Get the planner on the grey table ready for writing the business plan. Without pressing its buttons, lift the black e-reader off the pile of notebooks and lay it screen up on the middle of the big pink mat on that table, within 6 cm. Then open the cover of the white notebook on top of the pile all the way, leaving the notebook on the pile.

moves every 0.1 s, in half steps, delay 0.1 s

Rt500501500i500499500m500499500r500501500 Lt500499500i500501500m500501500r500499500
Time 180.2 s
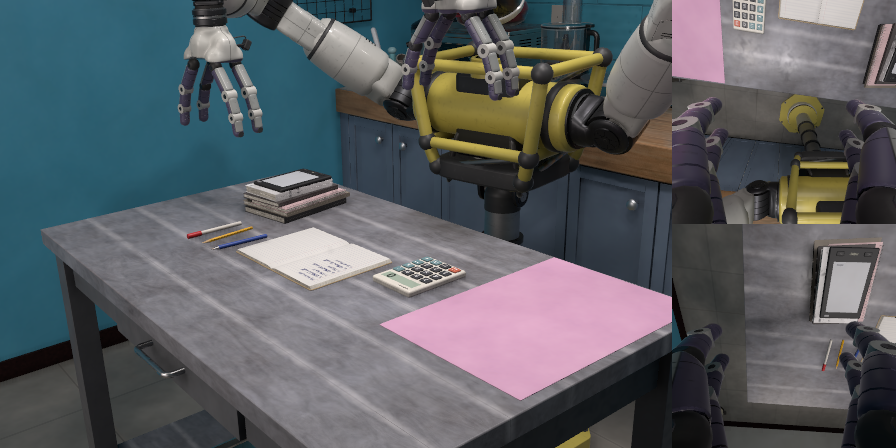C519 R428596740500600500568500427202t529383735i529616735m471616735r471384735e454532853 L568567668500600500431500573202t529617735i529383735m471383735r471617735e681511648

R503504505501508497500t500502501i500496501m500496501r500504501 L487506510t500488500i500512500m500512500r500488500
R505508513499518494500t500507503i500489504m500489504r500511504 L468516521
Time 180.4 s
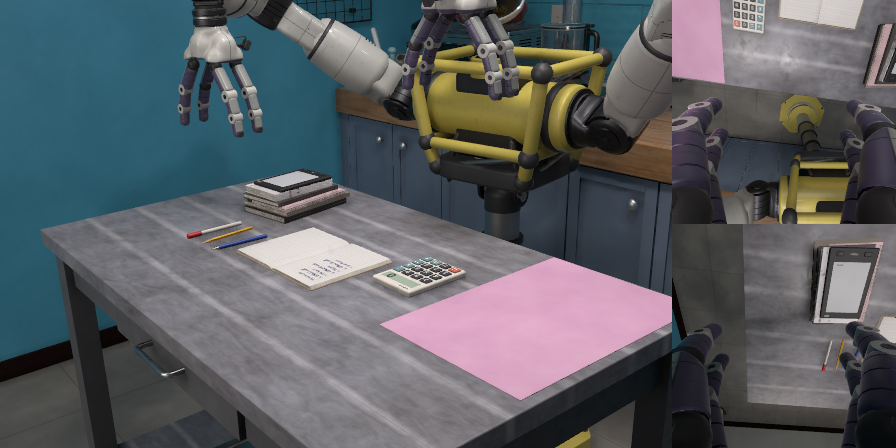C519 R428596740500600500568500427202t529384735i529616735m471616735r471384735e454532853 L568567668500600500431500573202t529616735i529384735m471384735r471616735e681511647

R508516521498530489500t500503501i500496501m500496501r500504501 L451526531t500490500i500511500m500511500r500489500
R509520527498540485500t500506502i500491503m500491503r500509503e493510532 L444528535t500494500i500511500m500511500r500489500e449490516
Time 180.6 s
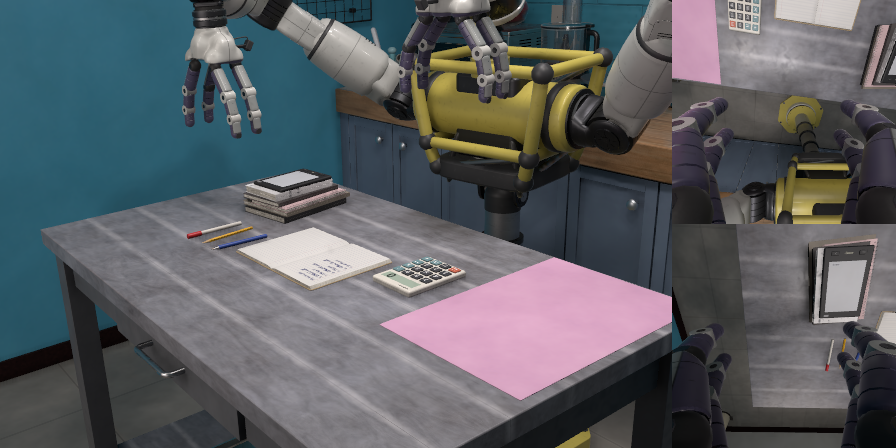C519 R429597742503600500561498421197t529388736i529610737m471610737r471390737e454533854 L564569671500600500431500573185t529605735i529395735m471395735r471605735e678511648

R511520531499542482500t500508502i500488503m500488503r500512503e493510539 L444528535500502500500t500495500i500511500m500511500r500489500e450490517
R514518531498544480500t500496498i500506498m500506498r500494498e490514543 L445526537t500494500i500511500m500511500r500489500e451492515
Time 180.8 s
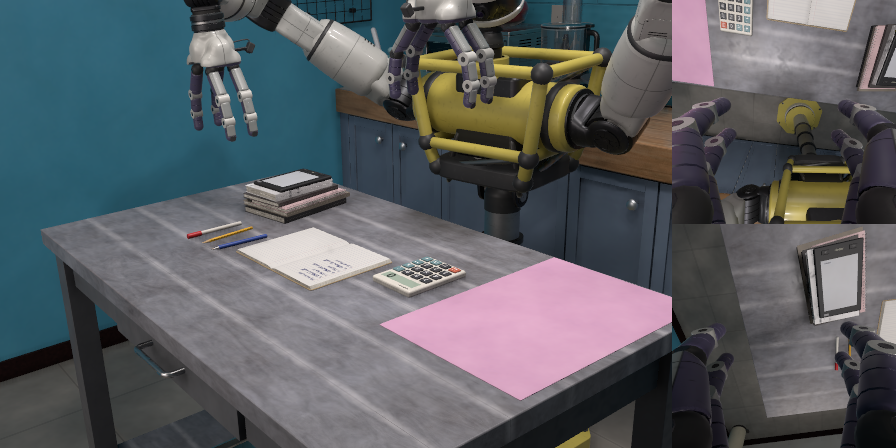C519 R431600746510600498543494410187t529392738i529605738m471605738r471395738e452534860 L556573676501600500432501573173t529601735i529403735m471403735r471597735e669509650

R511520531498544480500i500510496m500510496r500490496e490516547 L445528537t500493500i500511500m500511500r500489500e452496514
R510522529498542480500e487526549 L444528535t500492500i500511500m500511500r500489500e452498514
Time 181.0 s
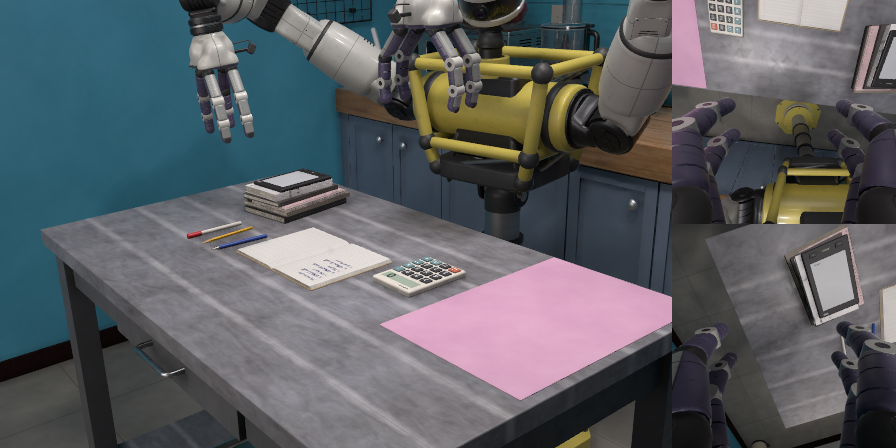C519 R432602749516599495526491404197t529387736i529610737m471610737r471390737e452535865 L550576680501600500432501573163t529597735i529409735m471409735r471591735e662508652

R513520530498544480500e475544553 L446528534t500492500i500511500m500511500r500489500e452498514
R513520530499544482500e478544559 L444526535t500492500i500511500m500511500r500489500e452500514
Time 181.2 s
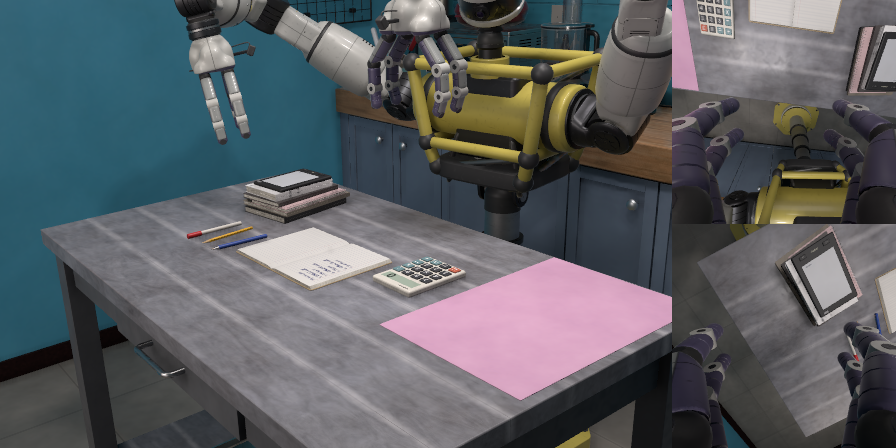C519 R433603751520598493513490401202t529385735i529614735m471614735r471386735e451537868 L545578682502600500432501573153t529593735i529414735m471414735r471586735e659508653

R511522531498544480500 L443528537t500492500i500511500m500511500r500489500e451502515
R513520530498542480500e483546563 L447528535t500491500i500511500m500511500r500489500e450502517
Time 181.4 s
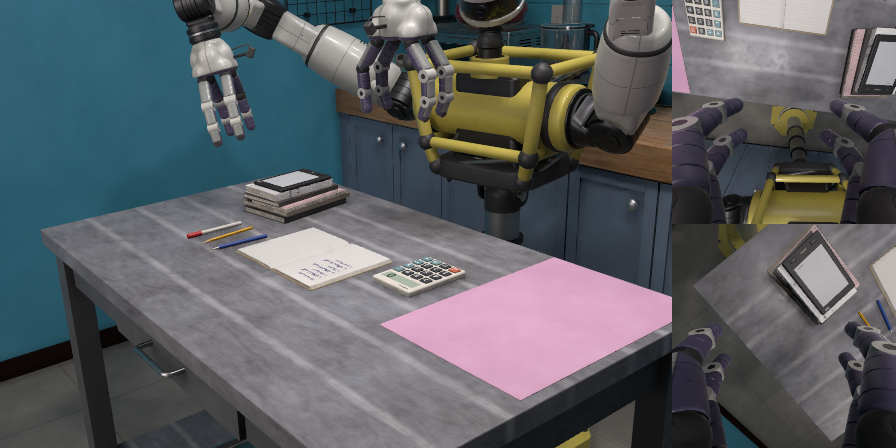C519 R435606755525596487491489401202t529385735i529615734m471615734r471385734e448543877 L538582687502600500432501573138t529586735i529423735m471423735r471578735e650508656

R513520530496542481500e483554567 L444528535500502504500t500491500i500511500m500512500r500488500e451504519
R511522531496542481500 L444528535t500490500i500512500m500512500r500488500e453504518
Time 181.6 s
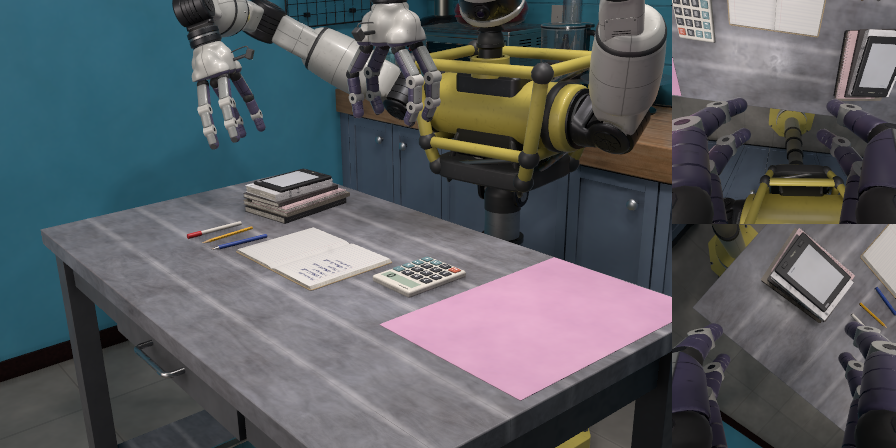C519 R437608758528594482473490404202t529385735i529615734m471615734r471385734e446548884 L531585691501600500432501574126t529581735i529429735m471429735r471571735e644509658

R514520531498544480500 L446528534t500490500i500505500m500505500r500495500e449506520
R514518531498544480500e495552572 L446526534t500490500i500505500m500505500r500495500e448506521
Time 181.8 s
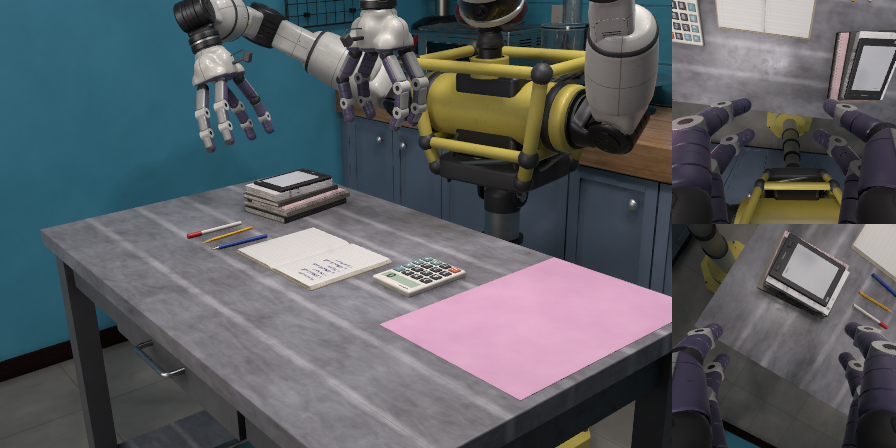C519 R438610760530593478460491409202t529385735i529615734m471615734r471385734e446550888 L527588694501600500433501574116t529576735i529434735m471435735r471565735e641509659

R515522533496542481500e495564575 L444528535t500491500i500503500e449508523
R512524532496540481500 L442528536t500501500i500502500m500502500r500498500e449510523
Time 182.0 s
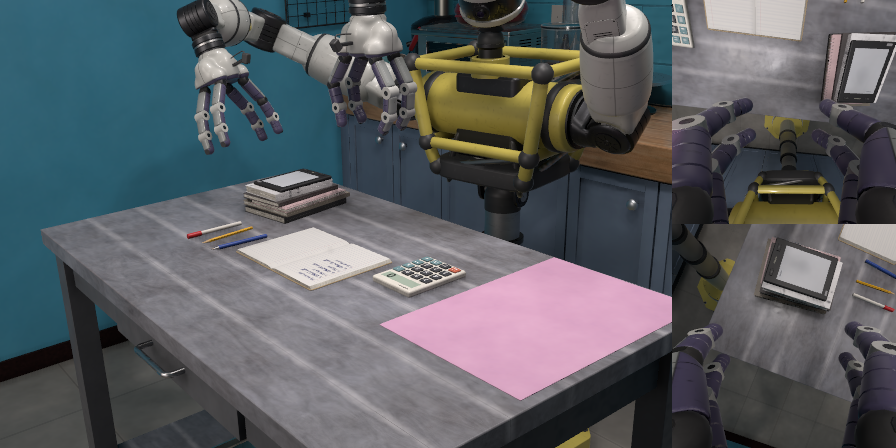C519 R440613764532590470441495420202t529385735i529615734m471615734r471385734e446558900 L519591698501600500433501574106t529568735i529436735m471437735r471563735e631510663

R514518529498534485500 L447528535499502503500t500494500i500513499m500512499r500488499e449512523
R511514524497528488500 L446528534i500501500m500501500r500499500e448512526
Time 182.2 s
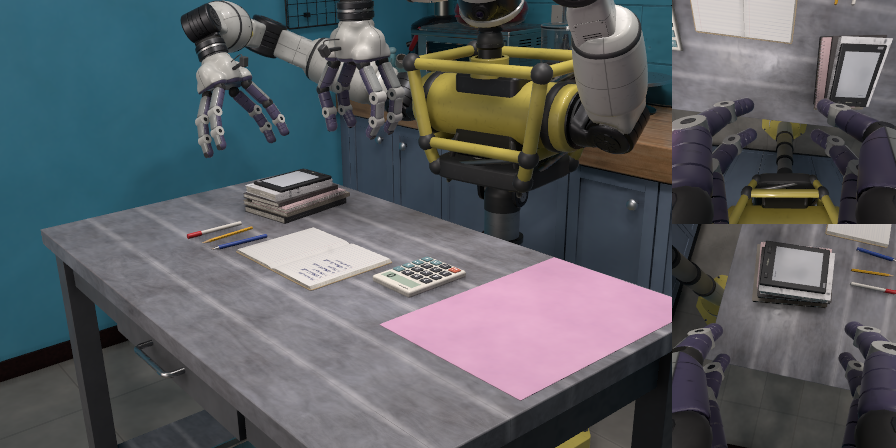C519 R441614766532588466432497427202t529385735i529615734m471615734r471385734e446560904 L515594701501600500433501574106t529569735i529437735m471437735r471563735e628511665

R505508513498516492500 L446528534t500496500e451512526
R501504506 L446530534t500497499i500500499m500500499r500500499e451514526
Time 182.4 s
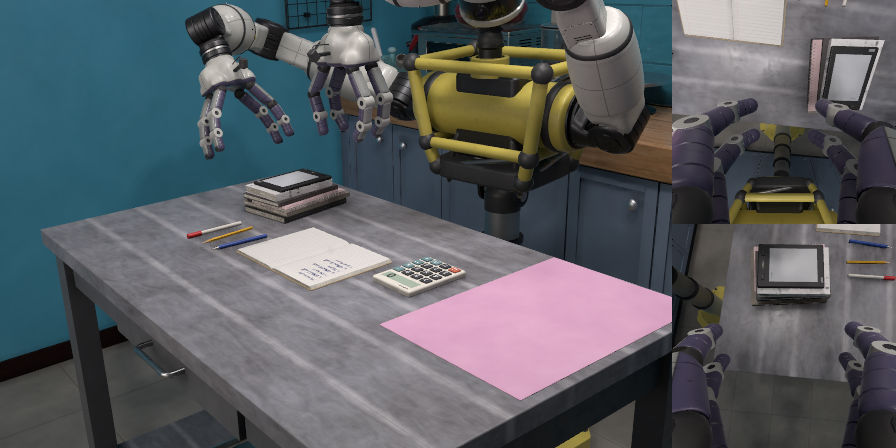C519 R442616768532587462425499434202t529385735i529615734m471615734r471385734e447563910 L509597705501600500433501574095t529563735i529443735m471442734r471558734e621512668

L445528532i500497500m500497500r500503500e450516529
L446528534i500498500m500498500r500502500e452518528
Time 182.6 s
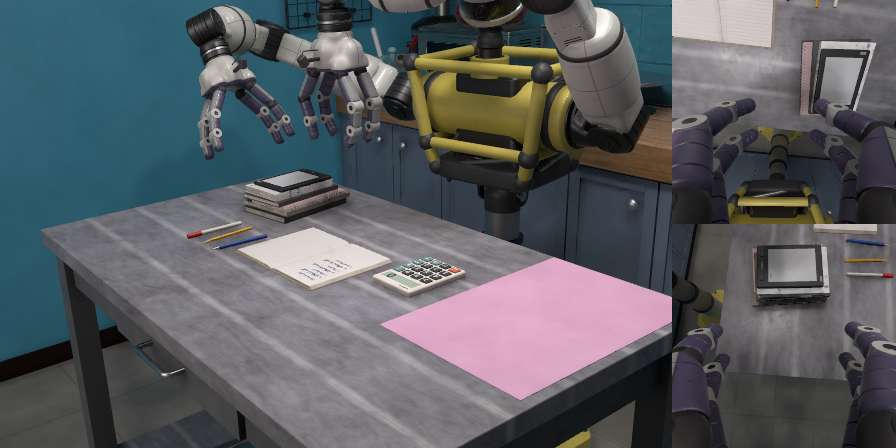C519 R442616768532587462424500435202t529385735i529615734m471615734r471385734e448564912 L503600708501600500433501574096t529563735i529441734m471441734r471559734e615514671

R500500500 L445528536501502502500e451520531
L444528535
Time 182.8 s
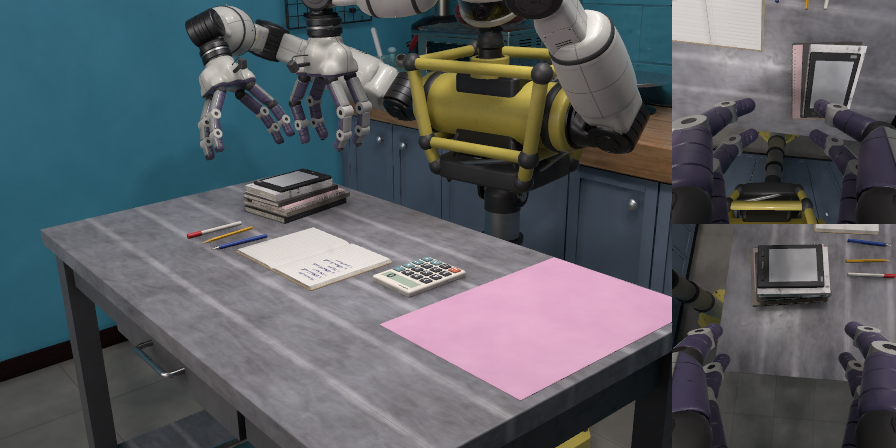C519 R442616768533587462425500434202t529385735i529615734m471615734r471385734e448564911 L496603712501600500433501575097t529561734i529439735m471439734r471561734e609517674

L446528534
L444530535
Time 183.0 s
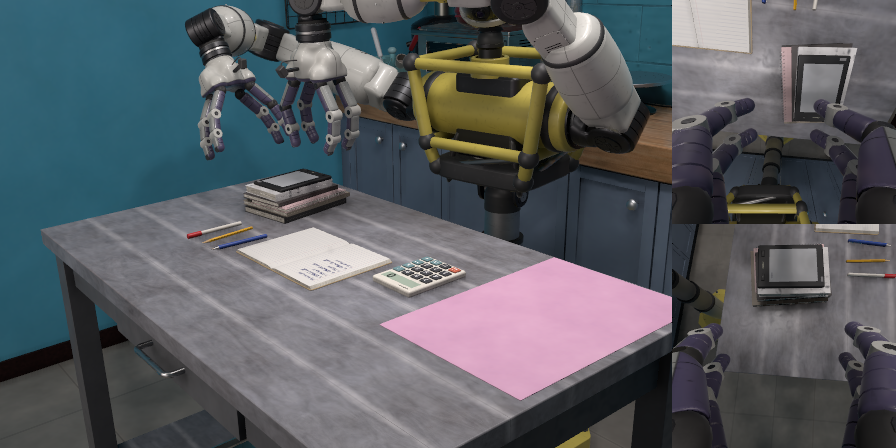C519 R442616768533587462425500434202t529385735i529615734m471615734r471385734e448564911 L490606716502600500434501575097t529561734i529439735m471439735r471562734e603519678

L444530535
L444528535
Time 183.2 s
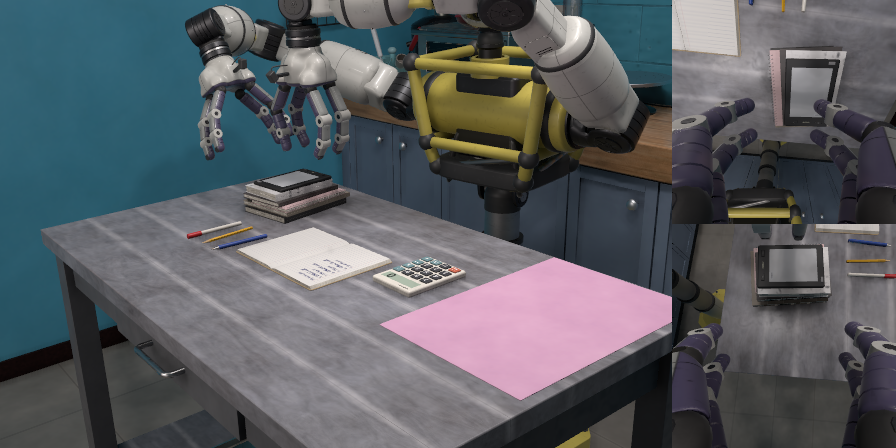C519 R442616768533587463425500434202t529385735i529615734m471615734r471385734e448564911 L484609720502600501434501575097t529561734i529439735m471438735r471562734e596523682

L448526530e464520537
L453524530499502505500
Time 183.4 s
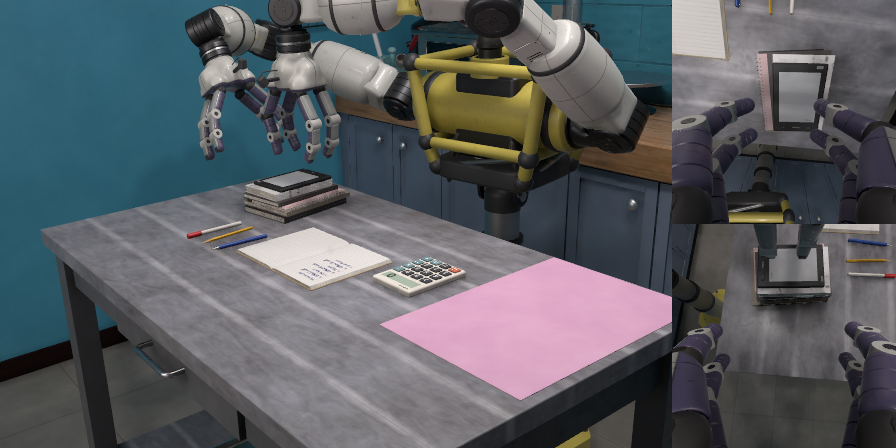C519 R442616768533587463425500434202t529385735i529615734m471615734r471385734e448564911 L478612724502600501434501575097t529561734i529438735m471438735r471562734e590527686

L468516521
L484508509
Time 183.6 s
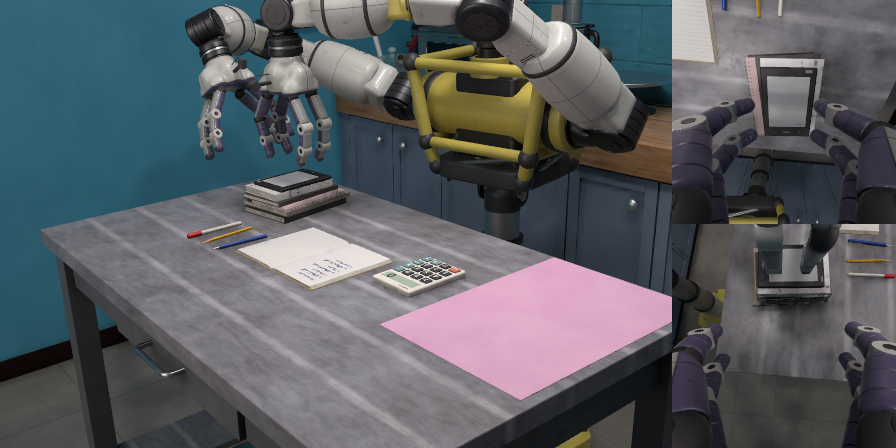C519 R442616768533587462425500434202t529385735i529615734m471615734r471385734e448564911 L473614727502600500435501576098t529561734i529438735m471438735r471562734e586529691

hold
hold
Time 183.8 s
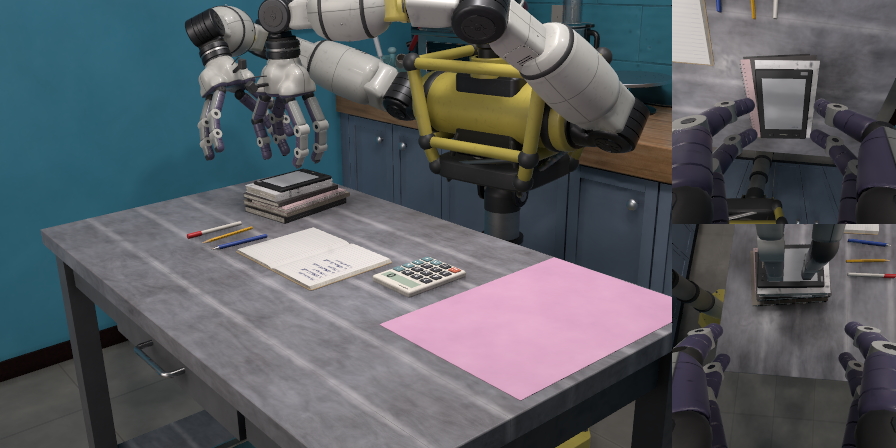C519 R442616768533587462425500434202t529385735i529615734m471615734r471385734e448564911 L472615727501600500435501576098t529561734i529438735m471438735r471562734e584531692

hold
hold
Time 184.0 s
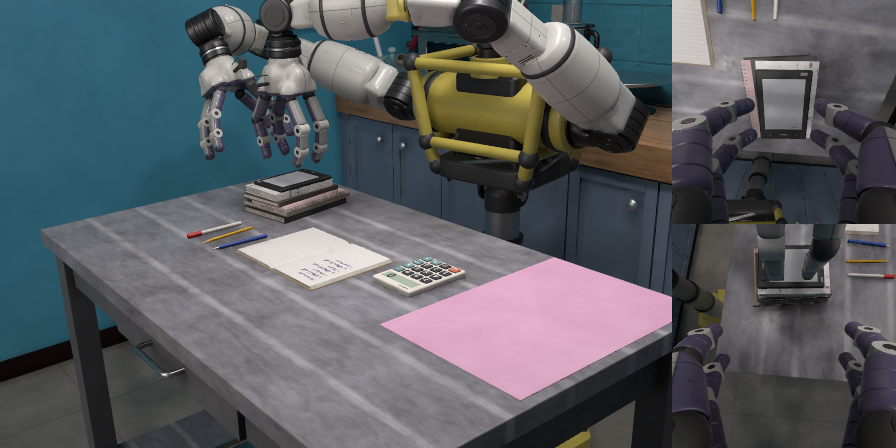C519 R442616768533587462425500434202t529385735i529615734m471615734r471385734e448564911 L472615727500600500434500576098t529561734i529438735m471438735r471562734e585530692

L501518497
L501536497
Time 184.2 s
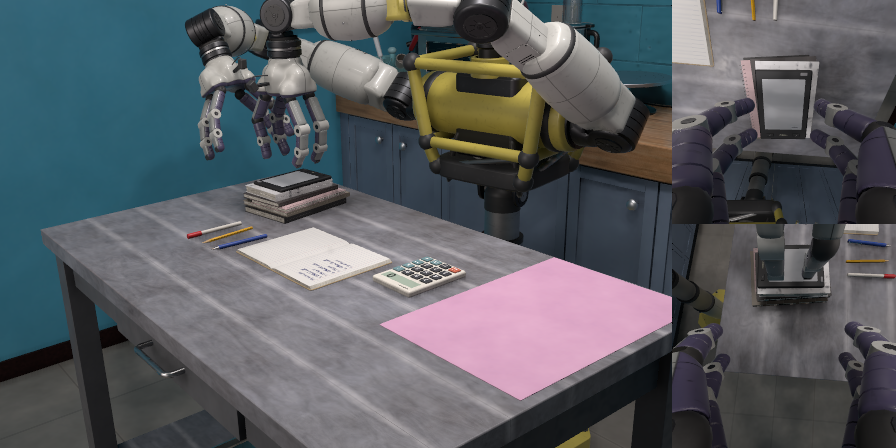C519 R442616768533587462425500434202t529385735i529615734m471615734r471385734e448564911 L472616727500600500435500576098t529561734i529438735m471438735r471562734e585530691

L499544498
L499538498
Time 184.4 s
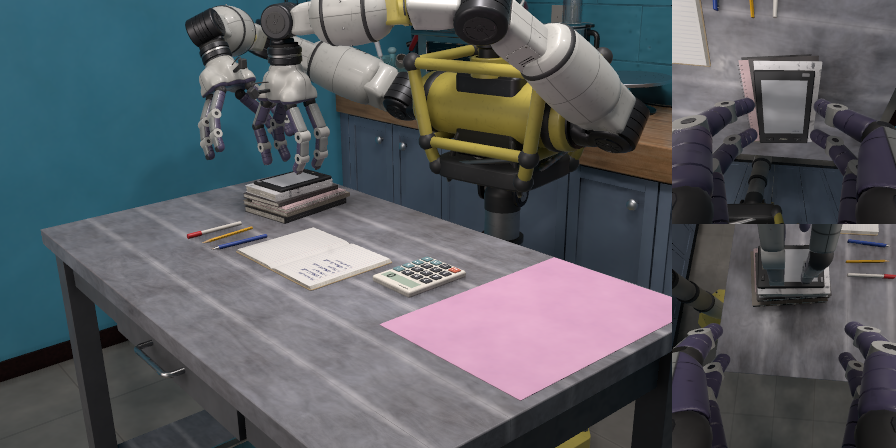C519 R442616768533587462425500434202t529385735i529615734m471615734r471385734e448564911 L472620727500600500435500576098t529561734i529438735m471438735r471562734e585531690

L502534499
L501528497
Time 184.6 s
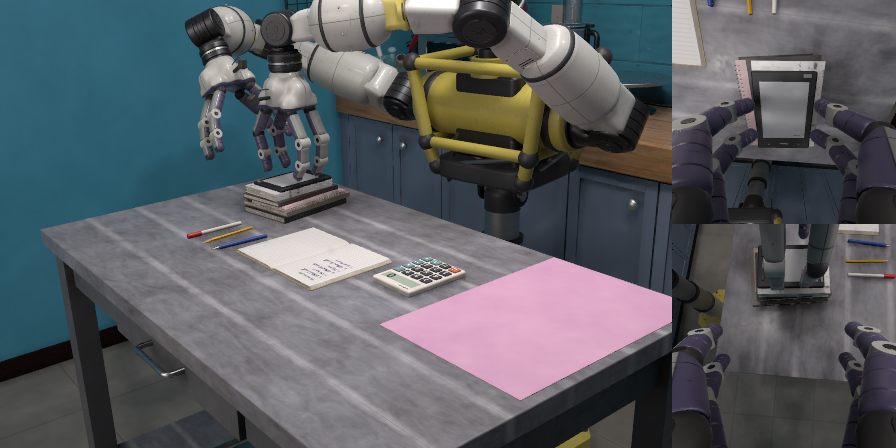C519 R442616768533587462425500434202t529385735i529615734m471615734r471385734e448564911 L472624727500600500435500576098t529561734i529438735m471438735r471562734e584532689

L500518500
hold
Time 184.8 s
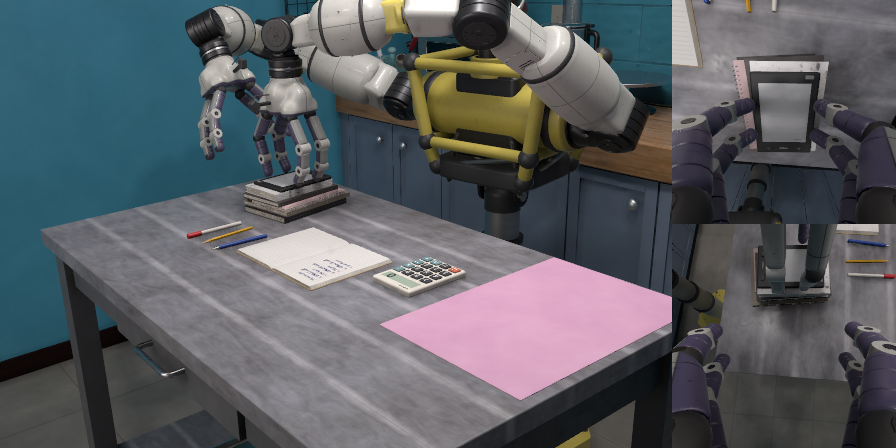C519 R442616768533587462425500434202t529385735i529615734m471615734r471385734e448564911 L472627726500600500434500576098t529561734i529438735m471438734r471562734e584533688

L500502500
Lt500488500i500512500m500512500r500488500
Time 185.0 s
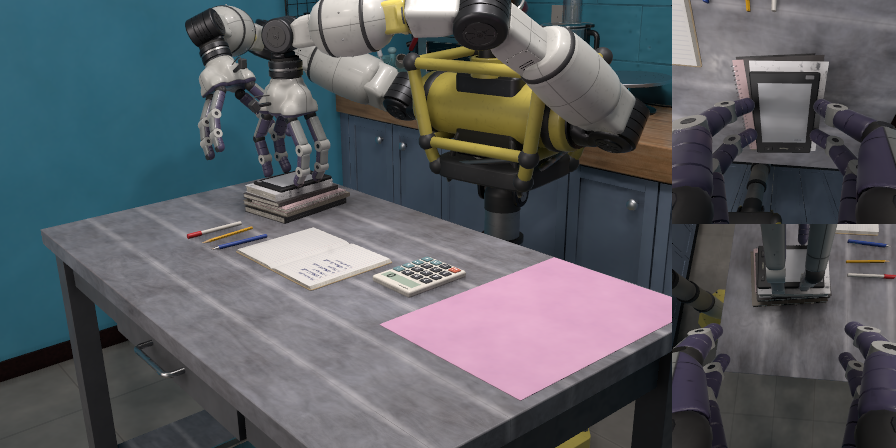C519 R442616768533587462425500434202t529385735i529615734m471615734r471385734e448564911 L472627726500600500434500576098t529561734i529438735m471438734r471562734e584533688

hold
Lt500488500i500512500m500512500
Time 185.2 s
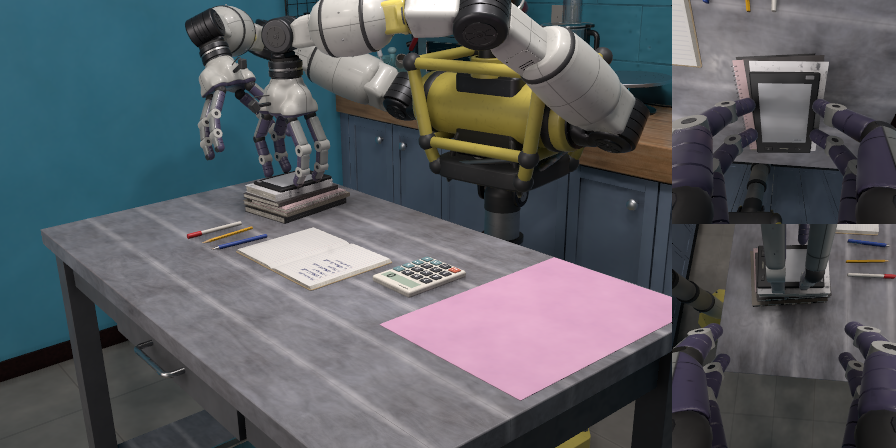C519 R442616768533587462425500434202t529385735i529615734m471615734r471385734e448564911 L472627726500600500434500576089t529556734i529442735m471441735r471559734e584533688

Lt500500501i500501500m500501500r500499500
Lt500491498i500514497m500514497r500486497
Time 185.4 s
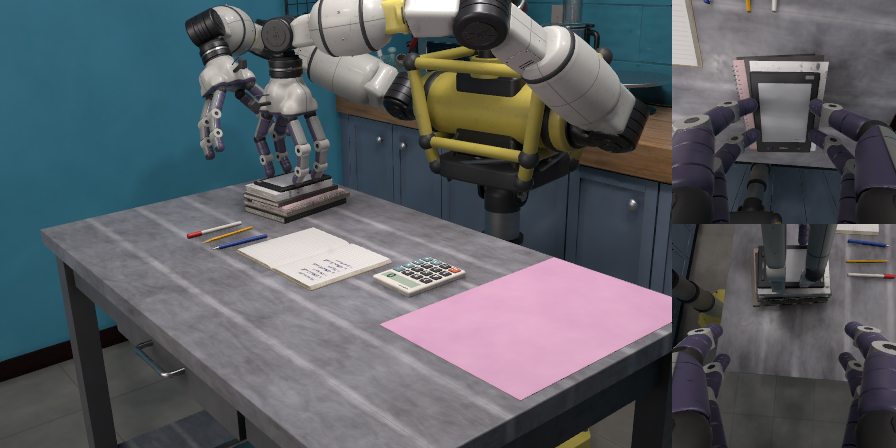C519 R442616768533587462425500434202t529385735i529615734m471615734r471385734e448564911 L472626726500600500434500575085t529553735i529443735m471443735r471558735e584533688

Lt500482496i500528494m500528494r500472494
Lt500474493i500539490m500539490r500461491
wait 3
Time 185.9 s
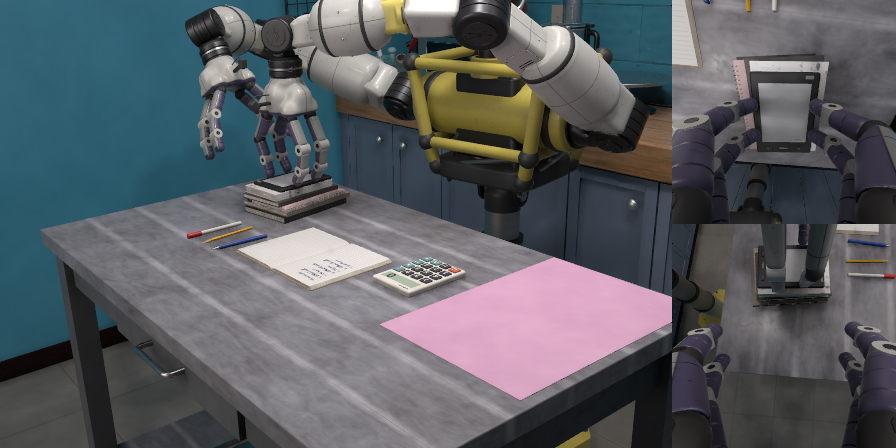C519 R442616768533587462425500434202t529385735i529615734m471615734r471385734e448564911 L472627726500600500434500575085t529554735i529443735m471443735r471558735e584533688

L500498500
L500484500
L500470500e506488510
L501462502e505486513
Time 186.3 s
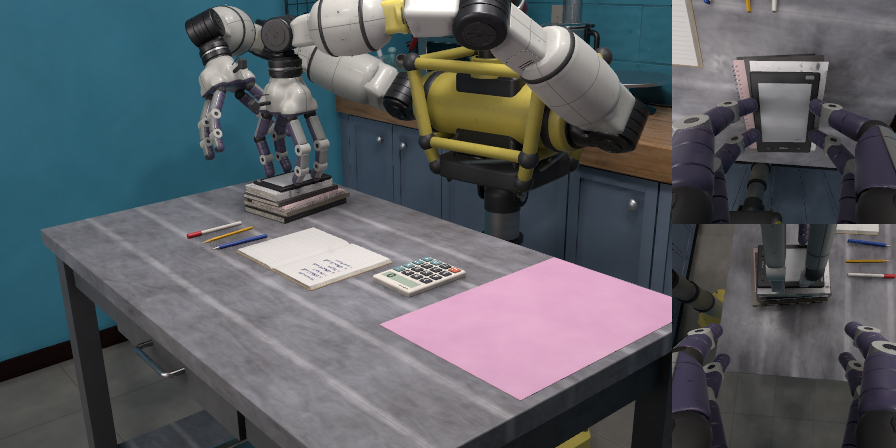C519 R442616768533587462425500434202t529385735i529615734m471615734r471385734e448564911 L472626726500600500435500576085t529554735i529443735m471443735r471558735e584533688

L501470502e503490510
L499484498
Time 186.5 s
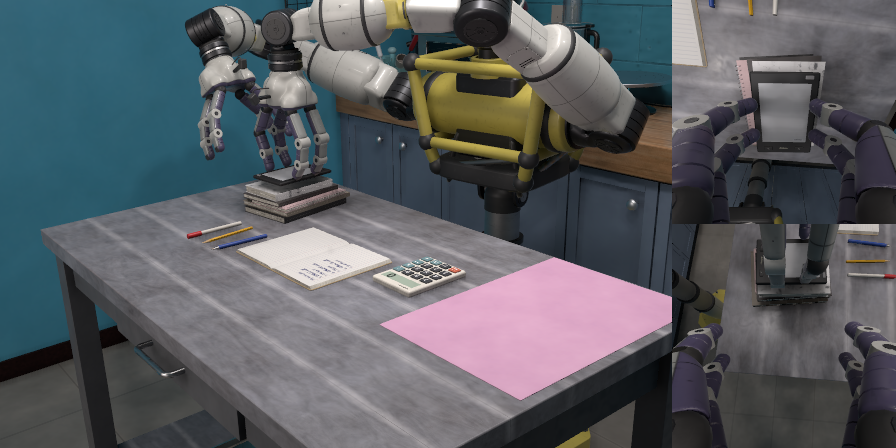C519 R442616768533587462425500434202t529385735i529615734m471615734r471385734e448564911 L473622726500600500435500576085t529554735i529443735m471443735r471558735e585532690

L500496500
hold
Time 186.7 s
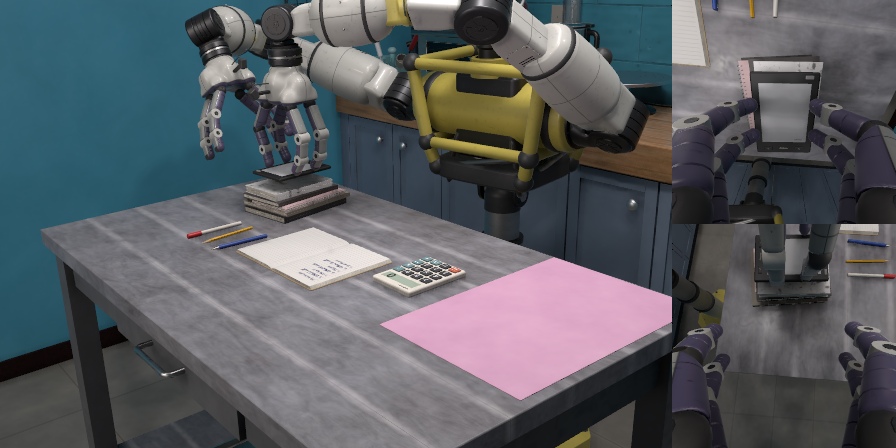C519 R442616768533587462425500434202t529385735i529615734m471615734r471385734e448564911 L472620726500600500435500576085t529554735i529443735m471443735r471558735e585531690

hold
hold
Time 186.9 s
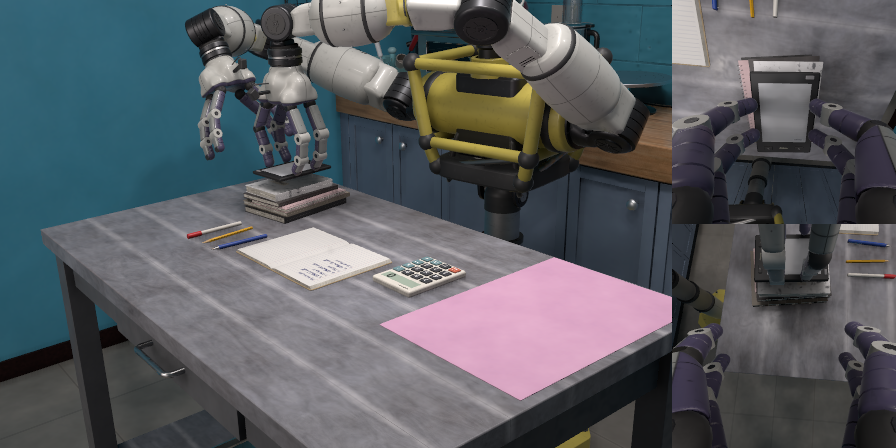C519 R442616768533587462425500434202t529385735i529615734m471615734r471385734e448564911 L472620726500600500434500576085t529554735i529443735m471443735r471558735e585531690

L516484475
L531472450
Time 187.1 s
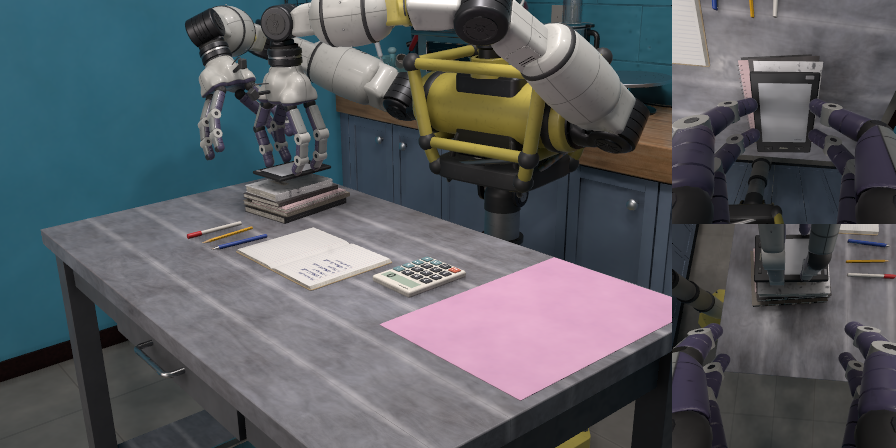C519 R442616768533587462425500434202t529385735i529615734m471615734r471385734e448564911 L473620726500600500435500576085t529554735i529443735m471443735r471558735e585531690

L547474425
L556488412e558478429
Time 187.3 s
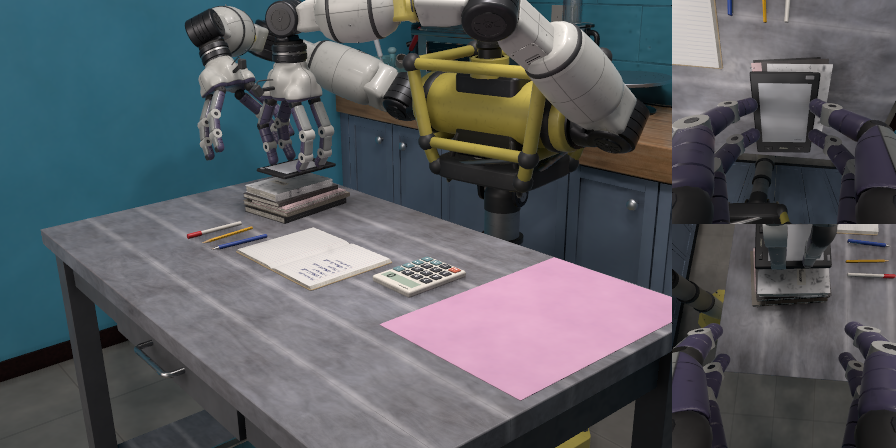C519 R442616768533586462425500434202t529385735i529615734m471615734r471385734e448564911 L477616720499600499435500576085t529554735i529443735m471443735r471558735e588529686

L559500406e562482427
L560502408e559490431
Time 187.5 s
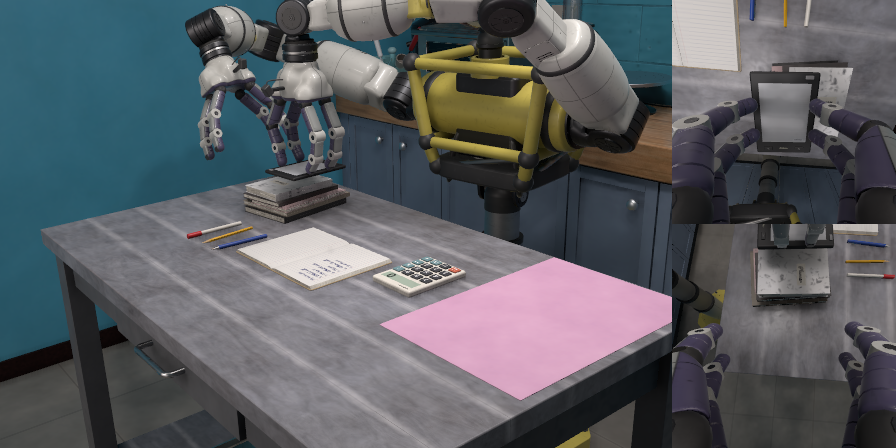C519 R442616768533586462425499434202t529385735i529615734m471615734r471385734e448564911 L483616709499600499435500576085t529554735i529443735m471443735r471558735e595526678

L559504410e556494437
L558506409e556496440
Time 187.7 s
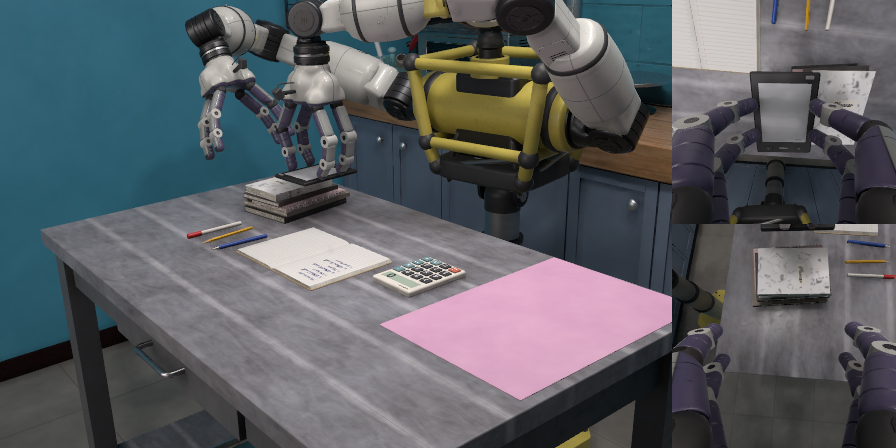C519 R442616768533586462425499434202t529385735i529615734m471615734r471385734e448565912 L490617700498600500435499576085t529554735i529443735m471443735r471558735e603524670

L556506410e555500443
R502500496 L557506407e556502445
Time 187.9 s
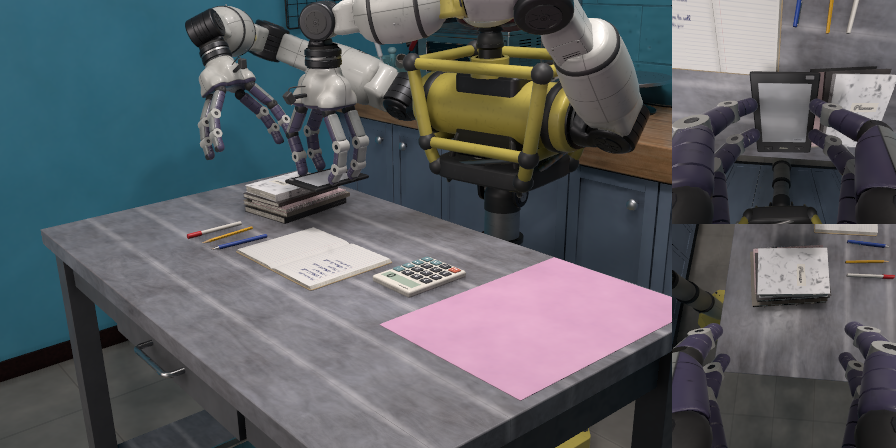C519 R442616768533586462425499434202t529385735i529615734m471615734r471385734e448565912 L497617690498600500435499576085t529554735i529443735m471443735r471558735e610524663

R514500480 L557506407e557504446
R527500459 L558506409e557506451
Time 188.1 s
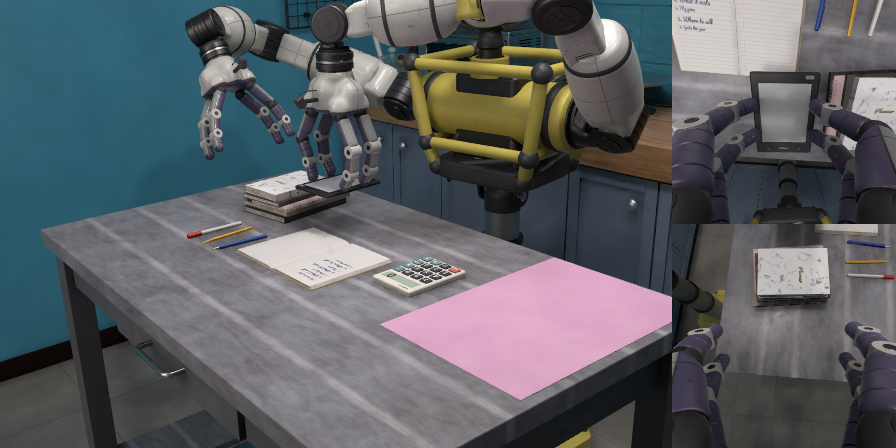C519 R443616767533586462425500434202t529385735i529615734m471615734r471385734e447564910 L504618678498600500435499576085t529554735i529443735m471443735r471558735e621524653

R539500440 L560506408e556508454
R547498429 L558506409e557508455
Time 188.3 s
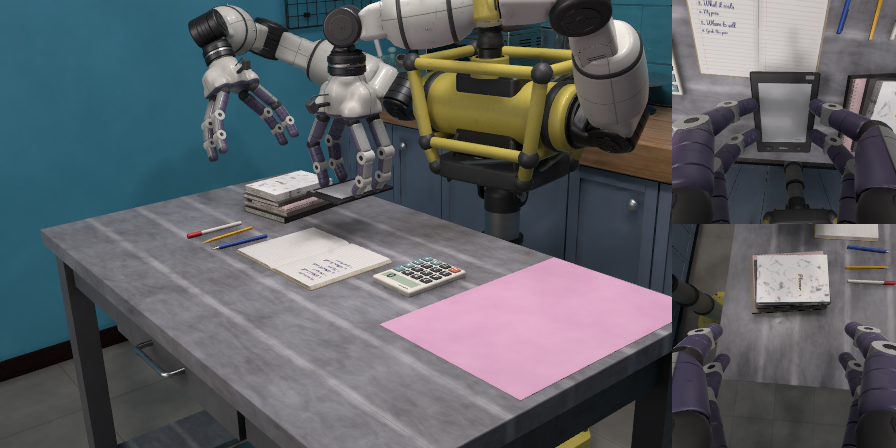C519 R446616762533586462425500434202t529385735i529615734m471615734r471385734e447562908 L510619670499600500435499576085t529554735i529443735m471443735r471558735e625524650

R548496426 L556506410e557510458
R549498425 L558506409e556512461
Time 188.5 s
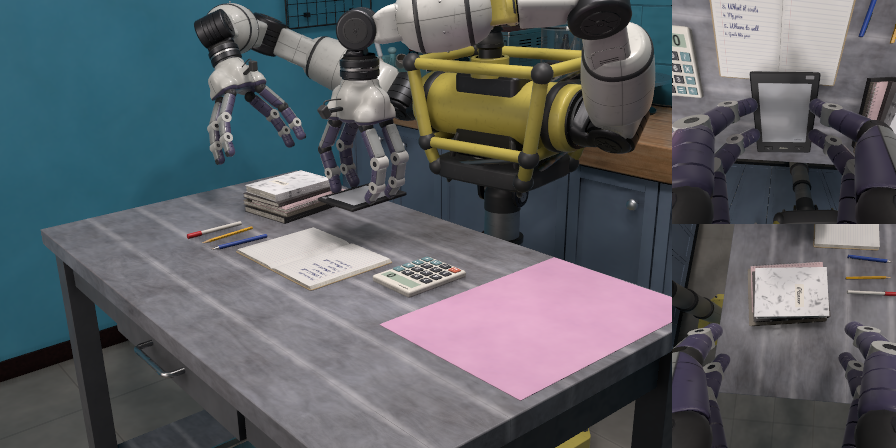C519 R453615752533587463425500434202t529385735i529615734m471615734r471385734e446556899 L518620657499600500435499576085t529554735i529443735m471443735r471558735e635526643

R549500425 L558506409e558512464
R549498428 L559504406e558514464
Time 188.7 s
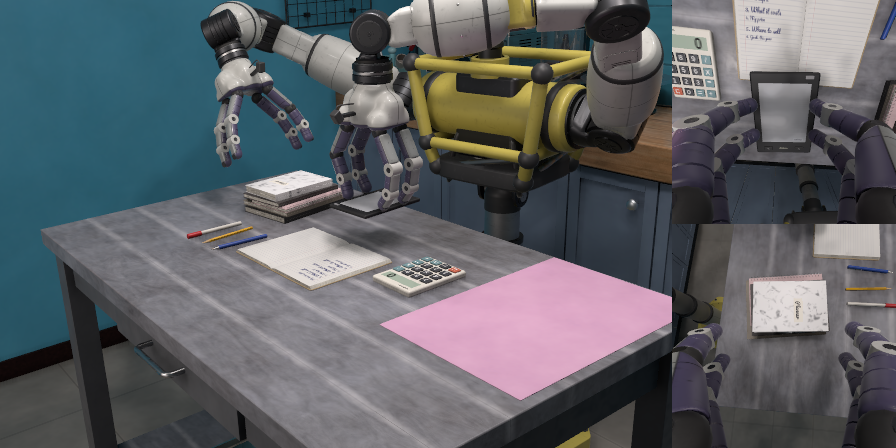C519 R457616746533587463425500434202t529385735i529615734m471615734r471385734e446555895 L523621650499600500435499576085t529554735i529443735m471443735r471558735e639527640

R539496443 L558506409e557516467
R527498459 L556506410e554516469
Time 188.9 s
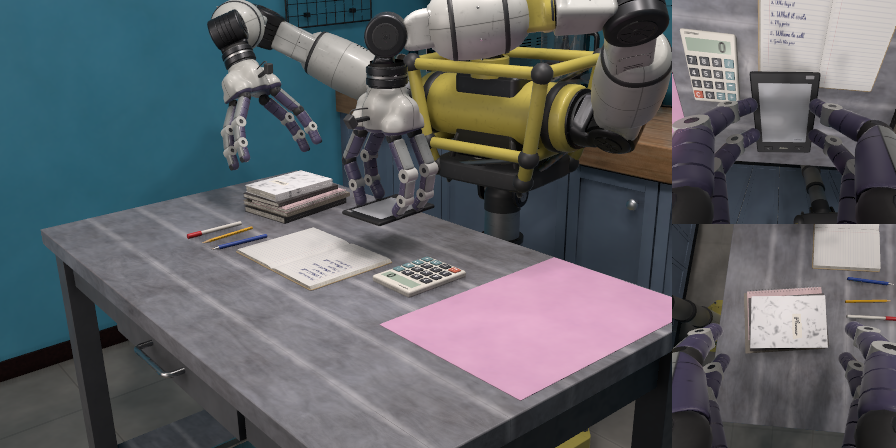C519 R463616739533587464425500434202t529385735i529615734m471615734r471385734e445551888 L529621640499600501435499576085t529554735i529443735m471443735r471558735e646529636

R511500480 L558506409e553518472
R501498495 L557506411e550516475
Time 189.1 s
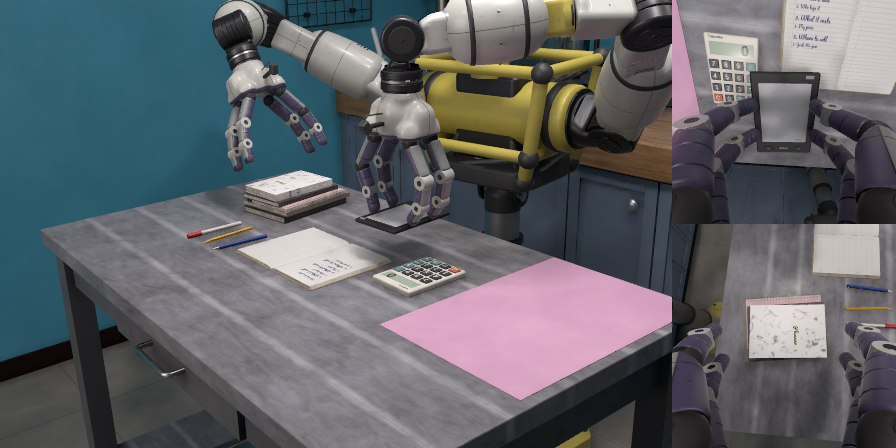C519 R465616735532587463425500434202t529385735i529615734m471615734r471385734e446549884 L536622630499600501435499576085t529554735i529443735m471443735r471558735e653531632

R498498501 L557506411e549518476
L556504410e548534468
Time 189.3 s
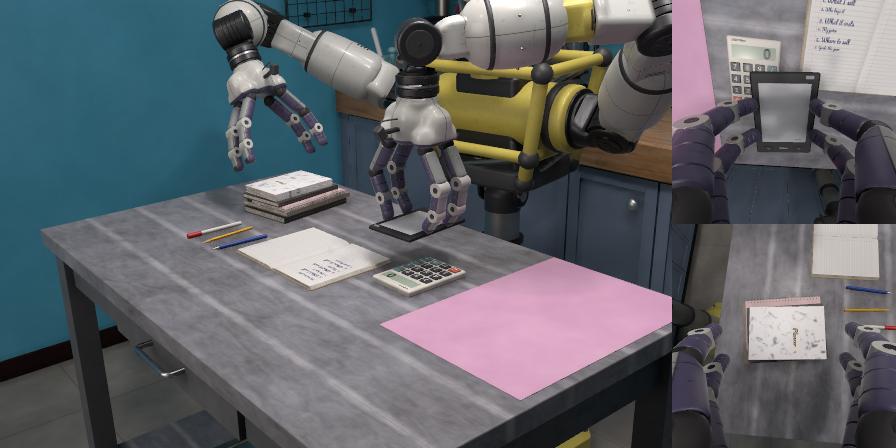C519 R465615735533587463425500434202t529385735i529615734m471615734r471385734e446549884 L542623620499600501435499576085t529554735i529443735m471443735r471558735e659533629

L558506409e547548461
L558508409e543540471
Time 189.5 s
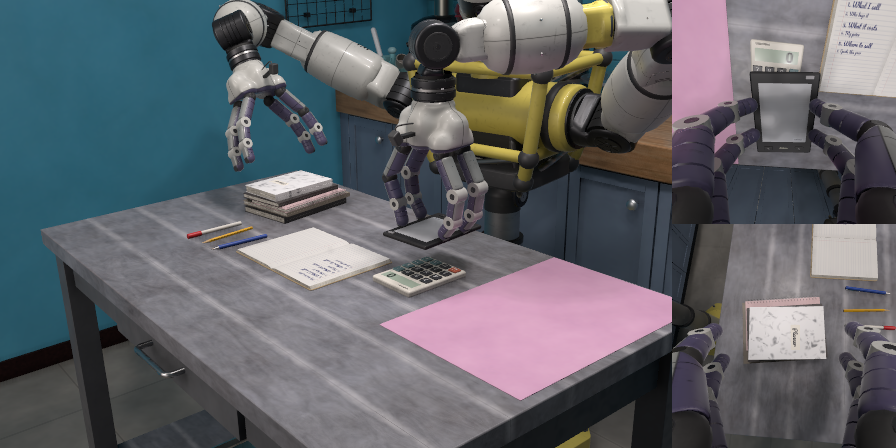C519 R465615735533587462425500434202t529385735i529615734m471615734r471385734e446549884 L549624610499600501435499576085t529554735i529443735m471443735r471558735e665537625

L556508410e540526481
L558506409e538520485
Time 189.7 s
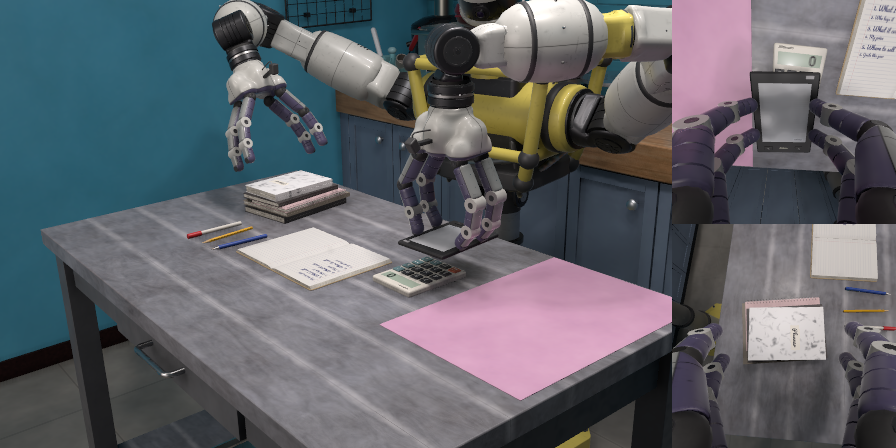C519 R465615735533587462425500434202t529385735i529615734m471615734r471385734e445549884 L557625597499600501435499576085t529554735i529443735m471443735r471558735e674544621

L555506411e532518488
L558506409e531518489
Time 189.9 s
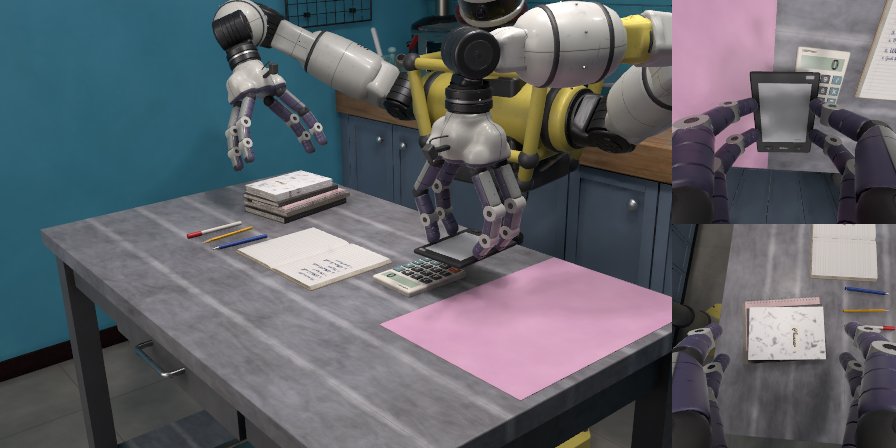C519 R465615735533587462425500434202t529385735i529615734m471615734r471385734e445549884 L562626590499600501435499576085t529554735i529443735m471443735r471558735e676545620

L560506408e531520489
L556506410e525518490
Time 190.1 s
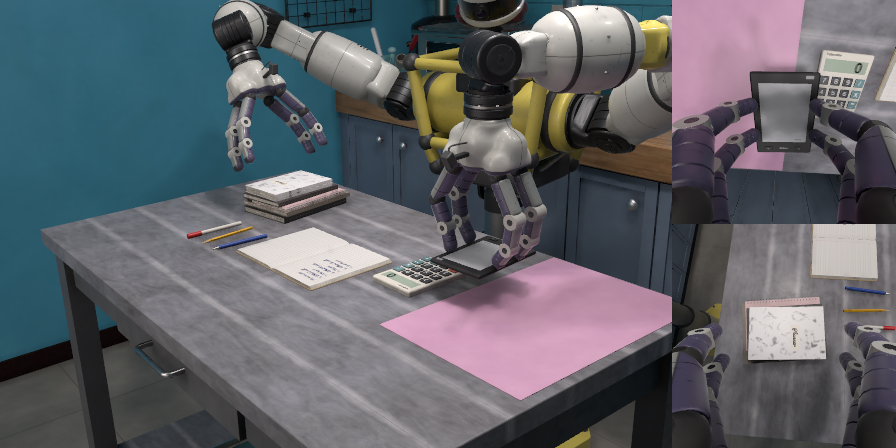C519 R465615735533587462425500434202t529385735i529615734m471615734r471385734e445549884 L569626580499600501435499576085t529554735i529443735m471443735r471558735e680548619

L557506407e520518491
L555510411e517522490
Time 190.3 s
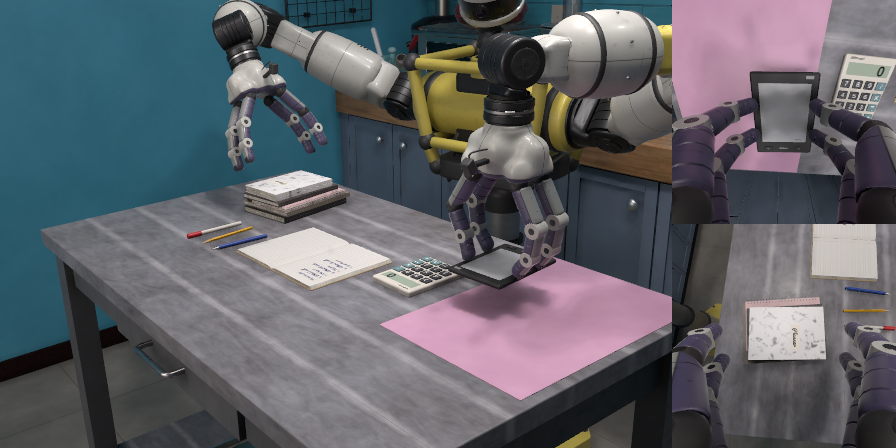C519 R465615735533587462425500434202t529385735i529615734m471615734r471385734e445549884 L575627570499600501435498576085t529554735i529443735m471443735r471558735e683550617

L551520417e517542481
L546534427
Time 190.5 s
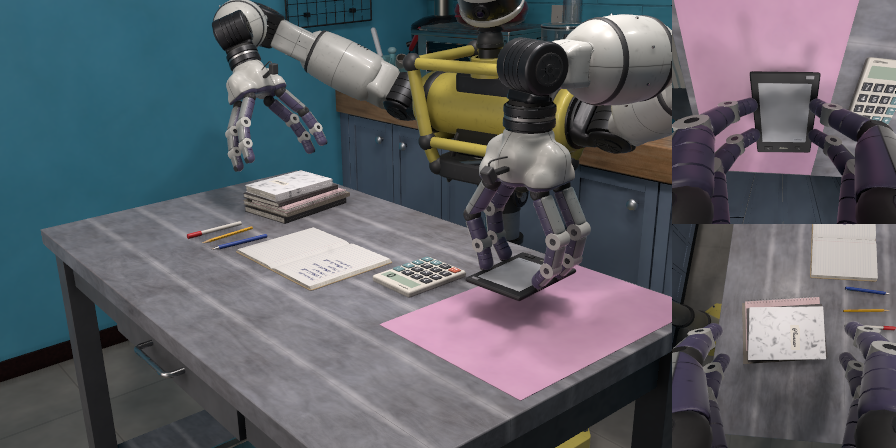C519 R465615735533587462425500434202t529385735i529615734m471615734r471385734e445549884 L583629558499600501435498576085t529554735i529443735m471443735r471558735e686556615

L528552456
L508558486
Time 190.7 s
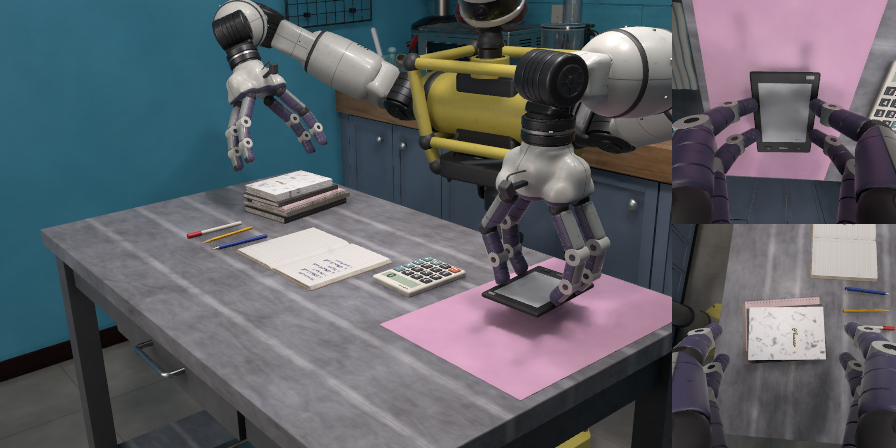C519 R465615735533587462425500434202t529385735i529615734m471615734r471385734e445549884 L586633553499600501435498576085t529554735i529443735m471443735r471558735e687558614

L498546501
L497532502i500538491m500538491r500462491
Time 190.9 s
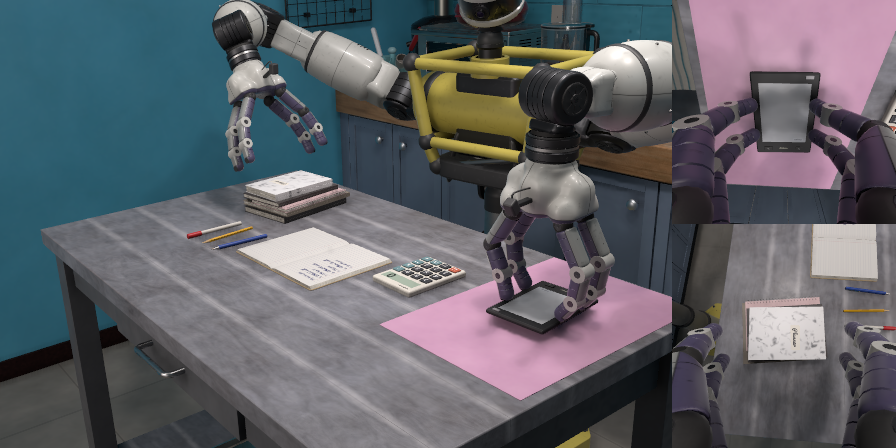C519 R465615735533587462425500434202t529385735i529615734m471615734r471385734e445549884 L587640553499600501435499576085t529554735i529443735m471443735r471558735e688561613

L498512501t500483496i500527494m500527494r500472494
Lt500500499i500507499m500507499r500493499
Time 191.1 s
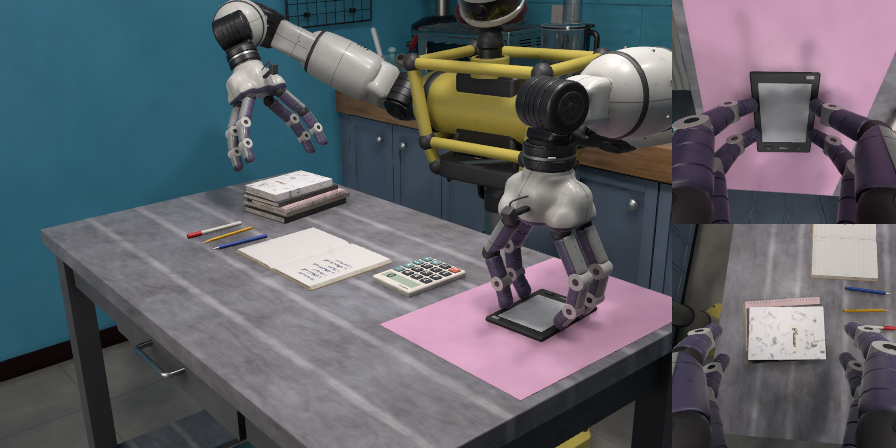C519 R465615735533587462425500434202t529385735i529615734m471615734r471385734e445549884 L587642553500600500434500576085t529554735i529443735m471443735r471558735e689563612

Lt500512500i500492500m500492500r500507500
Lt500514500i500489500m500489500r500509500
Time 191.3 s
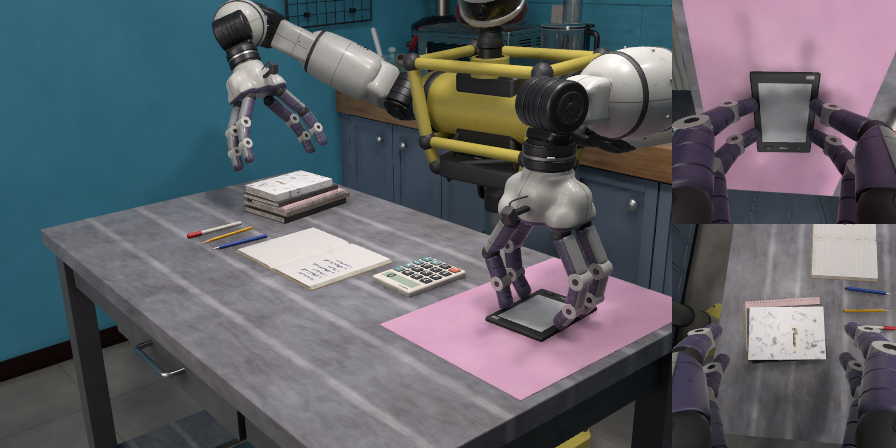C519 R465615735533587462425500434202t529385735i529615734m471615734r471385734e445549884 L587642553500600500434500576085t529554734i529443735m471443735r471559735e689563612

Lt500513500i500487500m500487500r500510500
Lt500504500m500492500r500509500
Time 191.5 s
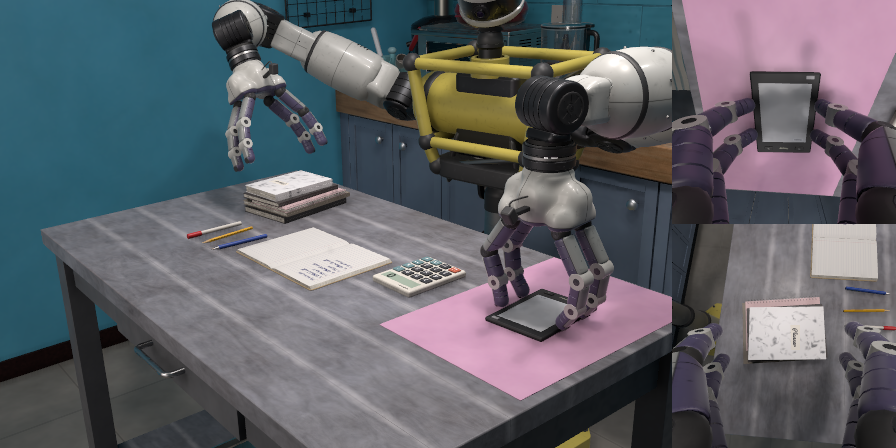C519 R465615735533587462425500434202t529385735i529615734m471615734r471385734e445549884 L587642553500600500434500576104t529565735i529436735m471436735r471564735e689563612

Li500498500m500498500r500502500
L498494501t500506500i500495500m500495500r500506500
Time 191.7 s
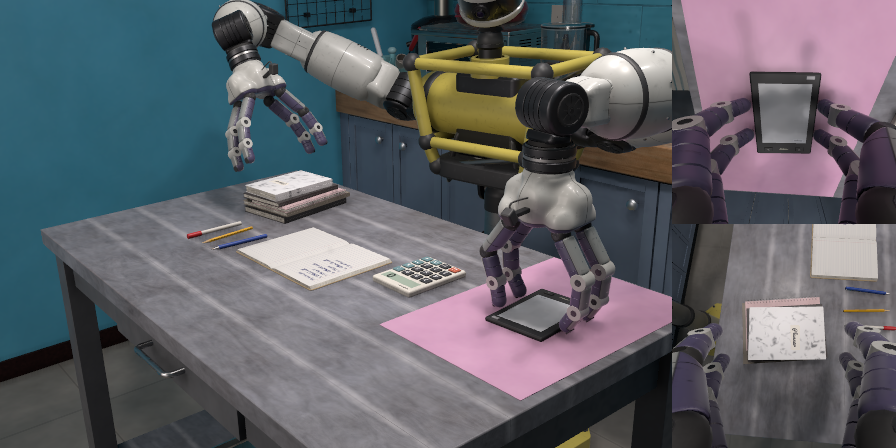C519 R465615735533587462425500434202t529385735i529615734m471615734r471385734e445549884 L587643553500600500434500576111t529567734i529431735m471431735r471569735e689563612

L499472503t500516500i500486500m500486500r500514500
L503446505
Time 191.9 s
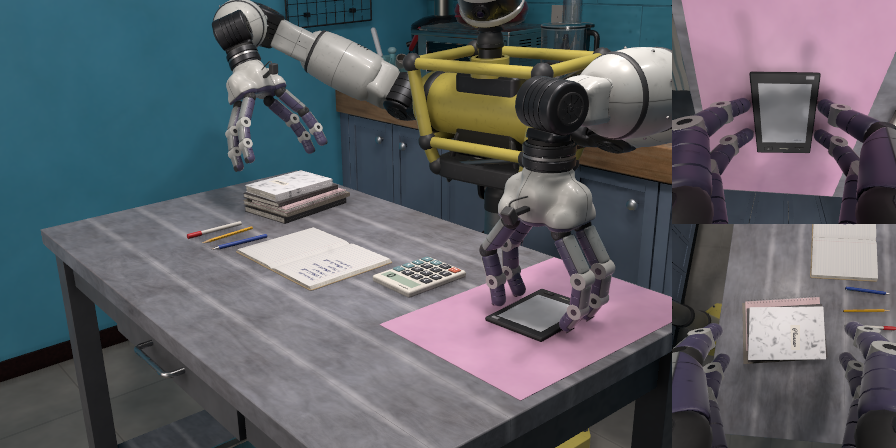C519 R465615735533587462425500434202t529385735i529615734m471615734r471385734e445549884 L587642553500600500435500576115t529570734i529430735m471430735r471571735e689563612

L509422516t500509500e505468513
L514414529e512462516
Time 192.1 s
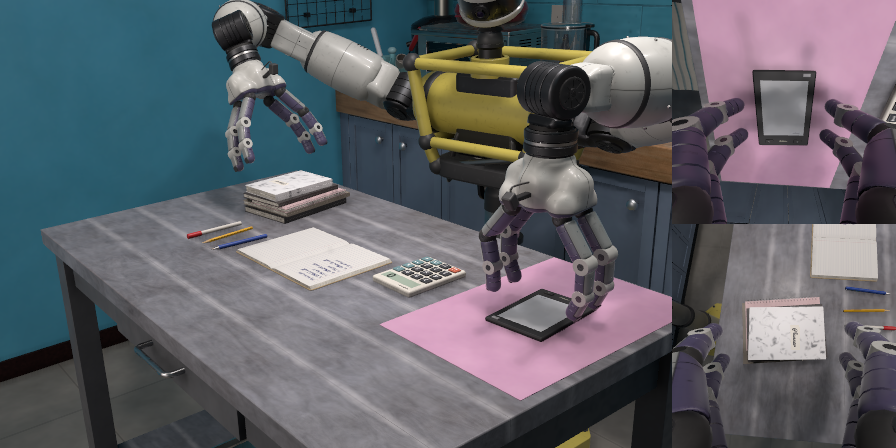C519 R465615735533587462425500434202t529385735i529615734m471615734r471385734e445549884 L587634554499600500435500576137t529582734i529419735m471419735r471581735e689561613

L521414541r500501500e523466517
L526422549e530472515
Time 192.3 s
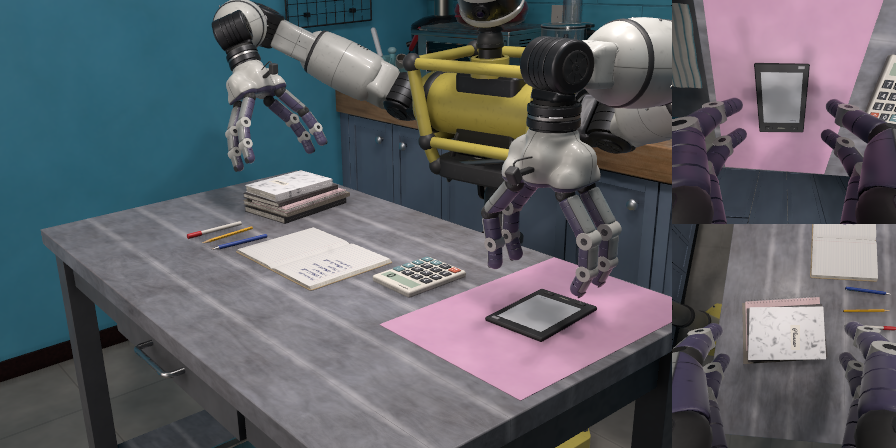C519 R465615735533587462425500434202t529385735i529615734m471615734r471385734e445549884 L589625557499600499435500576139t529582735i529418735m471418735r471583735e691557615

L525440543e524478514
L519458533
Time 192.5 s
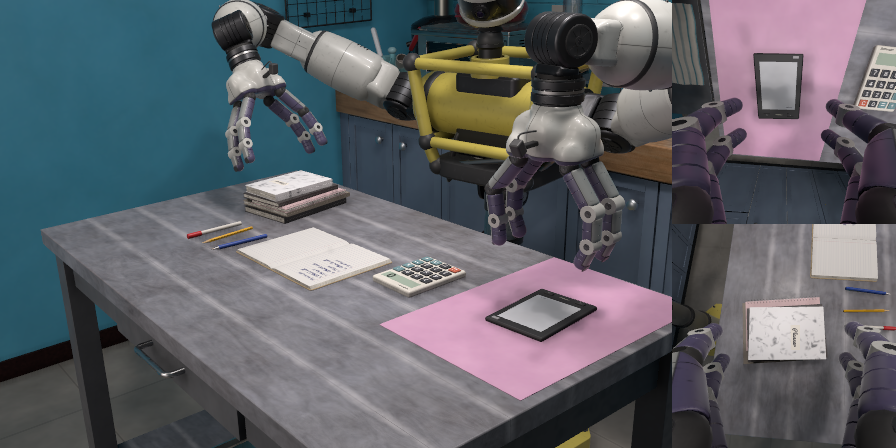C519 R465615735533586462425500434202t529385735i529615734m471615734r471385734e445549884 L592616563499600498435500576139t529582735i529418735m471418735r471583735e695554617

L510480517
hold
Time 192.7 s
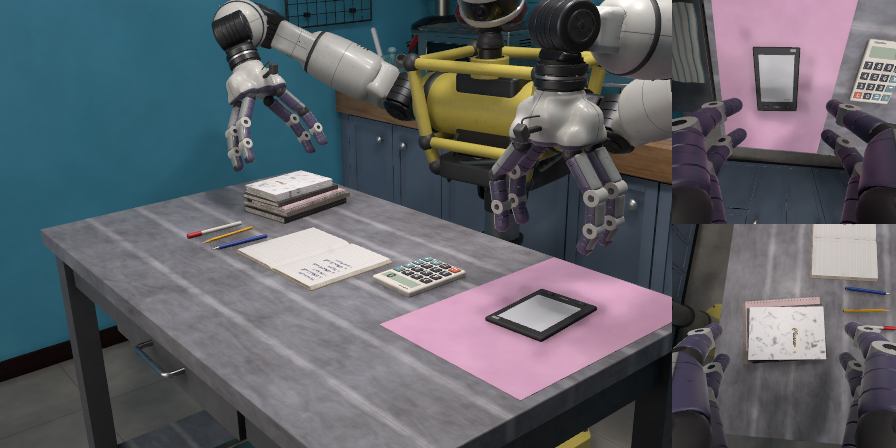C519 R465615735533586462425500434202t529385735i529615734m471615734r471385734e445550884 L593612566499600498435501576139t529582735i529418735m471418735r471583735e698552618

hold
hold
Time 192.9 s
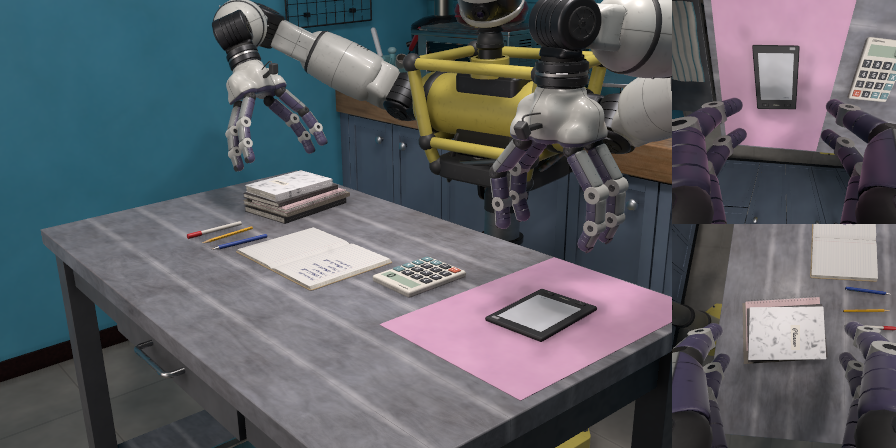C519 R465615735533587462425500434202t529385735i529615734m471615734r471385734e445550884 L593612566499600499435500576139t529582735i529418735m471418735r471583735e698552618

R502520492t500502500i500499500m500499500r500501500
R503540485t500505501i500494502m500494502r500506502
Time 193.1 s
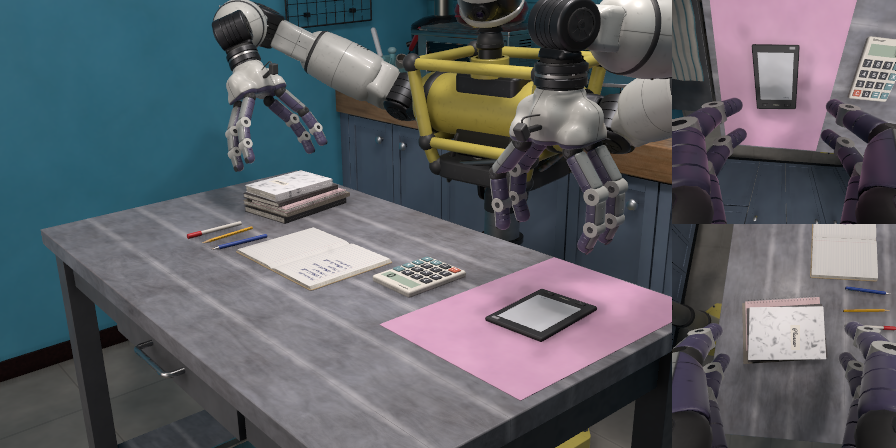C519 R465616735533587462425500434202t529385735i529615734m471615734r471385734e445550884 L593612566500600500435500576139t529582735i529418735m471418735r471583735e697552618

R501550486t500501500i500499500m500499500r500501500
R500544493t500501500
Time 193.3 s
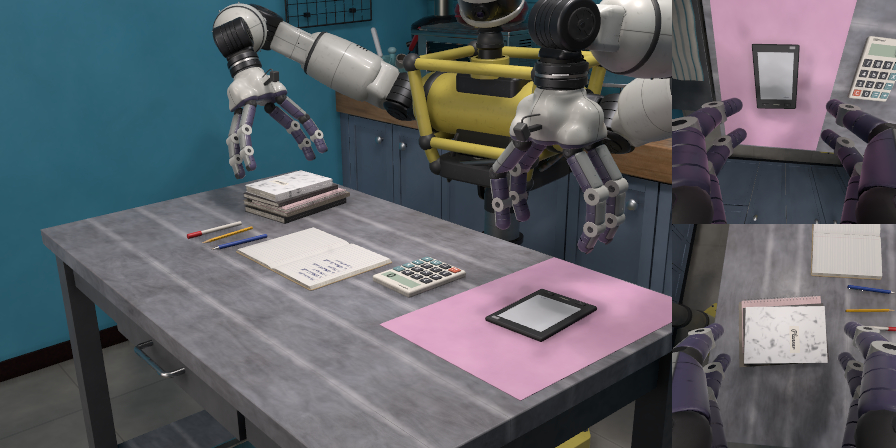C519 R465622732533587463425500434198t529388735i529611735m471611735r471389735e444552882 L593613566500600500434500576139t529582735i529418735m471418735r471583735e697552618

R501538497t500499499
R499532498e497506502
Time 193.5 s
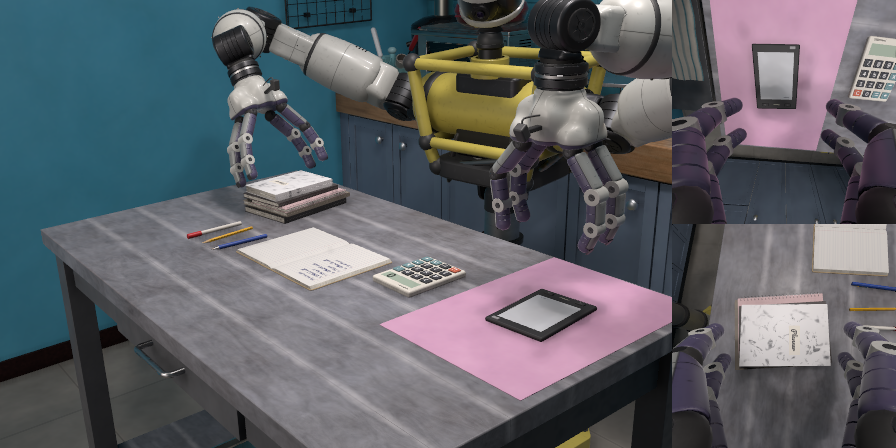C519 R466626732533587463425500434200t529388735i529613735m471613735r471387735e443553881 L594612566500600500435500576139t529582735i529418735m471418735r471583735e697552618

R500520500
hold
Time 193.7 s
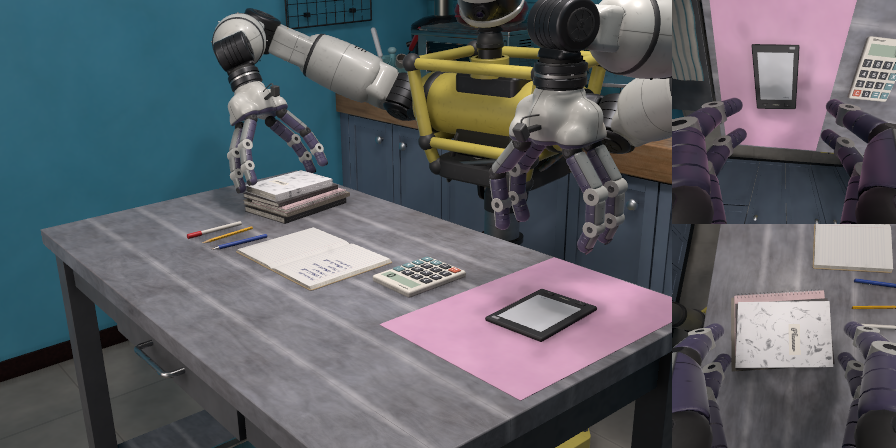C519 R465629732533587462425500434200t529387734i529613735m471613735r471387735e443554881 L593613566500600500435500576139t529582735i529418735m471418735r471583735e697552618

hold
Rt500507500i500494500m500494500r500506500
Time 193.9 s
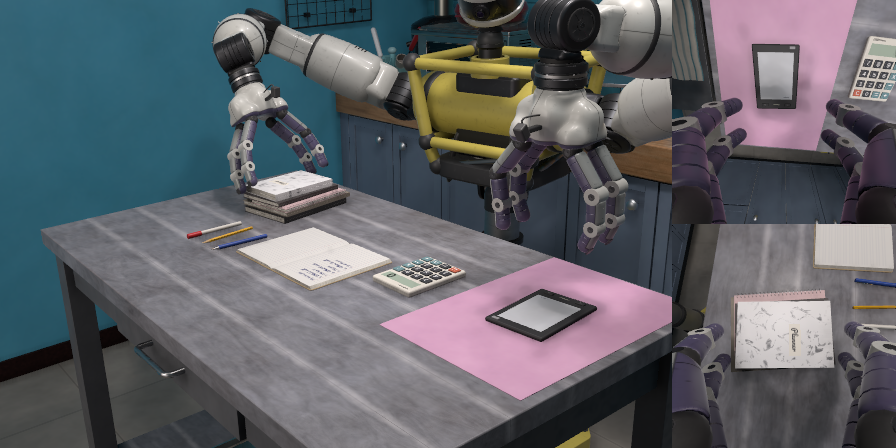C519 R465629732533587462425500434200t529387734i529613734m471613734r471387735e443554882 L593612566500600500435500576139t529582735i529418735m471418735r471583735e697552618

Rt500513500i500488500m500488500r500512500
Rt500512500i500488500m500488500r500512500
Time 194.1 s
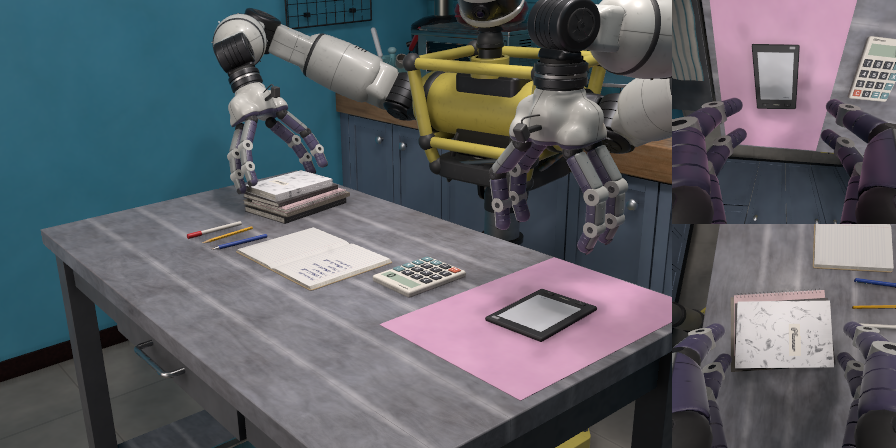C519 R465629732533587462425500434187t529394734i529607735m471607735r471393735e443554882 L593613566500600500435500576139t529582735i529418735m471418735r471583735e697552618

Rt500500501i500497501m500497501r500503501
Rt500505503i500488504m500487504r500512504
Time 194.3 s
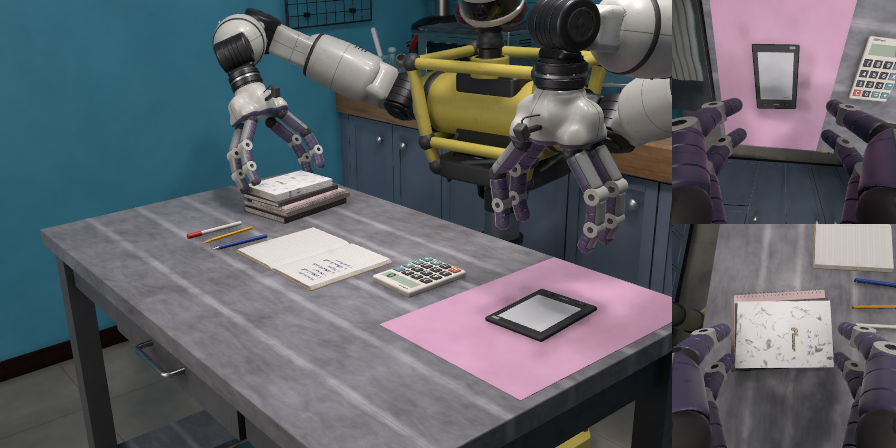C519 R465629732533587462425500434176t529400734i529601735m471603734r471398735e443554882 L593613566500600500435500576139t529582735i529418735m471418735r471583735e697552618

Rt500515504i500474505m500472505r500527505
Rt500525503i500462504m500461504r500539504
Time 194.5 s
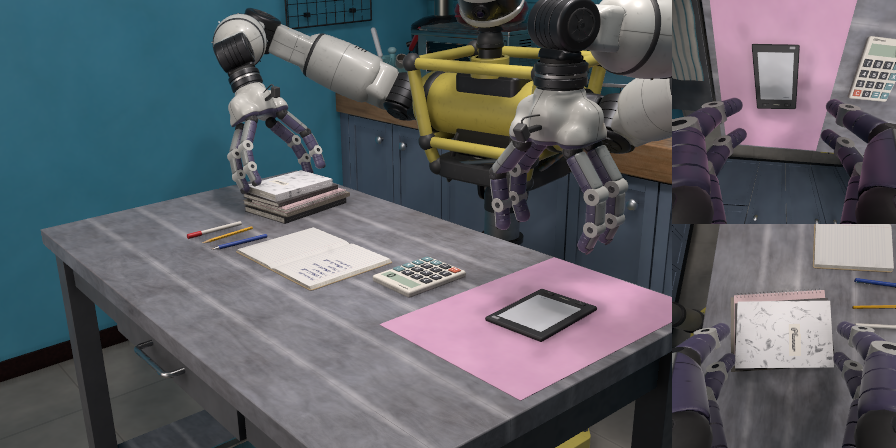C519 R465629732533587462425500434172t529400736i529598737m471602736r471399736e443554882 L593613566500600500435500576139t529582735i529418735m471418735r471583735e697552618

Rt500519502i500471502m500462504
hold
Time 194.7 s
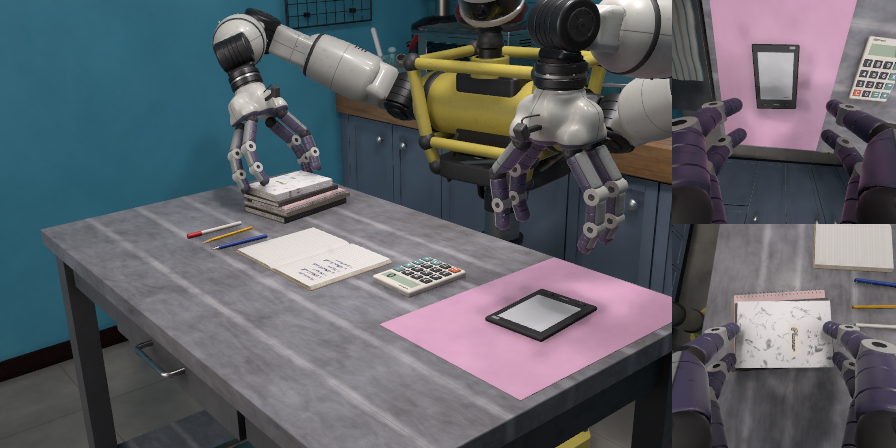C519 R465629732533587462425500434130t529417739i529573740m471601736r471400736e443554882 L593613566500600500435500576139t529582735i529418735m471418735r471583735e697552618

Rt500499500i500500501m500468504r500532504
Rt500479495i500534494m500498498r500502498
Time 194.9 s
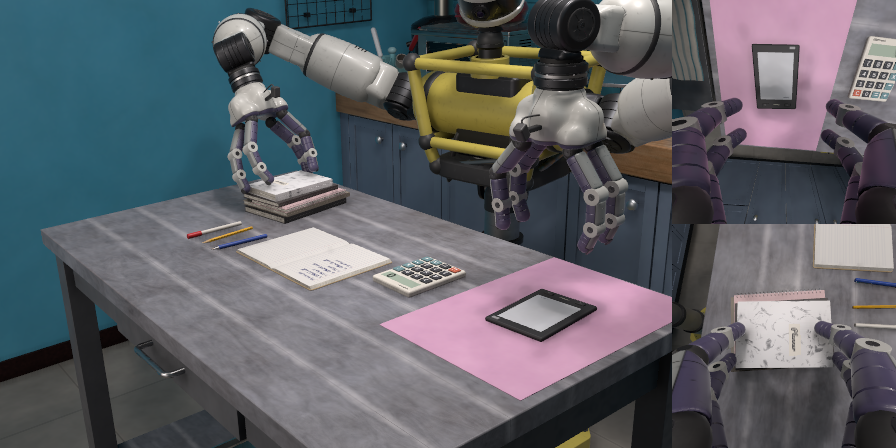C519 R465629732533587462425500434116t529422739i529564740m471601736r471400736e443554882 L593613566500600500435500576139t529582735i529418735m471418735r471583735e697552618

Rm500497498
Rr500503498
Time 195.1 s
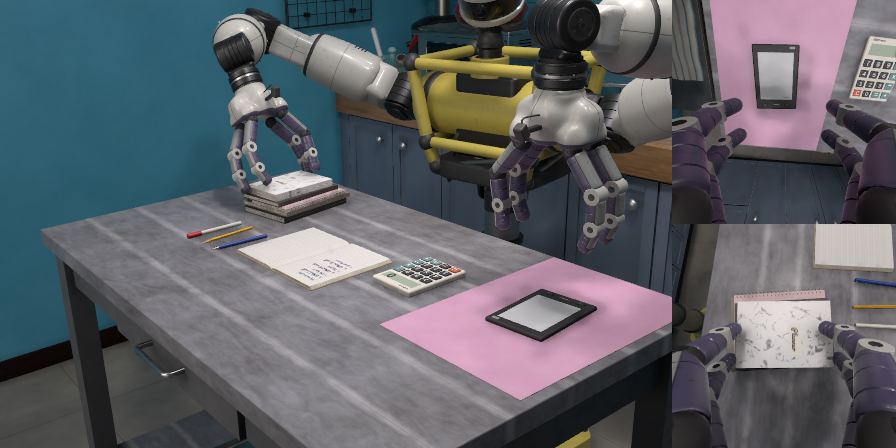C519 R465629732533587462425500434145t529410737i529581739m471602735r471399735e443554882 L593613566500600500435500576139t529582735i529418735m471418735r471583735e697552618

Rt500496499i500510498m500495499r500504499
Rm500494500r500505500
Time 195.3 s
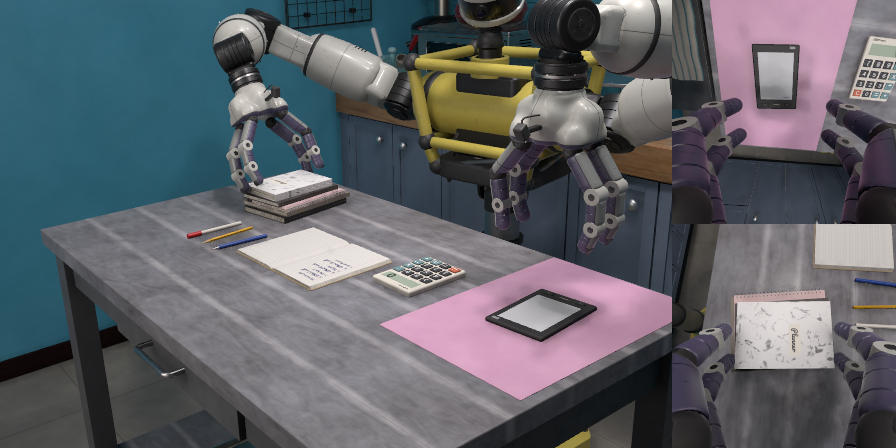C519 R465629732533587462425500434170t529402734i529597735m471602733r471398733e443554881 L593613566500600500435500576139t529582735i529418735m471418735r471583735e697552618

Ri500501500m500494501r500506500
Rm500493502r500506501
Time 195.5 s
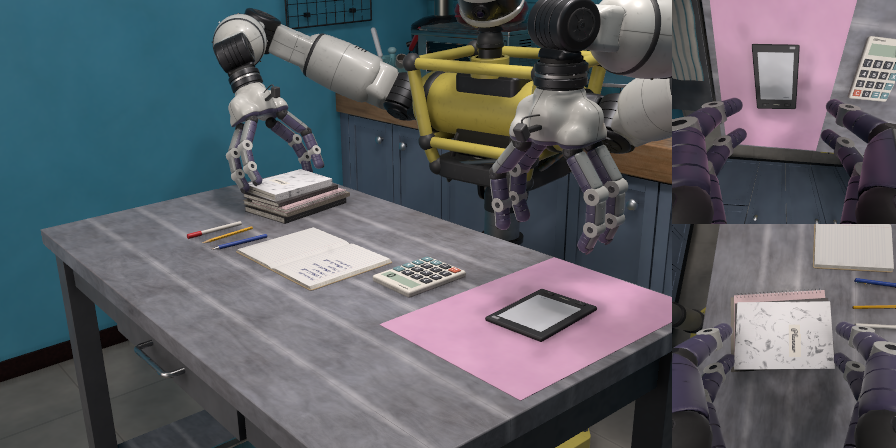C519 R465629732533587462425500434172t529401734i529599735m471602733r471398733e443554882 L593613566500600500435500576139t529582735i529418735m471418735r471583735e697552618

R500496500r500507502
R502474496m500492502r500507502
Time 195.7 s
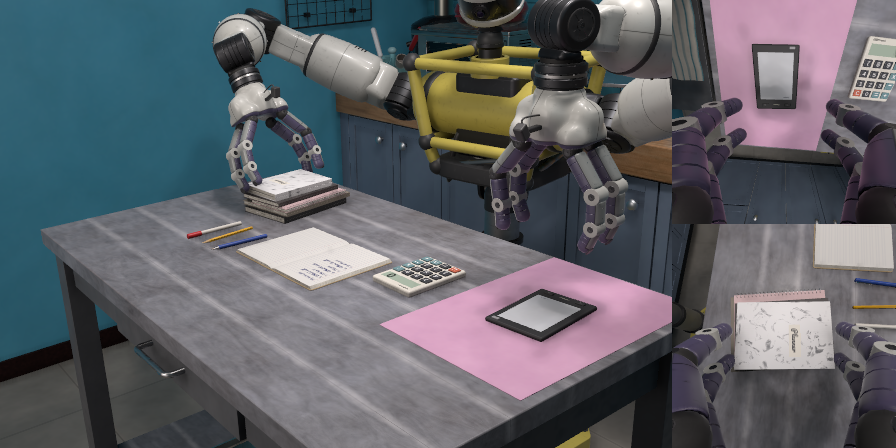C519 R465629732533587462425500434172t529401734i529599735m471602733r471398733e443554882 L593613566500600500435500576139t529582735i529418735m471418735r471583735e697552618

R507450492m500492502r500508502
R515432482m500491502r500509502e512468481
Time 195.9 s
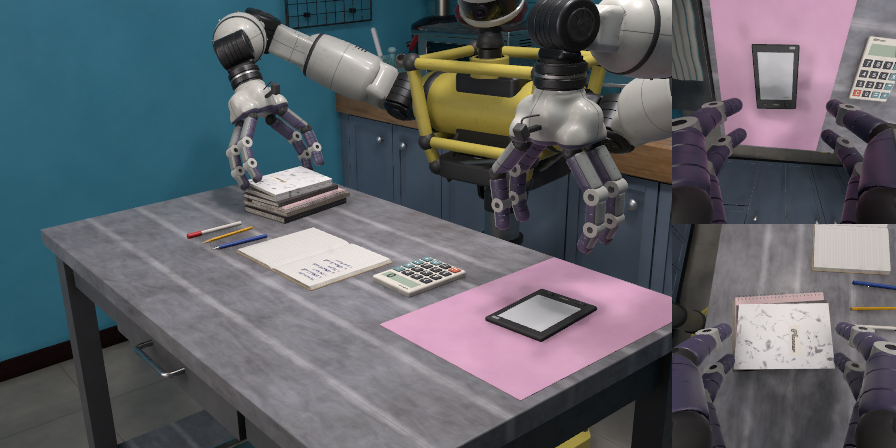C519 R466626731533586462425500434172t529401734i529599735m471602733r471398733e443553881 L593613566500600500435500576139t529582735i529418735m471418735r471583735e697552618

R522424474m500491503r500509503e517458469
R532428463m500490503r500510503e516458460
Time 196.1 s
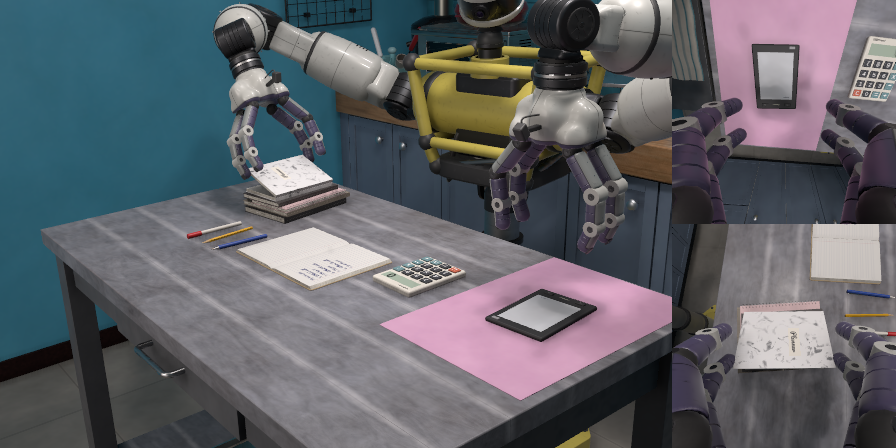C519 R468618729533586462425500434172t529401734i529599735m471602733r471398733e444550880 L593612566500600500435500576139t529582735i529418735m471418735r471583735e697552618

R538438455e515460454
R545448446m500489503r500511503e517460446
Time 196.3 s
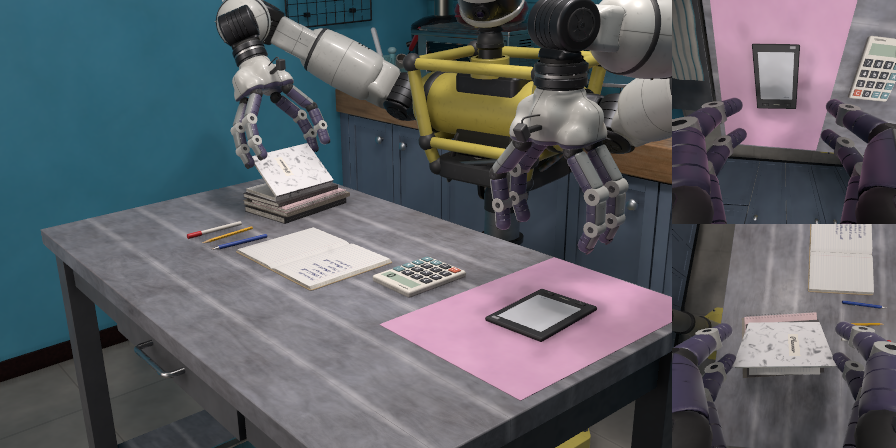C519 R473609724533587463425500434172t529401734i529599735m471602734r471399734e447543873 L593612566500600500434500576139t529582735i529418735m471418735r471583735e697552618

R549460441501500502500e518462439
R554476437505500504500m500488502r500512502e522458427
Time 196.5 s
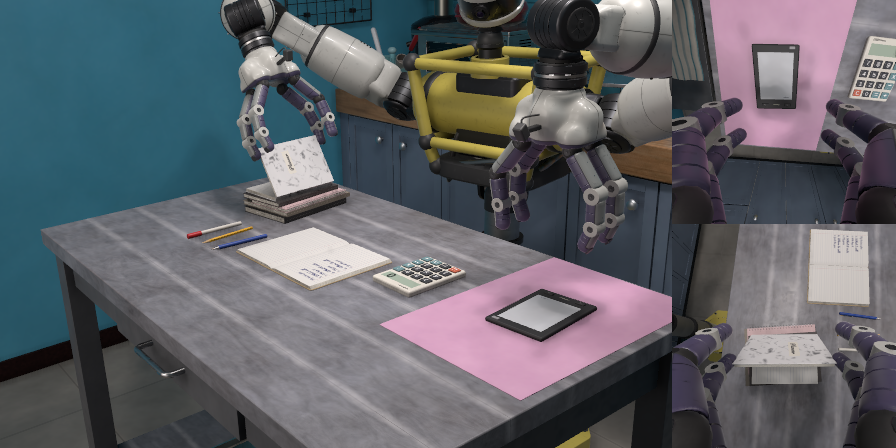C519 R477605719533587463425500434172t529401734i529599735m471602734r471399734e448541870 L593612566500600500435500576139t529582735i529418735m471418735r471583735e697552618

R556488433507500508500m500487502r500512502e532452415
R559502434510500510500e537454409
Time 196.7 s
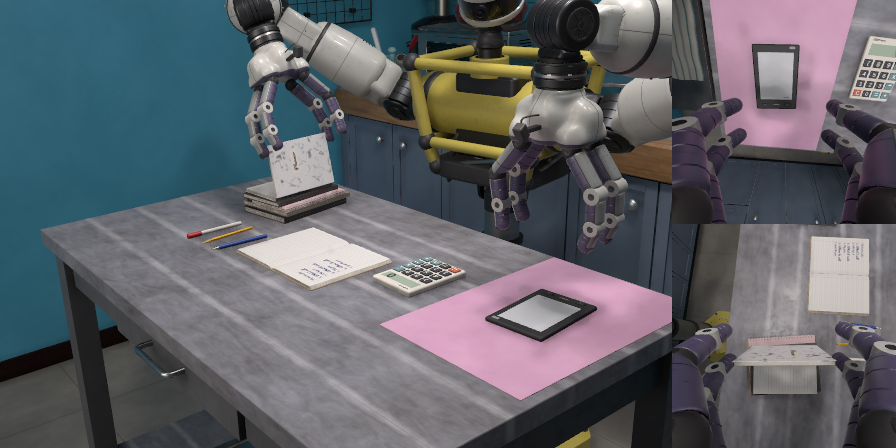C519 R484603711530589467425501434172t529401734i529599735m471601734r471399734e453533856 L593612566500600500435500576139t529582735i529418735m471418735r471583735e697552618

R559516434511500512500m500486502r500513502e538460406
R552530438510500513500e537468409
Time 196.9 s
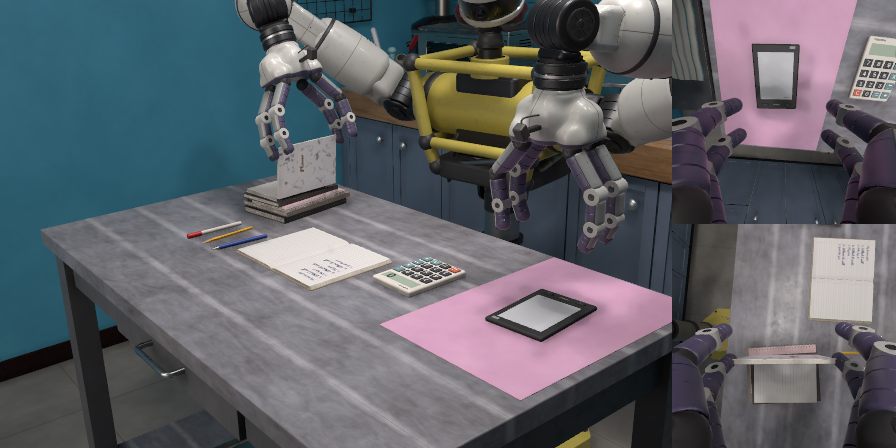C519 R489604705527592470425501434172t529401734i529599735m471601734r471399734e455531851 L593613566500600500435500576139t529582735i529418735m471418735r471583735e697552618

R549544444509500511500m500486502r500514502e536476414
R541558451509500511500m500485502e535486420
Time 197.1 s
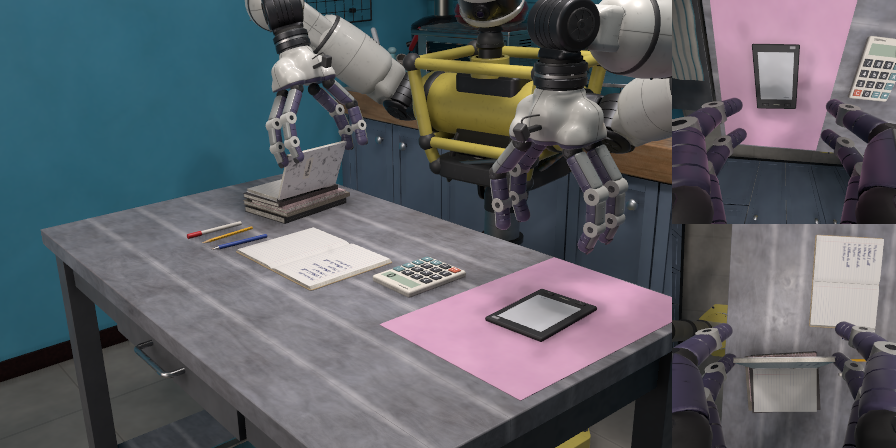C519 R495607699523594475425501434172t529401734i529599735m471601734r471398734e460527840 L594612566500600500435500576139t529582735i529418735m471418735r471583735e697552618

R535568457510500510500r500515502e532492424
R527576466509500511500e527498431
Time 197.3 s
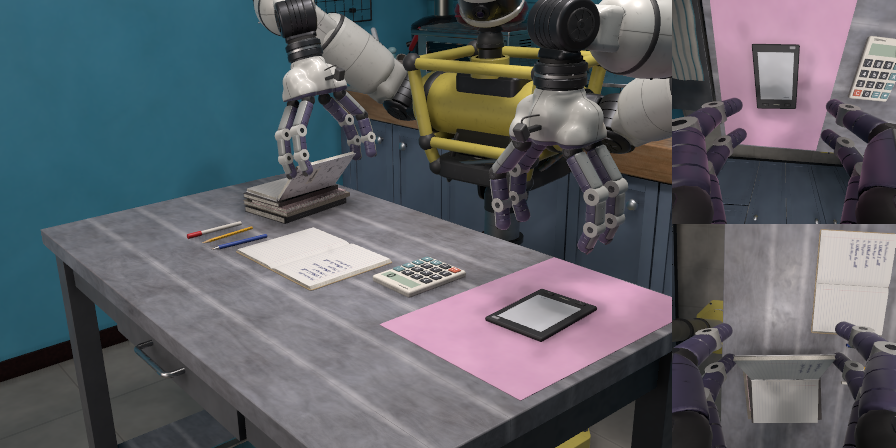C519 R499614694519596479425501434172t529401734i529599735m471601734r471399734e464525830 L594613566500600500435500576139t529582735i529418735m471418735r471583735e697552618

R521576476509500511500m500484503r500516503e523502440
R514566488507500508500r500517503e516504456
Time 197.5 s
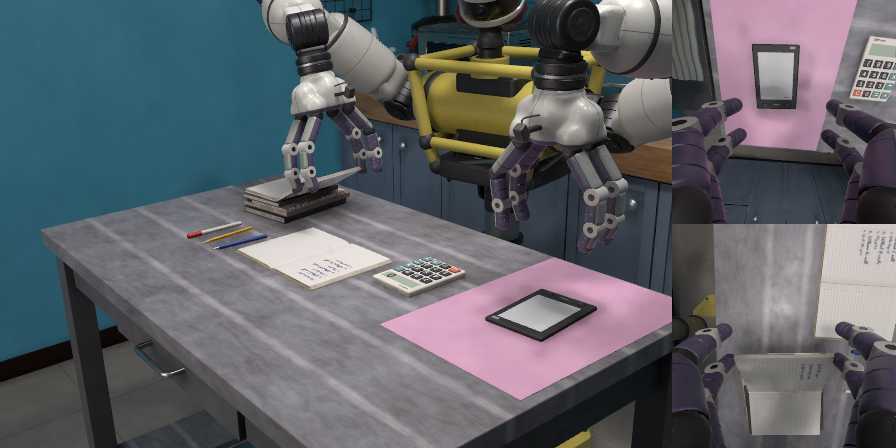C519 R502623690515598484425501434172t529401734i529599735m471601734r471399734e468525821 L593613566500600500435500576139t529582735i529418735m471418735r471583735e697552618

R505550493504500507500t500493500i500507500m500490504r500510504
R502528499t500490500i500512500m500498504r500503504
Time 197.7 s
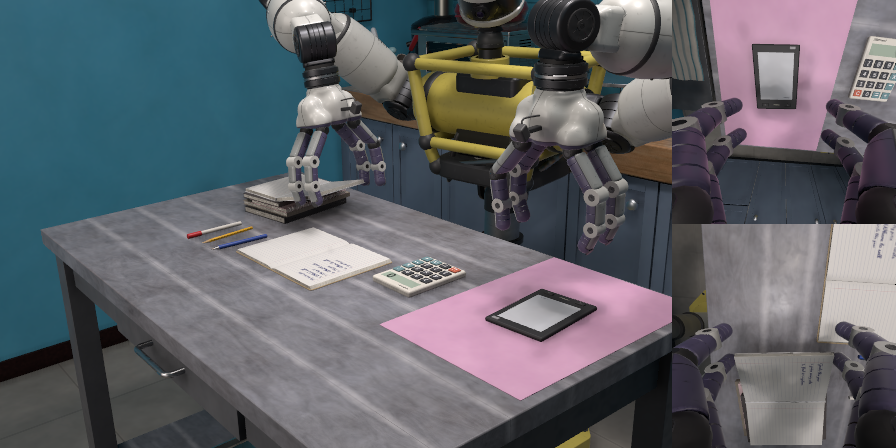C519 R503629689512598487425501434172t529401734i529599735m471601734r471398734e470526815 L593613566500600500435500576139t529582735i529418735m471418735r471583735e697552618

Rt500490500m500500504r500502504
Rt500494500m500501503r500500503
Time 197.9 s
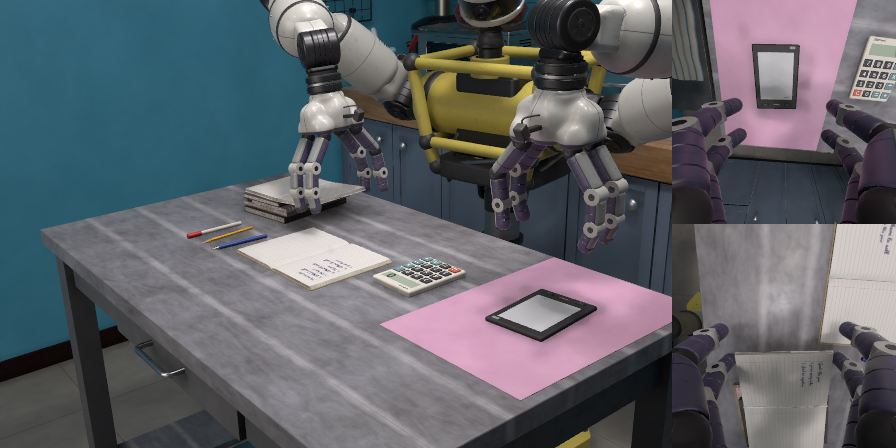C519 R503632689511599487425500434189t529393734i529608735m471602736r471398736e471526813 L594613566500600500435500576139t529582735i529418735m471418735r471583735e697552618

R498498501m500502501r500499501
Rm500503500r500498500
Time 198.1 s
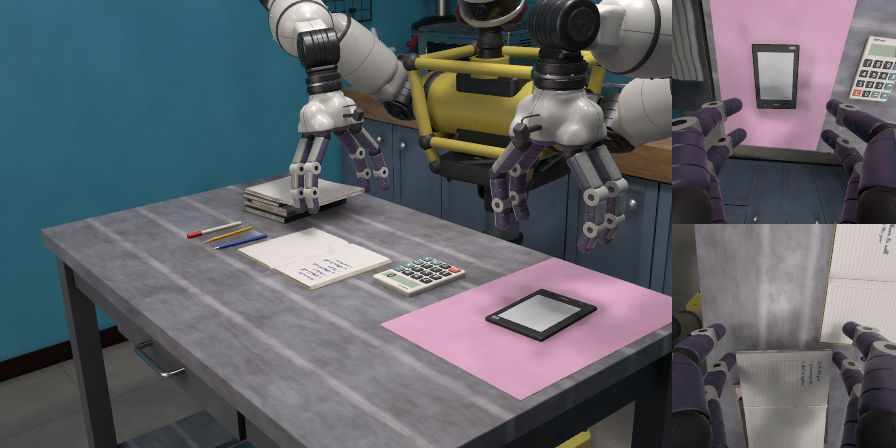C519 R503631689511598487425500434196t529389734i529611734m471603738r471397738e471526814 L593612566500600500435500576139t529582735i529418735m471418735r471583735e697552618

Rm500505498r500495498
Rm500506497r500493497
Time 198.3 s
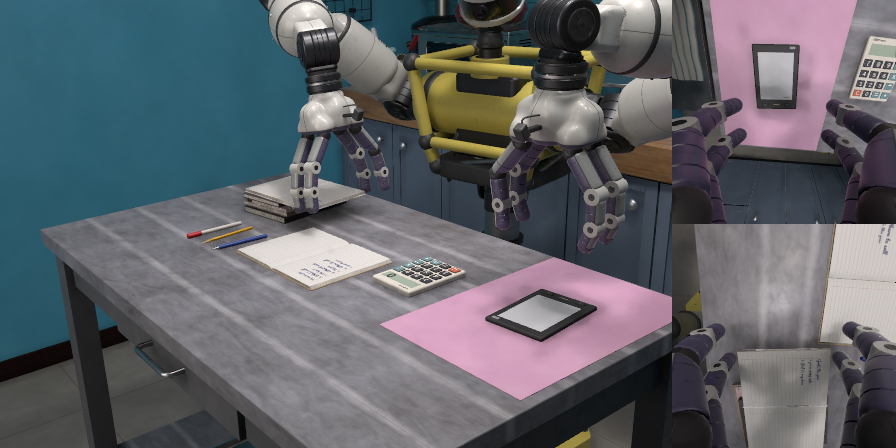C519 R503631689511598487425500434196t529389734i529611734m471605738r471395737e470526814 L593613566500600500435500576139t529582735i529418735m471418735r471583735e697552618

R500496500t500495500i500505500m500510497r500489497
R500474500t500494500i500506500m500509498r500490498
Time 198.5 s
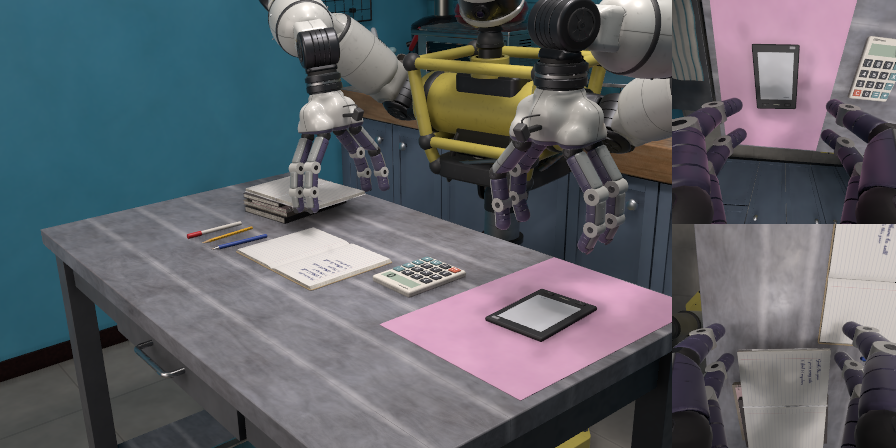C519 R503631689511598487425500434197t529389734i529611734m471608736r471392736e470526814 L593613566500600500435500576139t529582735i529418735m471418735r471583735e697552618

R498448501m500507499
R498426504e516478512
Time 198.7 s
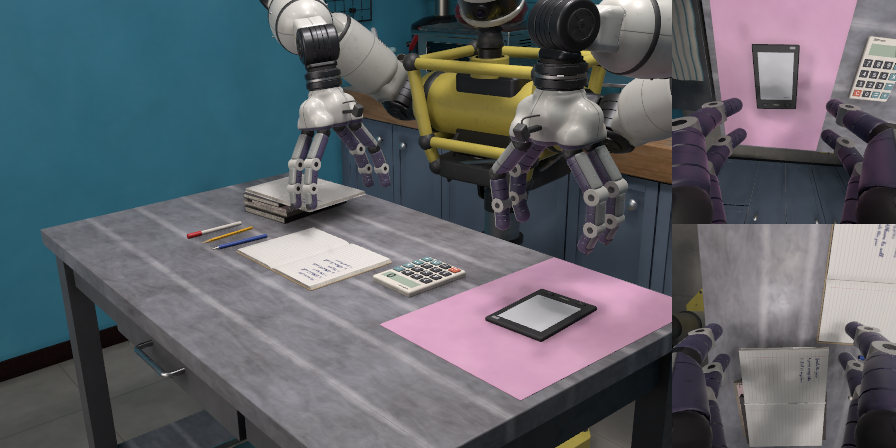C519 R503628689511598486425499434202t529384734i529616734m471615735r471384734e471525815 L593613566500600500435500576139t529582735i529418735m471418735r471583735e697552618

R498414504e520474511
R497408502e519476510
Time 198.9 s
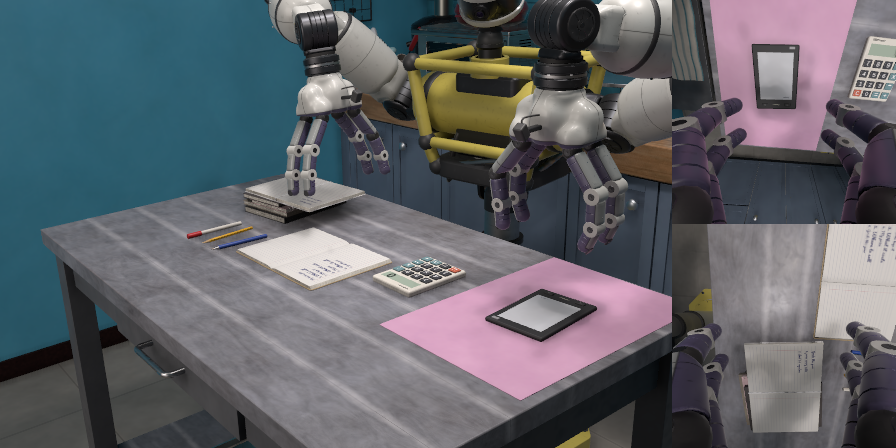C519 R502619690511598486425499434202t529383734i529617734m471617735r471383734e472523816 L593612566500600500435500576139t529582735i529418735m471418735r471583735e697552618

R498410504e520478507
R498428504e518482503
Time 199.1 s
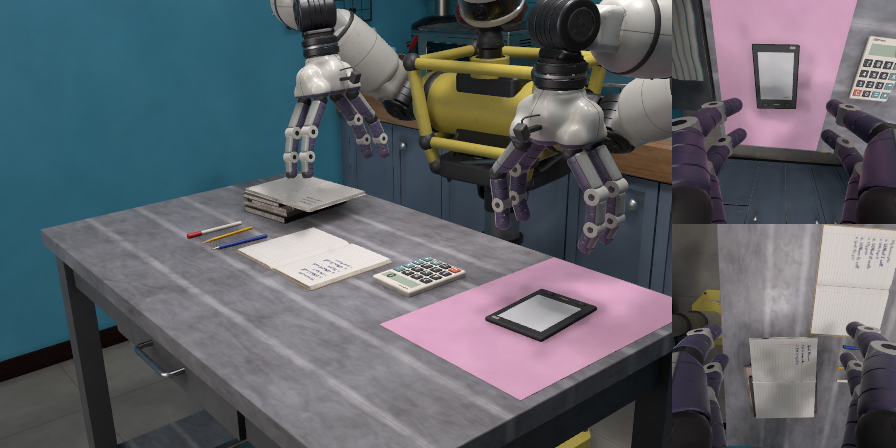C519 R502609690511598486425499434202t529383734i529617734m471617735r471383734e474520818 L593612566500600500435500576139t529582735i529418735m471418735r471583735e697552618

R499448503e513486499
R498474501
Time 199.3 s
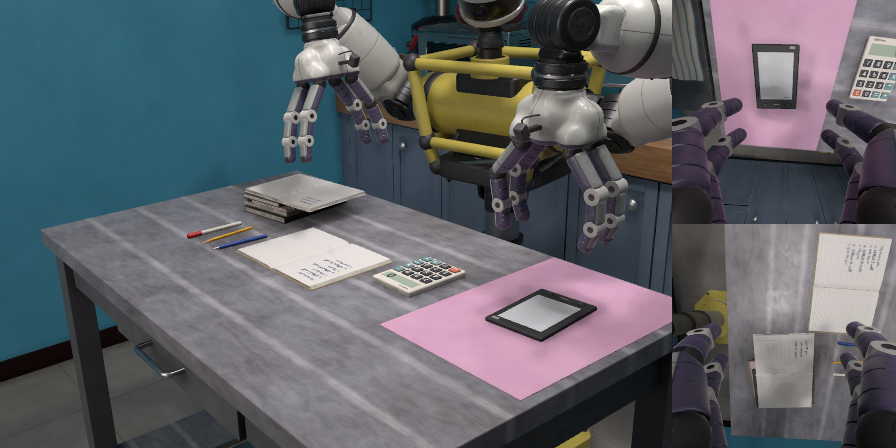C519 R502601691511598486425499434202t529383734i529617734m471617735r471383734e476518819 L594612566500600500435500576139t529582735i529418735m471418735r471583735e697552618

hold
R500502500
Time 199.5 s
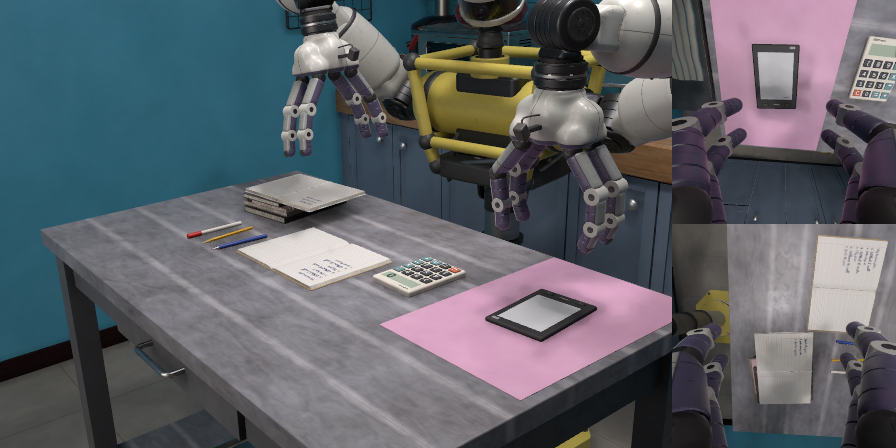C519 R502599691511598486425499434202t529383734i529617734m471617735r471383734e476517819 L594612566500600500435500576139t529582735i529418735m471418735r471583735e697552618

hold
hold
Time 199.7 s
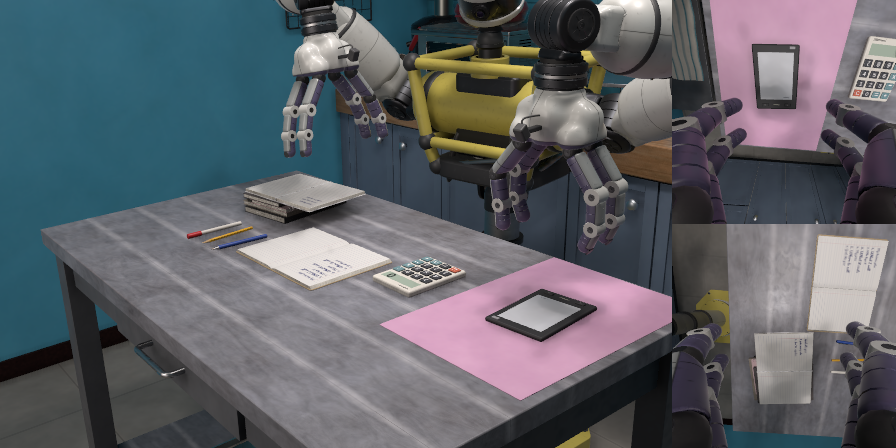C519 R502599691511598487425500434202t529383734i529617734m471617735r471383734e476517819 L593613566500600500435500576139t529582735i529418735m471418735r471583735e697552618

hold
hold
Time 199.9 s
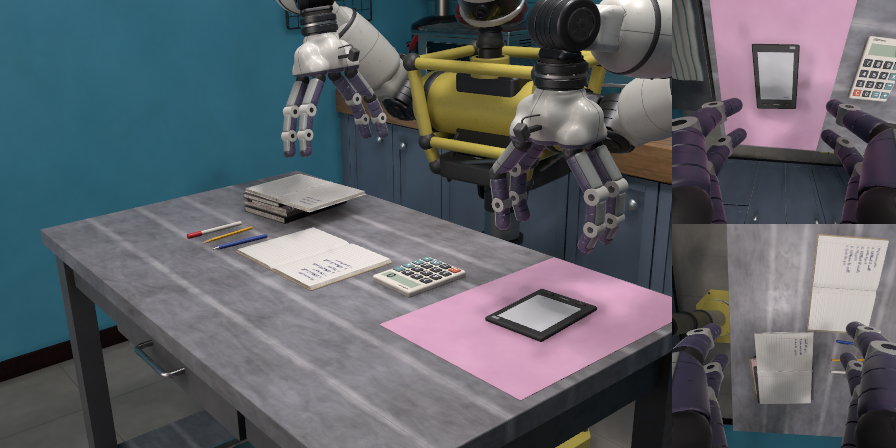C519 R502599691511598487425500434202t529383734i529617734m471617735r471383734e476517819 L593612566500600500435500576139t529582735i529418735m471418735r471583735e697552618

hold
hold
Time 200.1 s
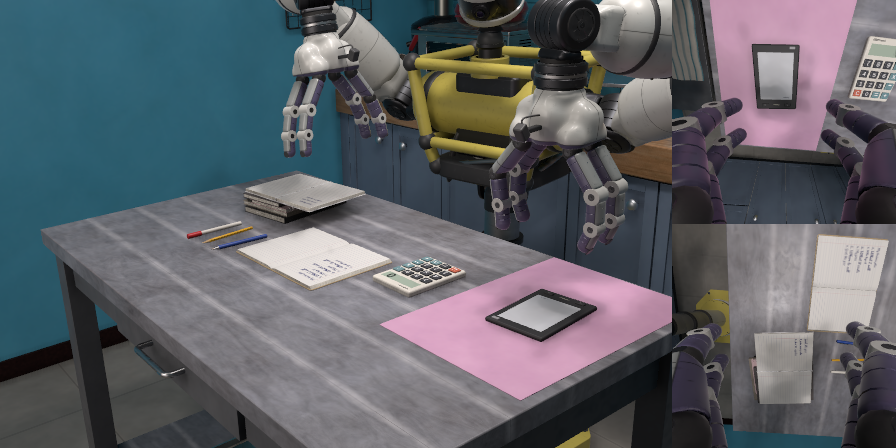C519 R502599691511598487425500434202t529383734i529617734m471617735r471383734e476517819 L593613566500600500435500576139t529582735i529418735m471418735r471583735e697552618

hold
hold
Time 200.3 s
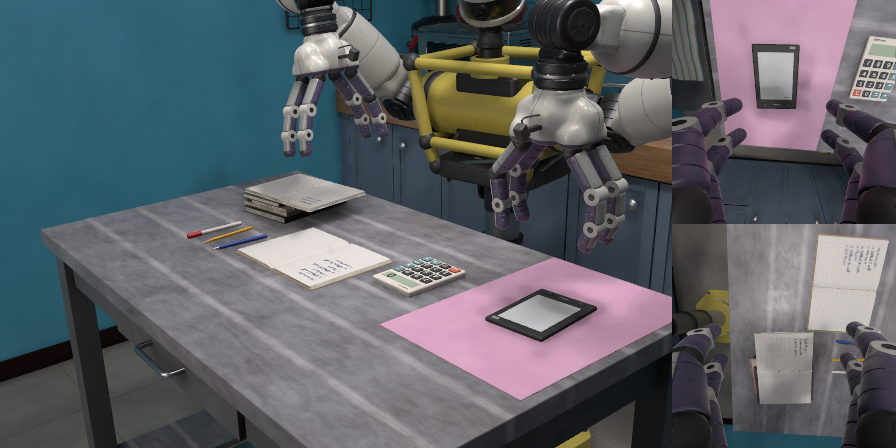C519 R502599691511598487425500434202t529383734i529617734m471617735r471383734e476517819 L593612566500600500435500576139t529582735i529418735m471418735r471583735e697552618

done
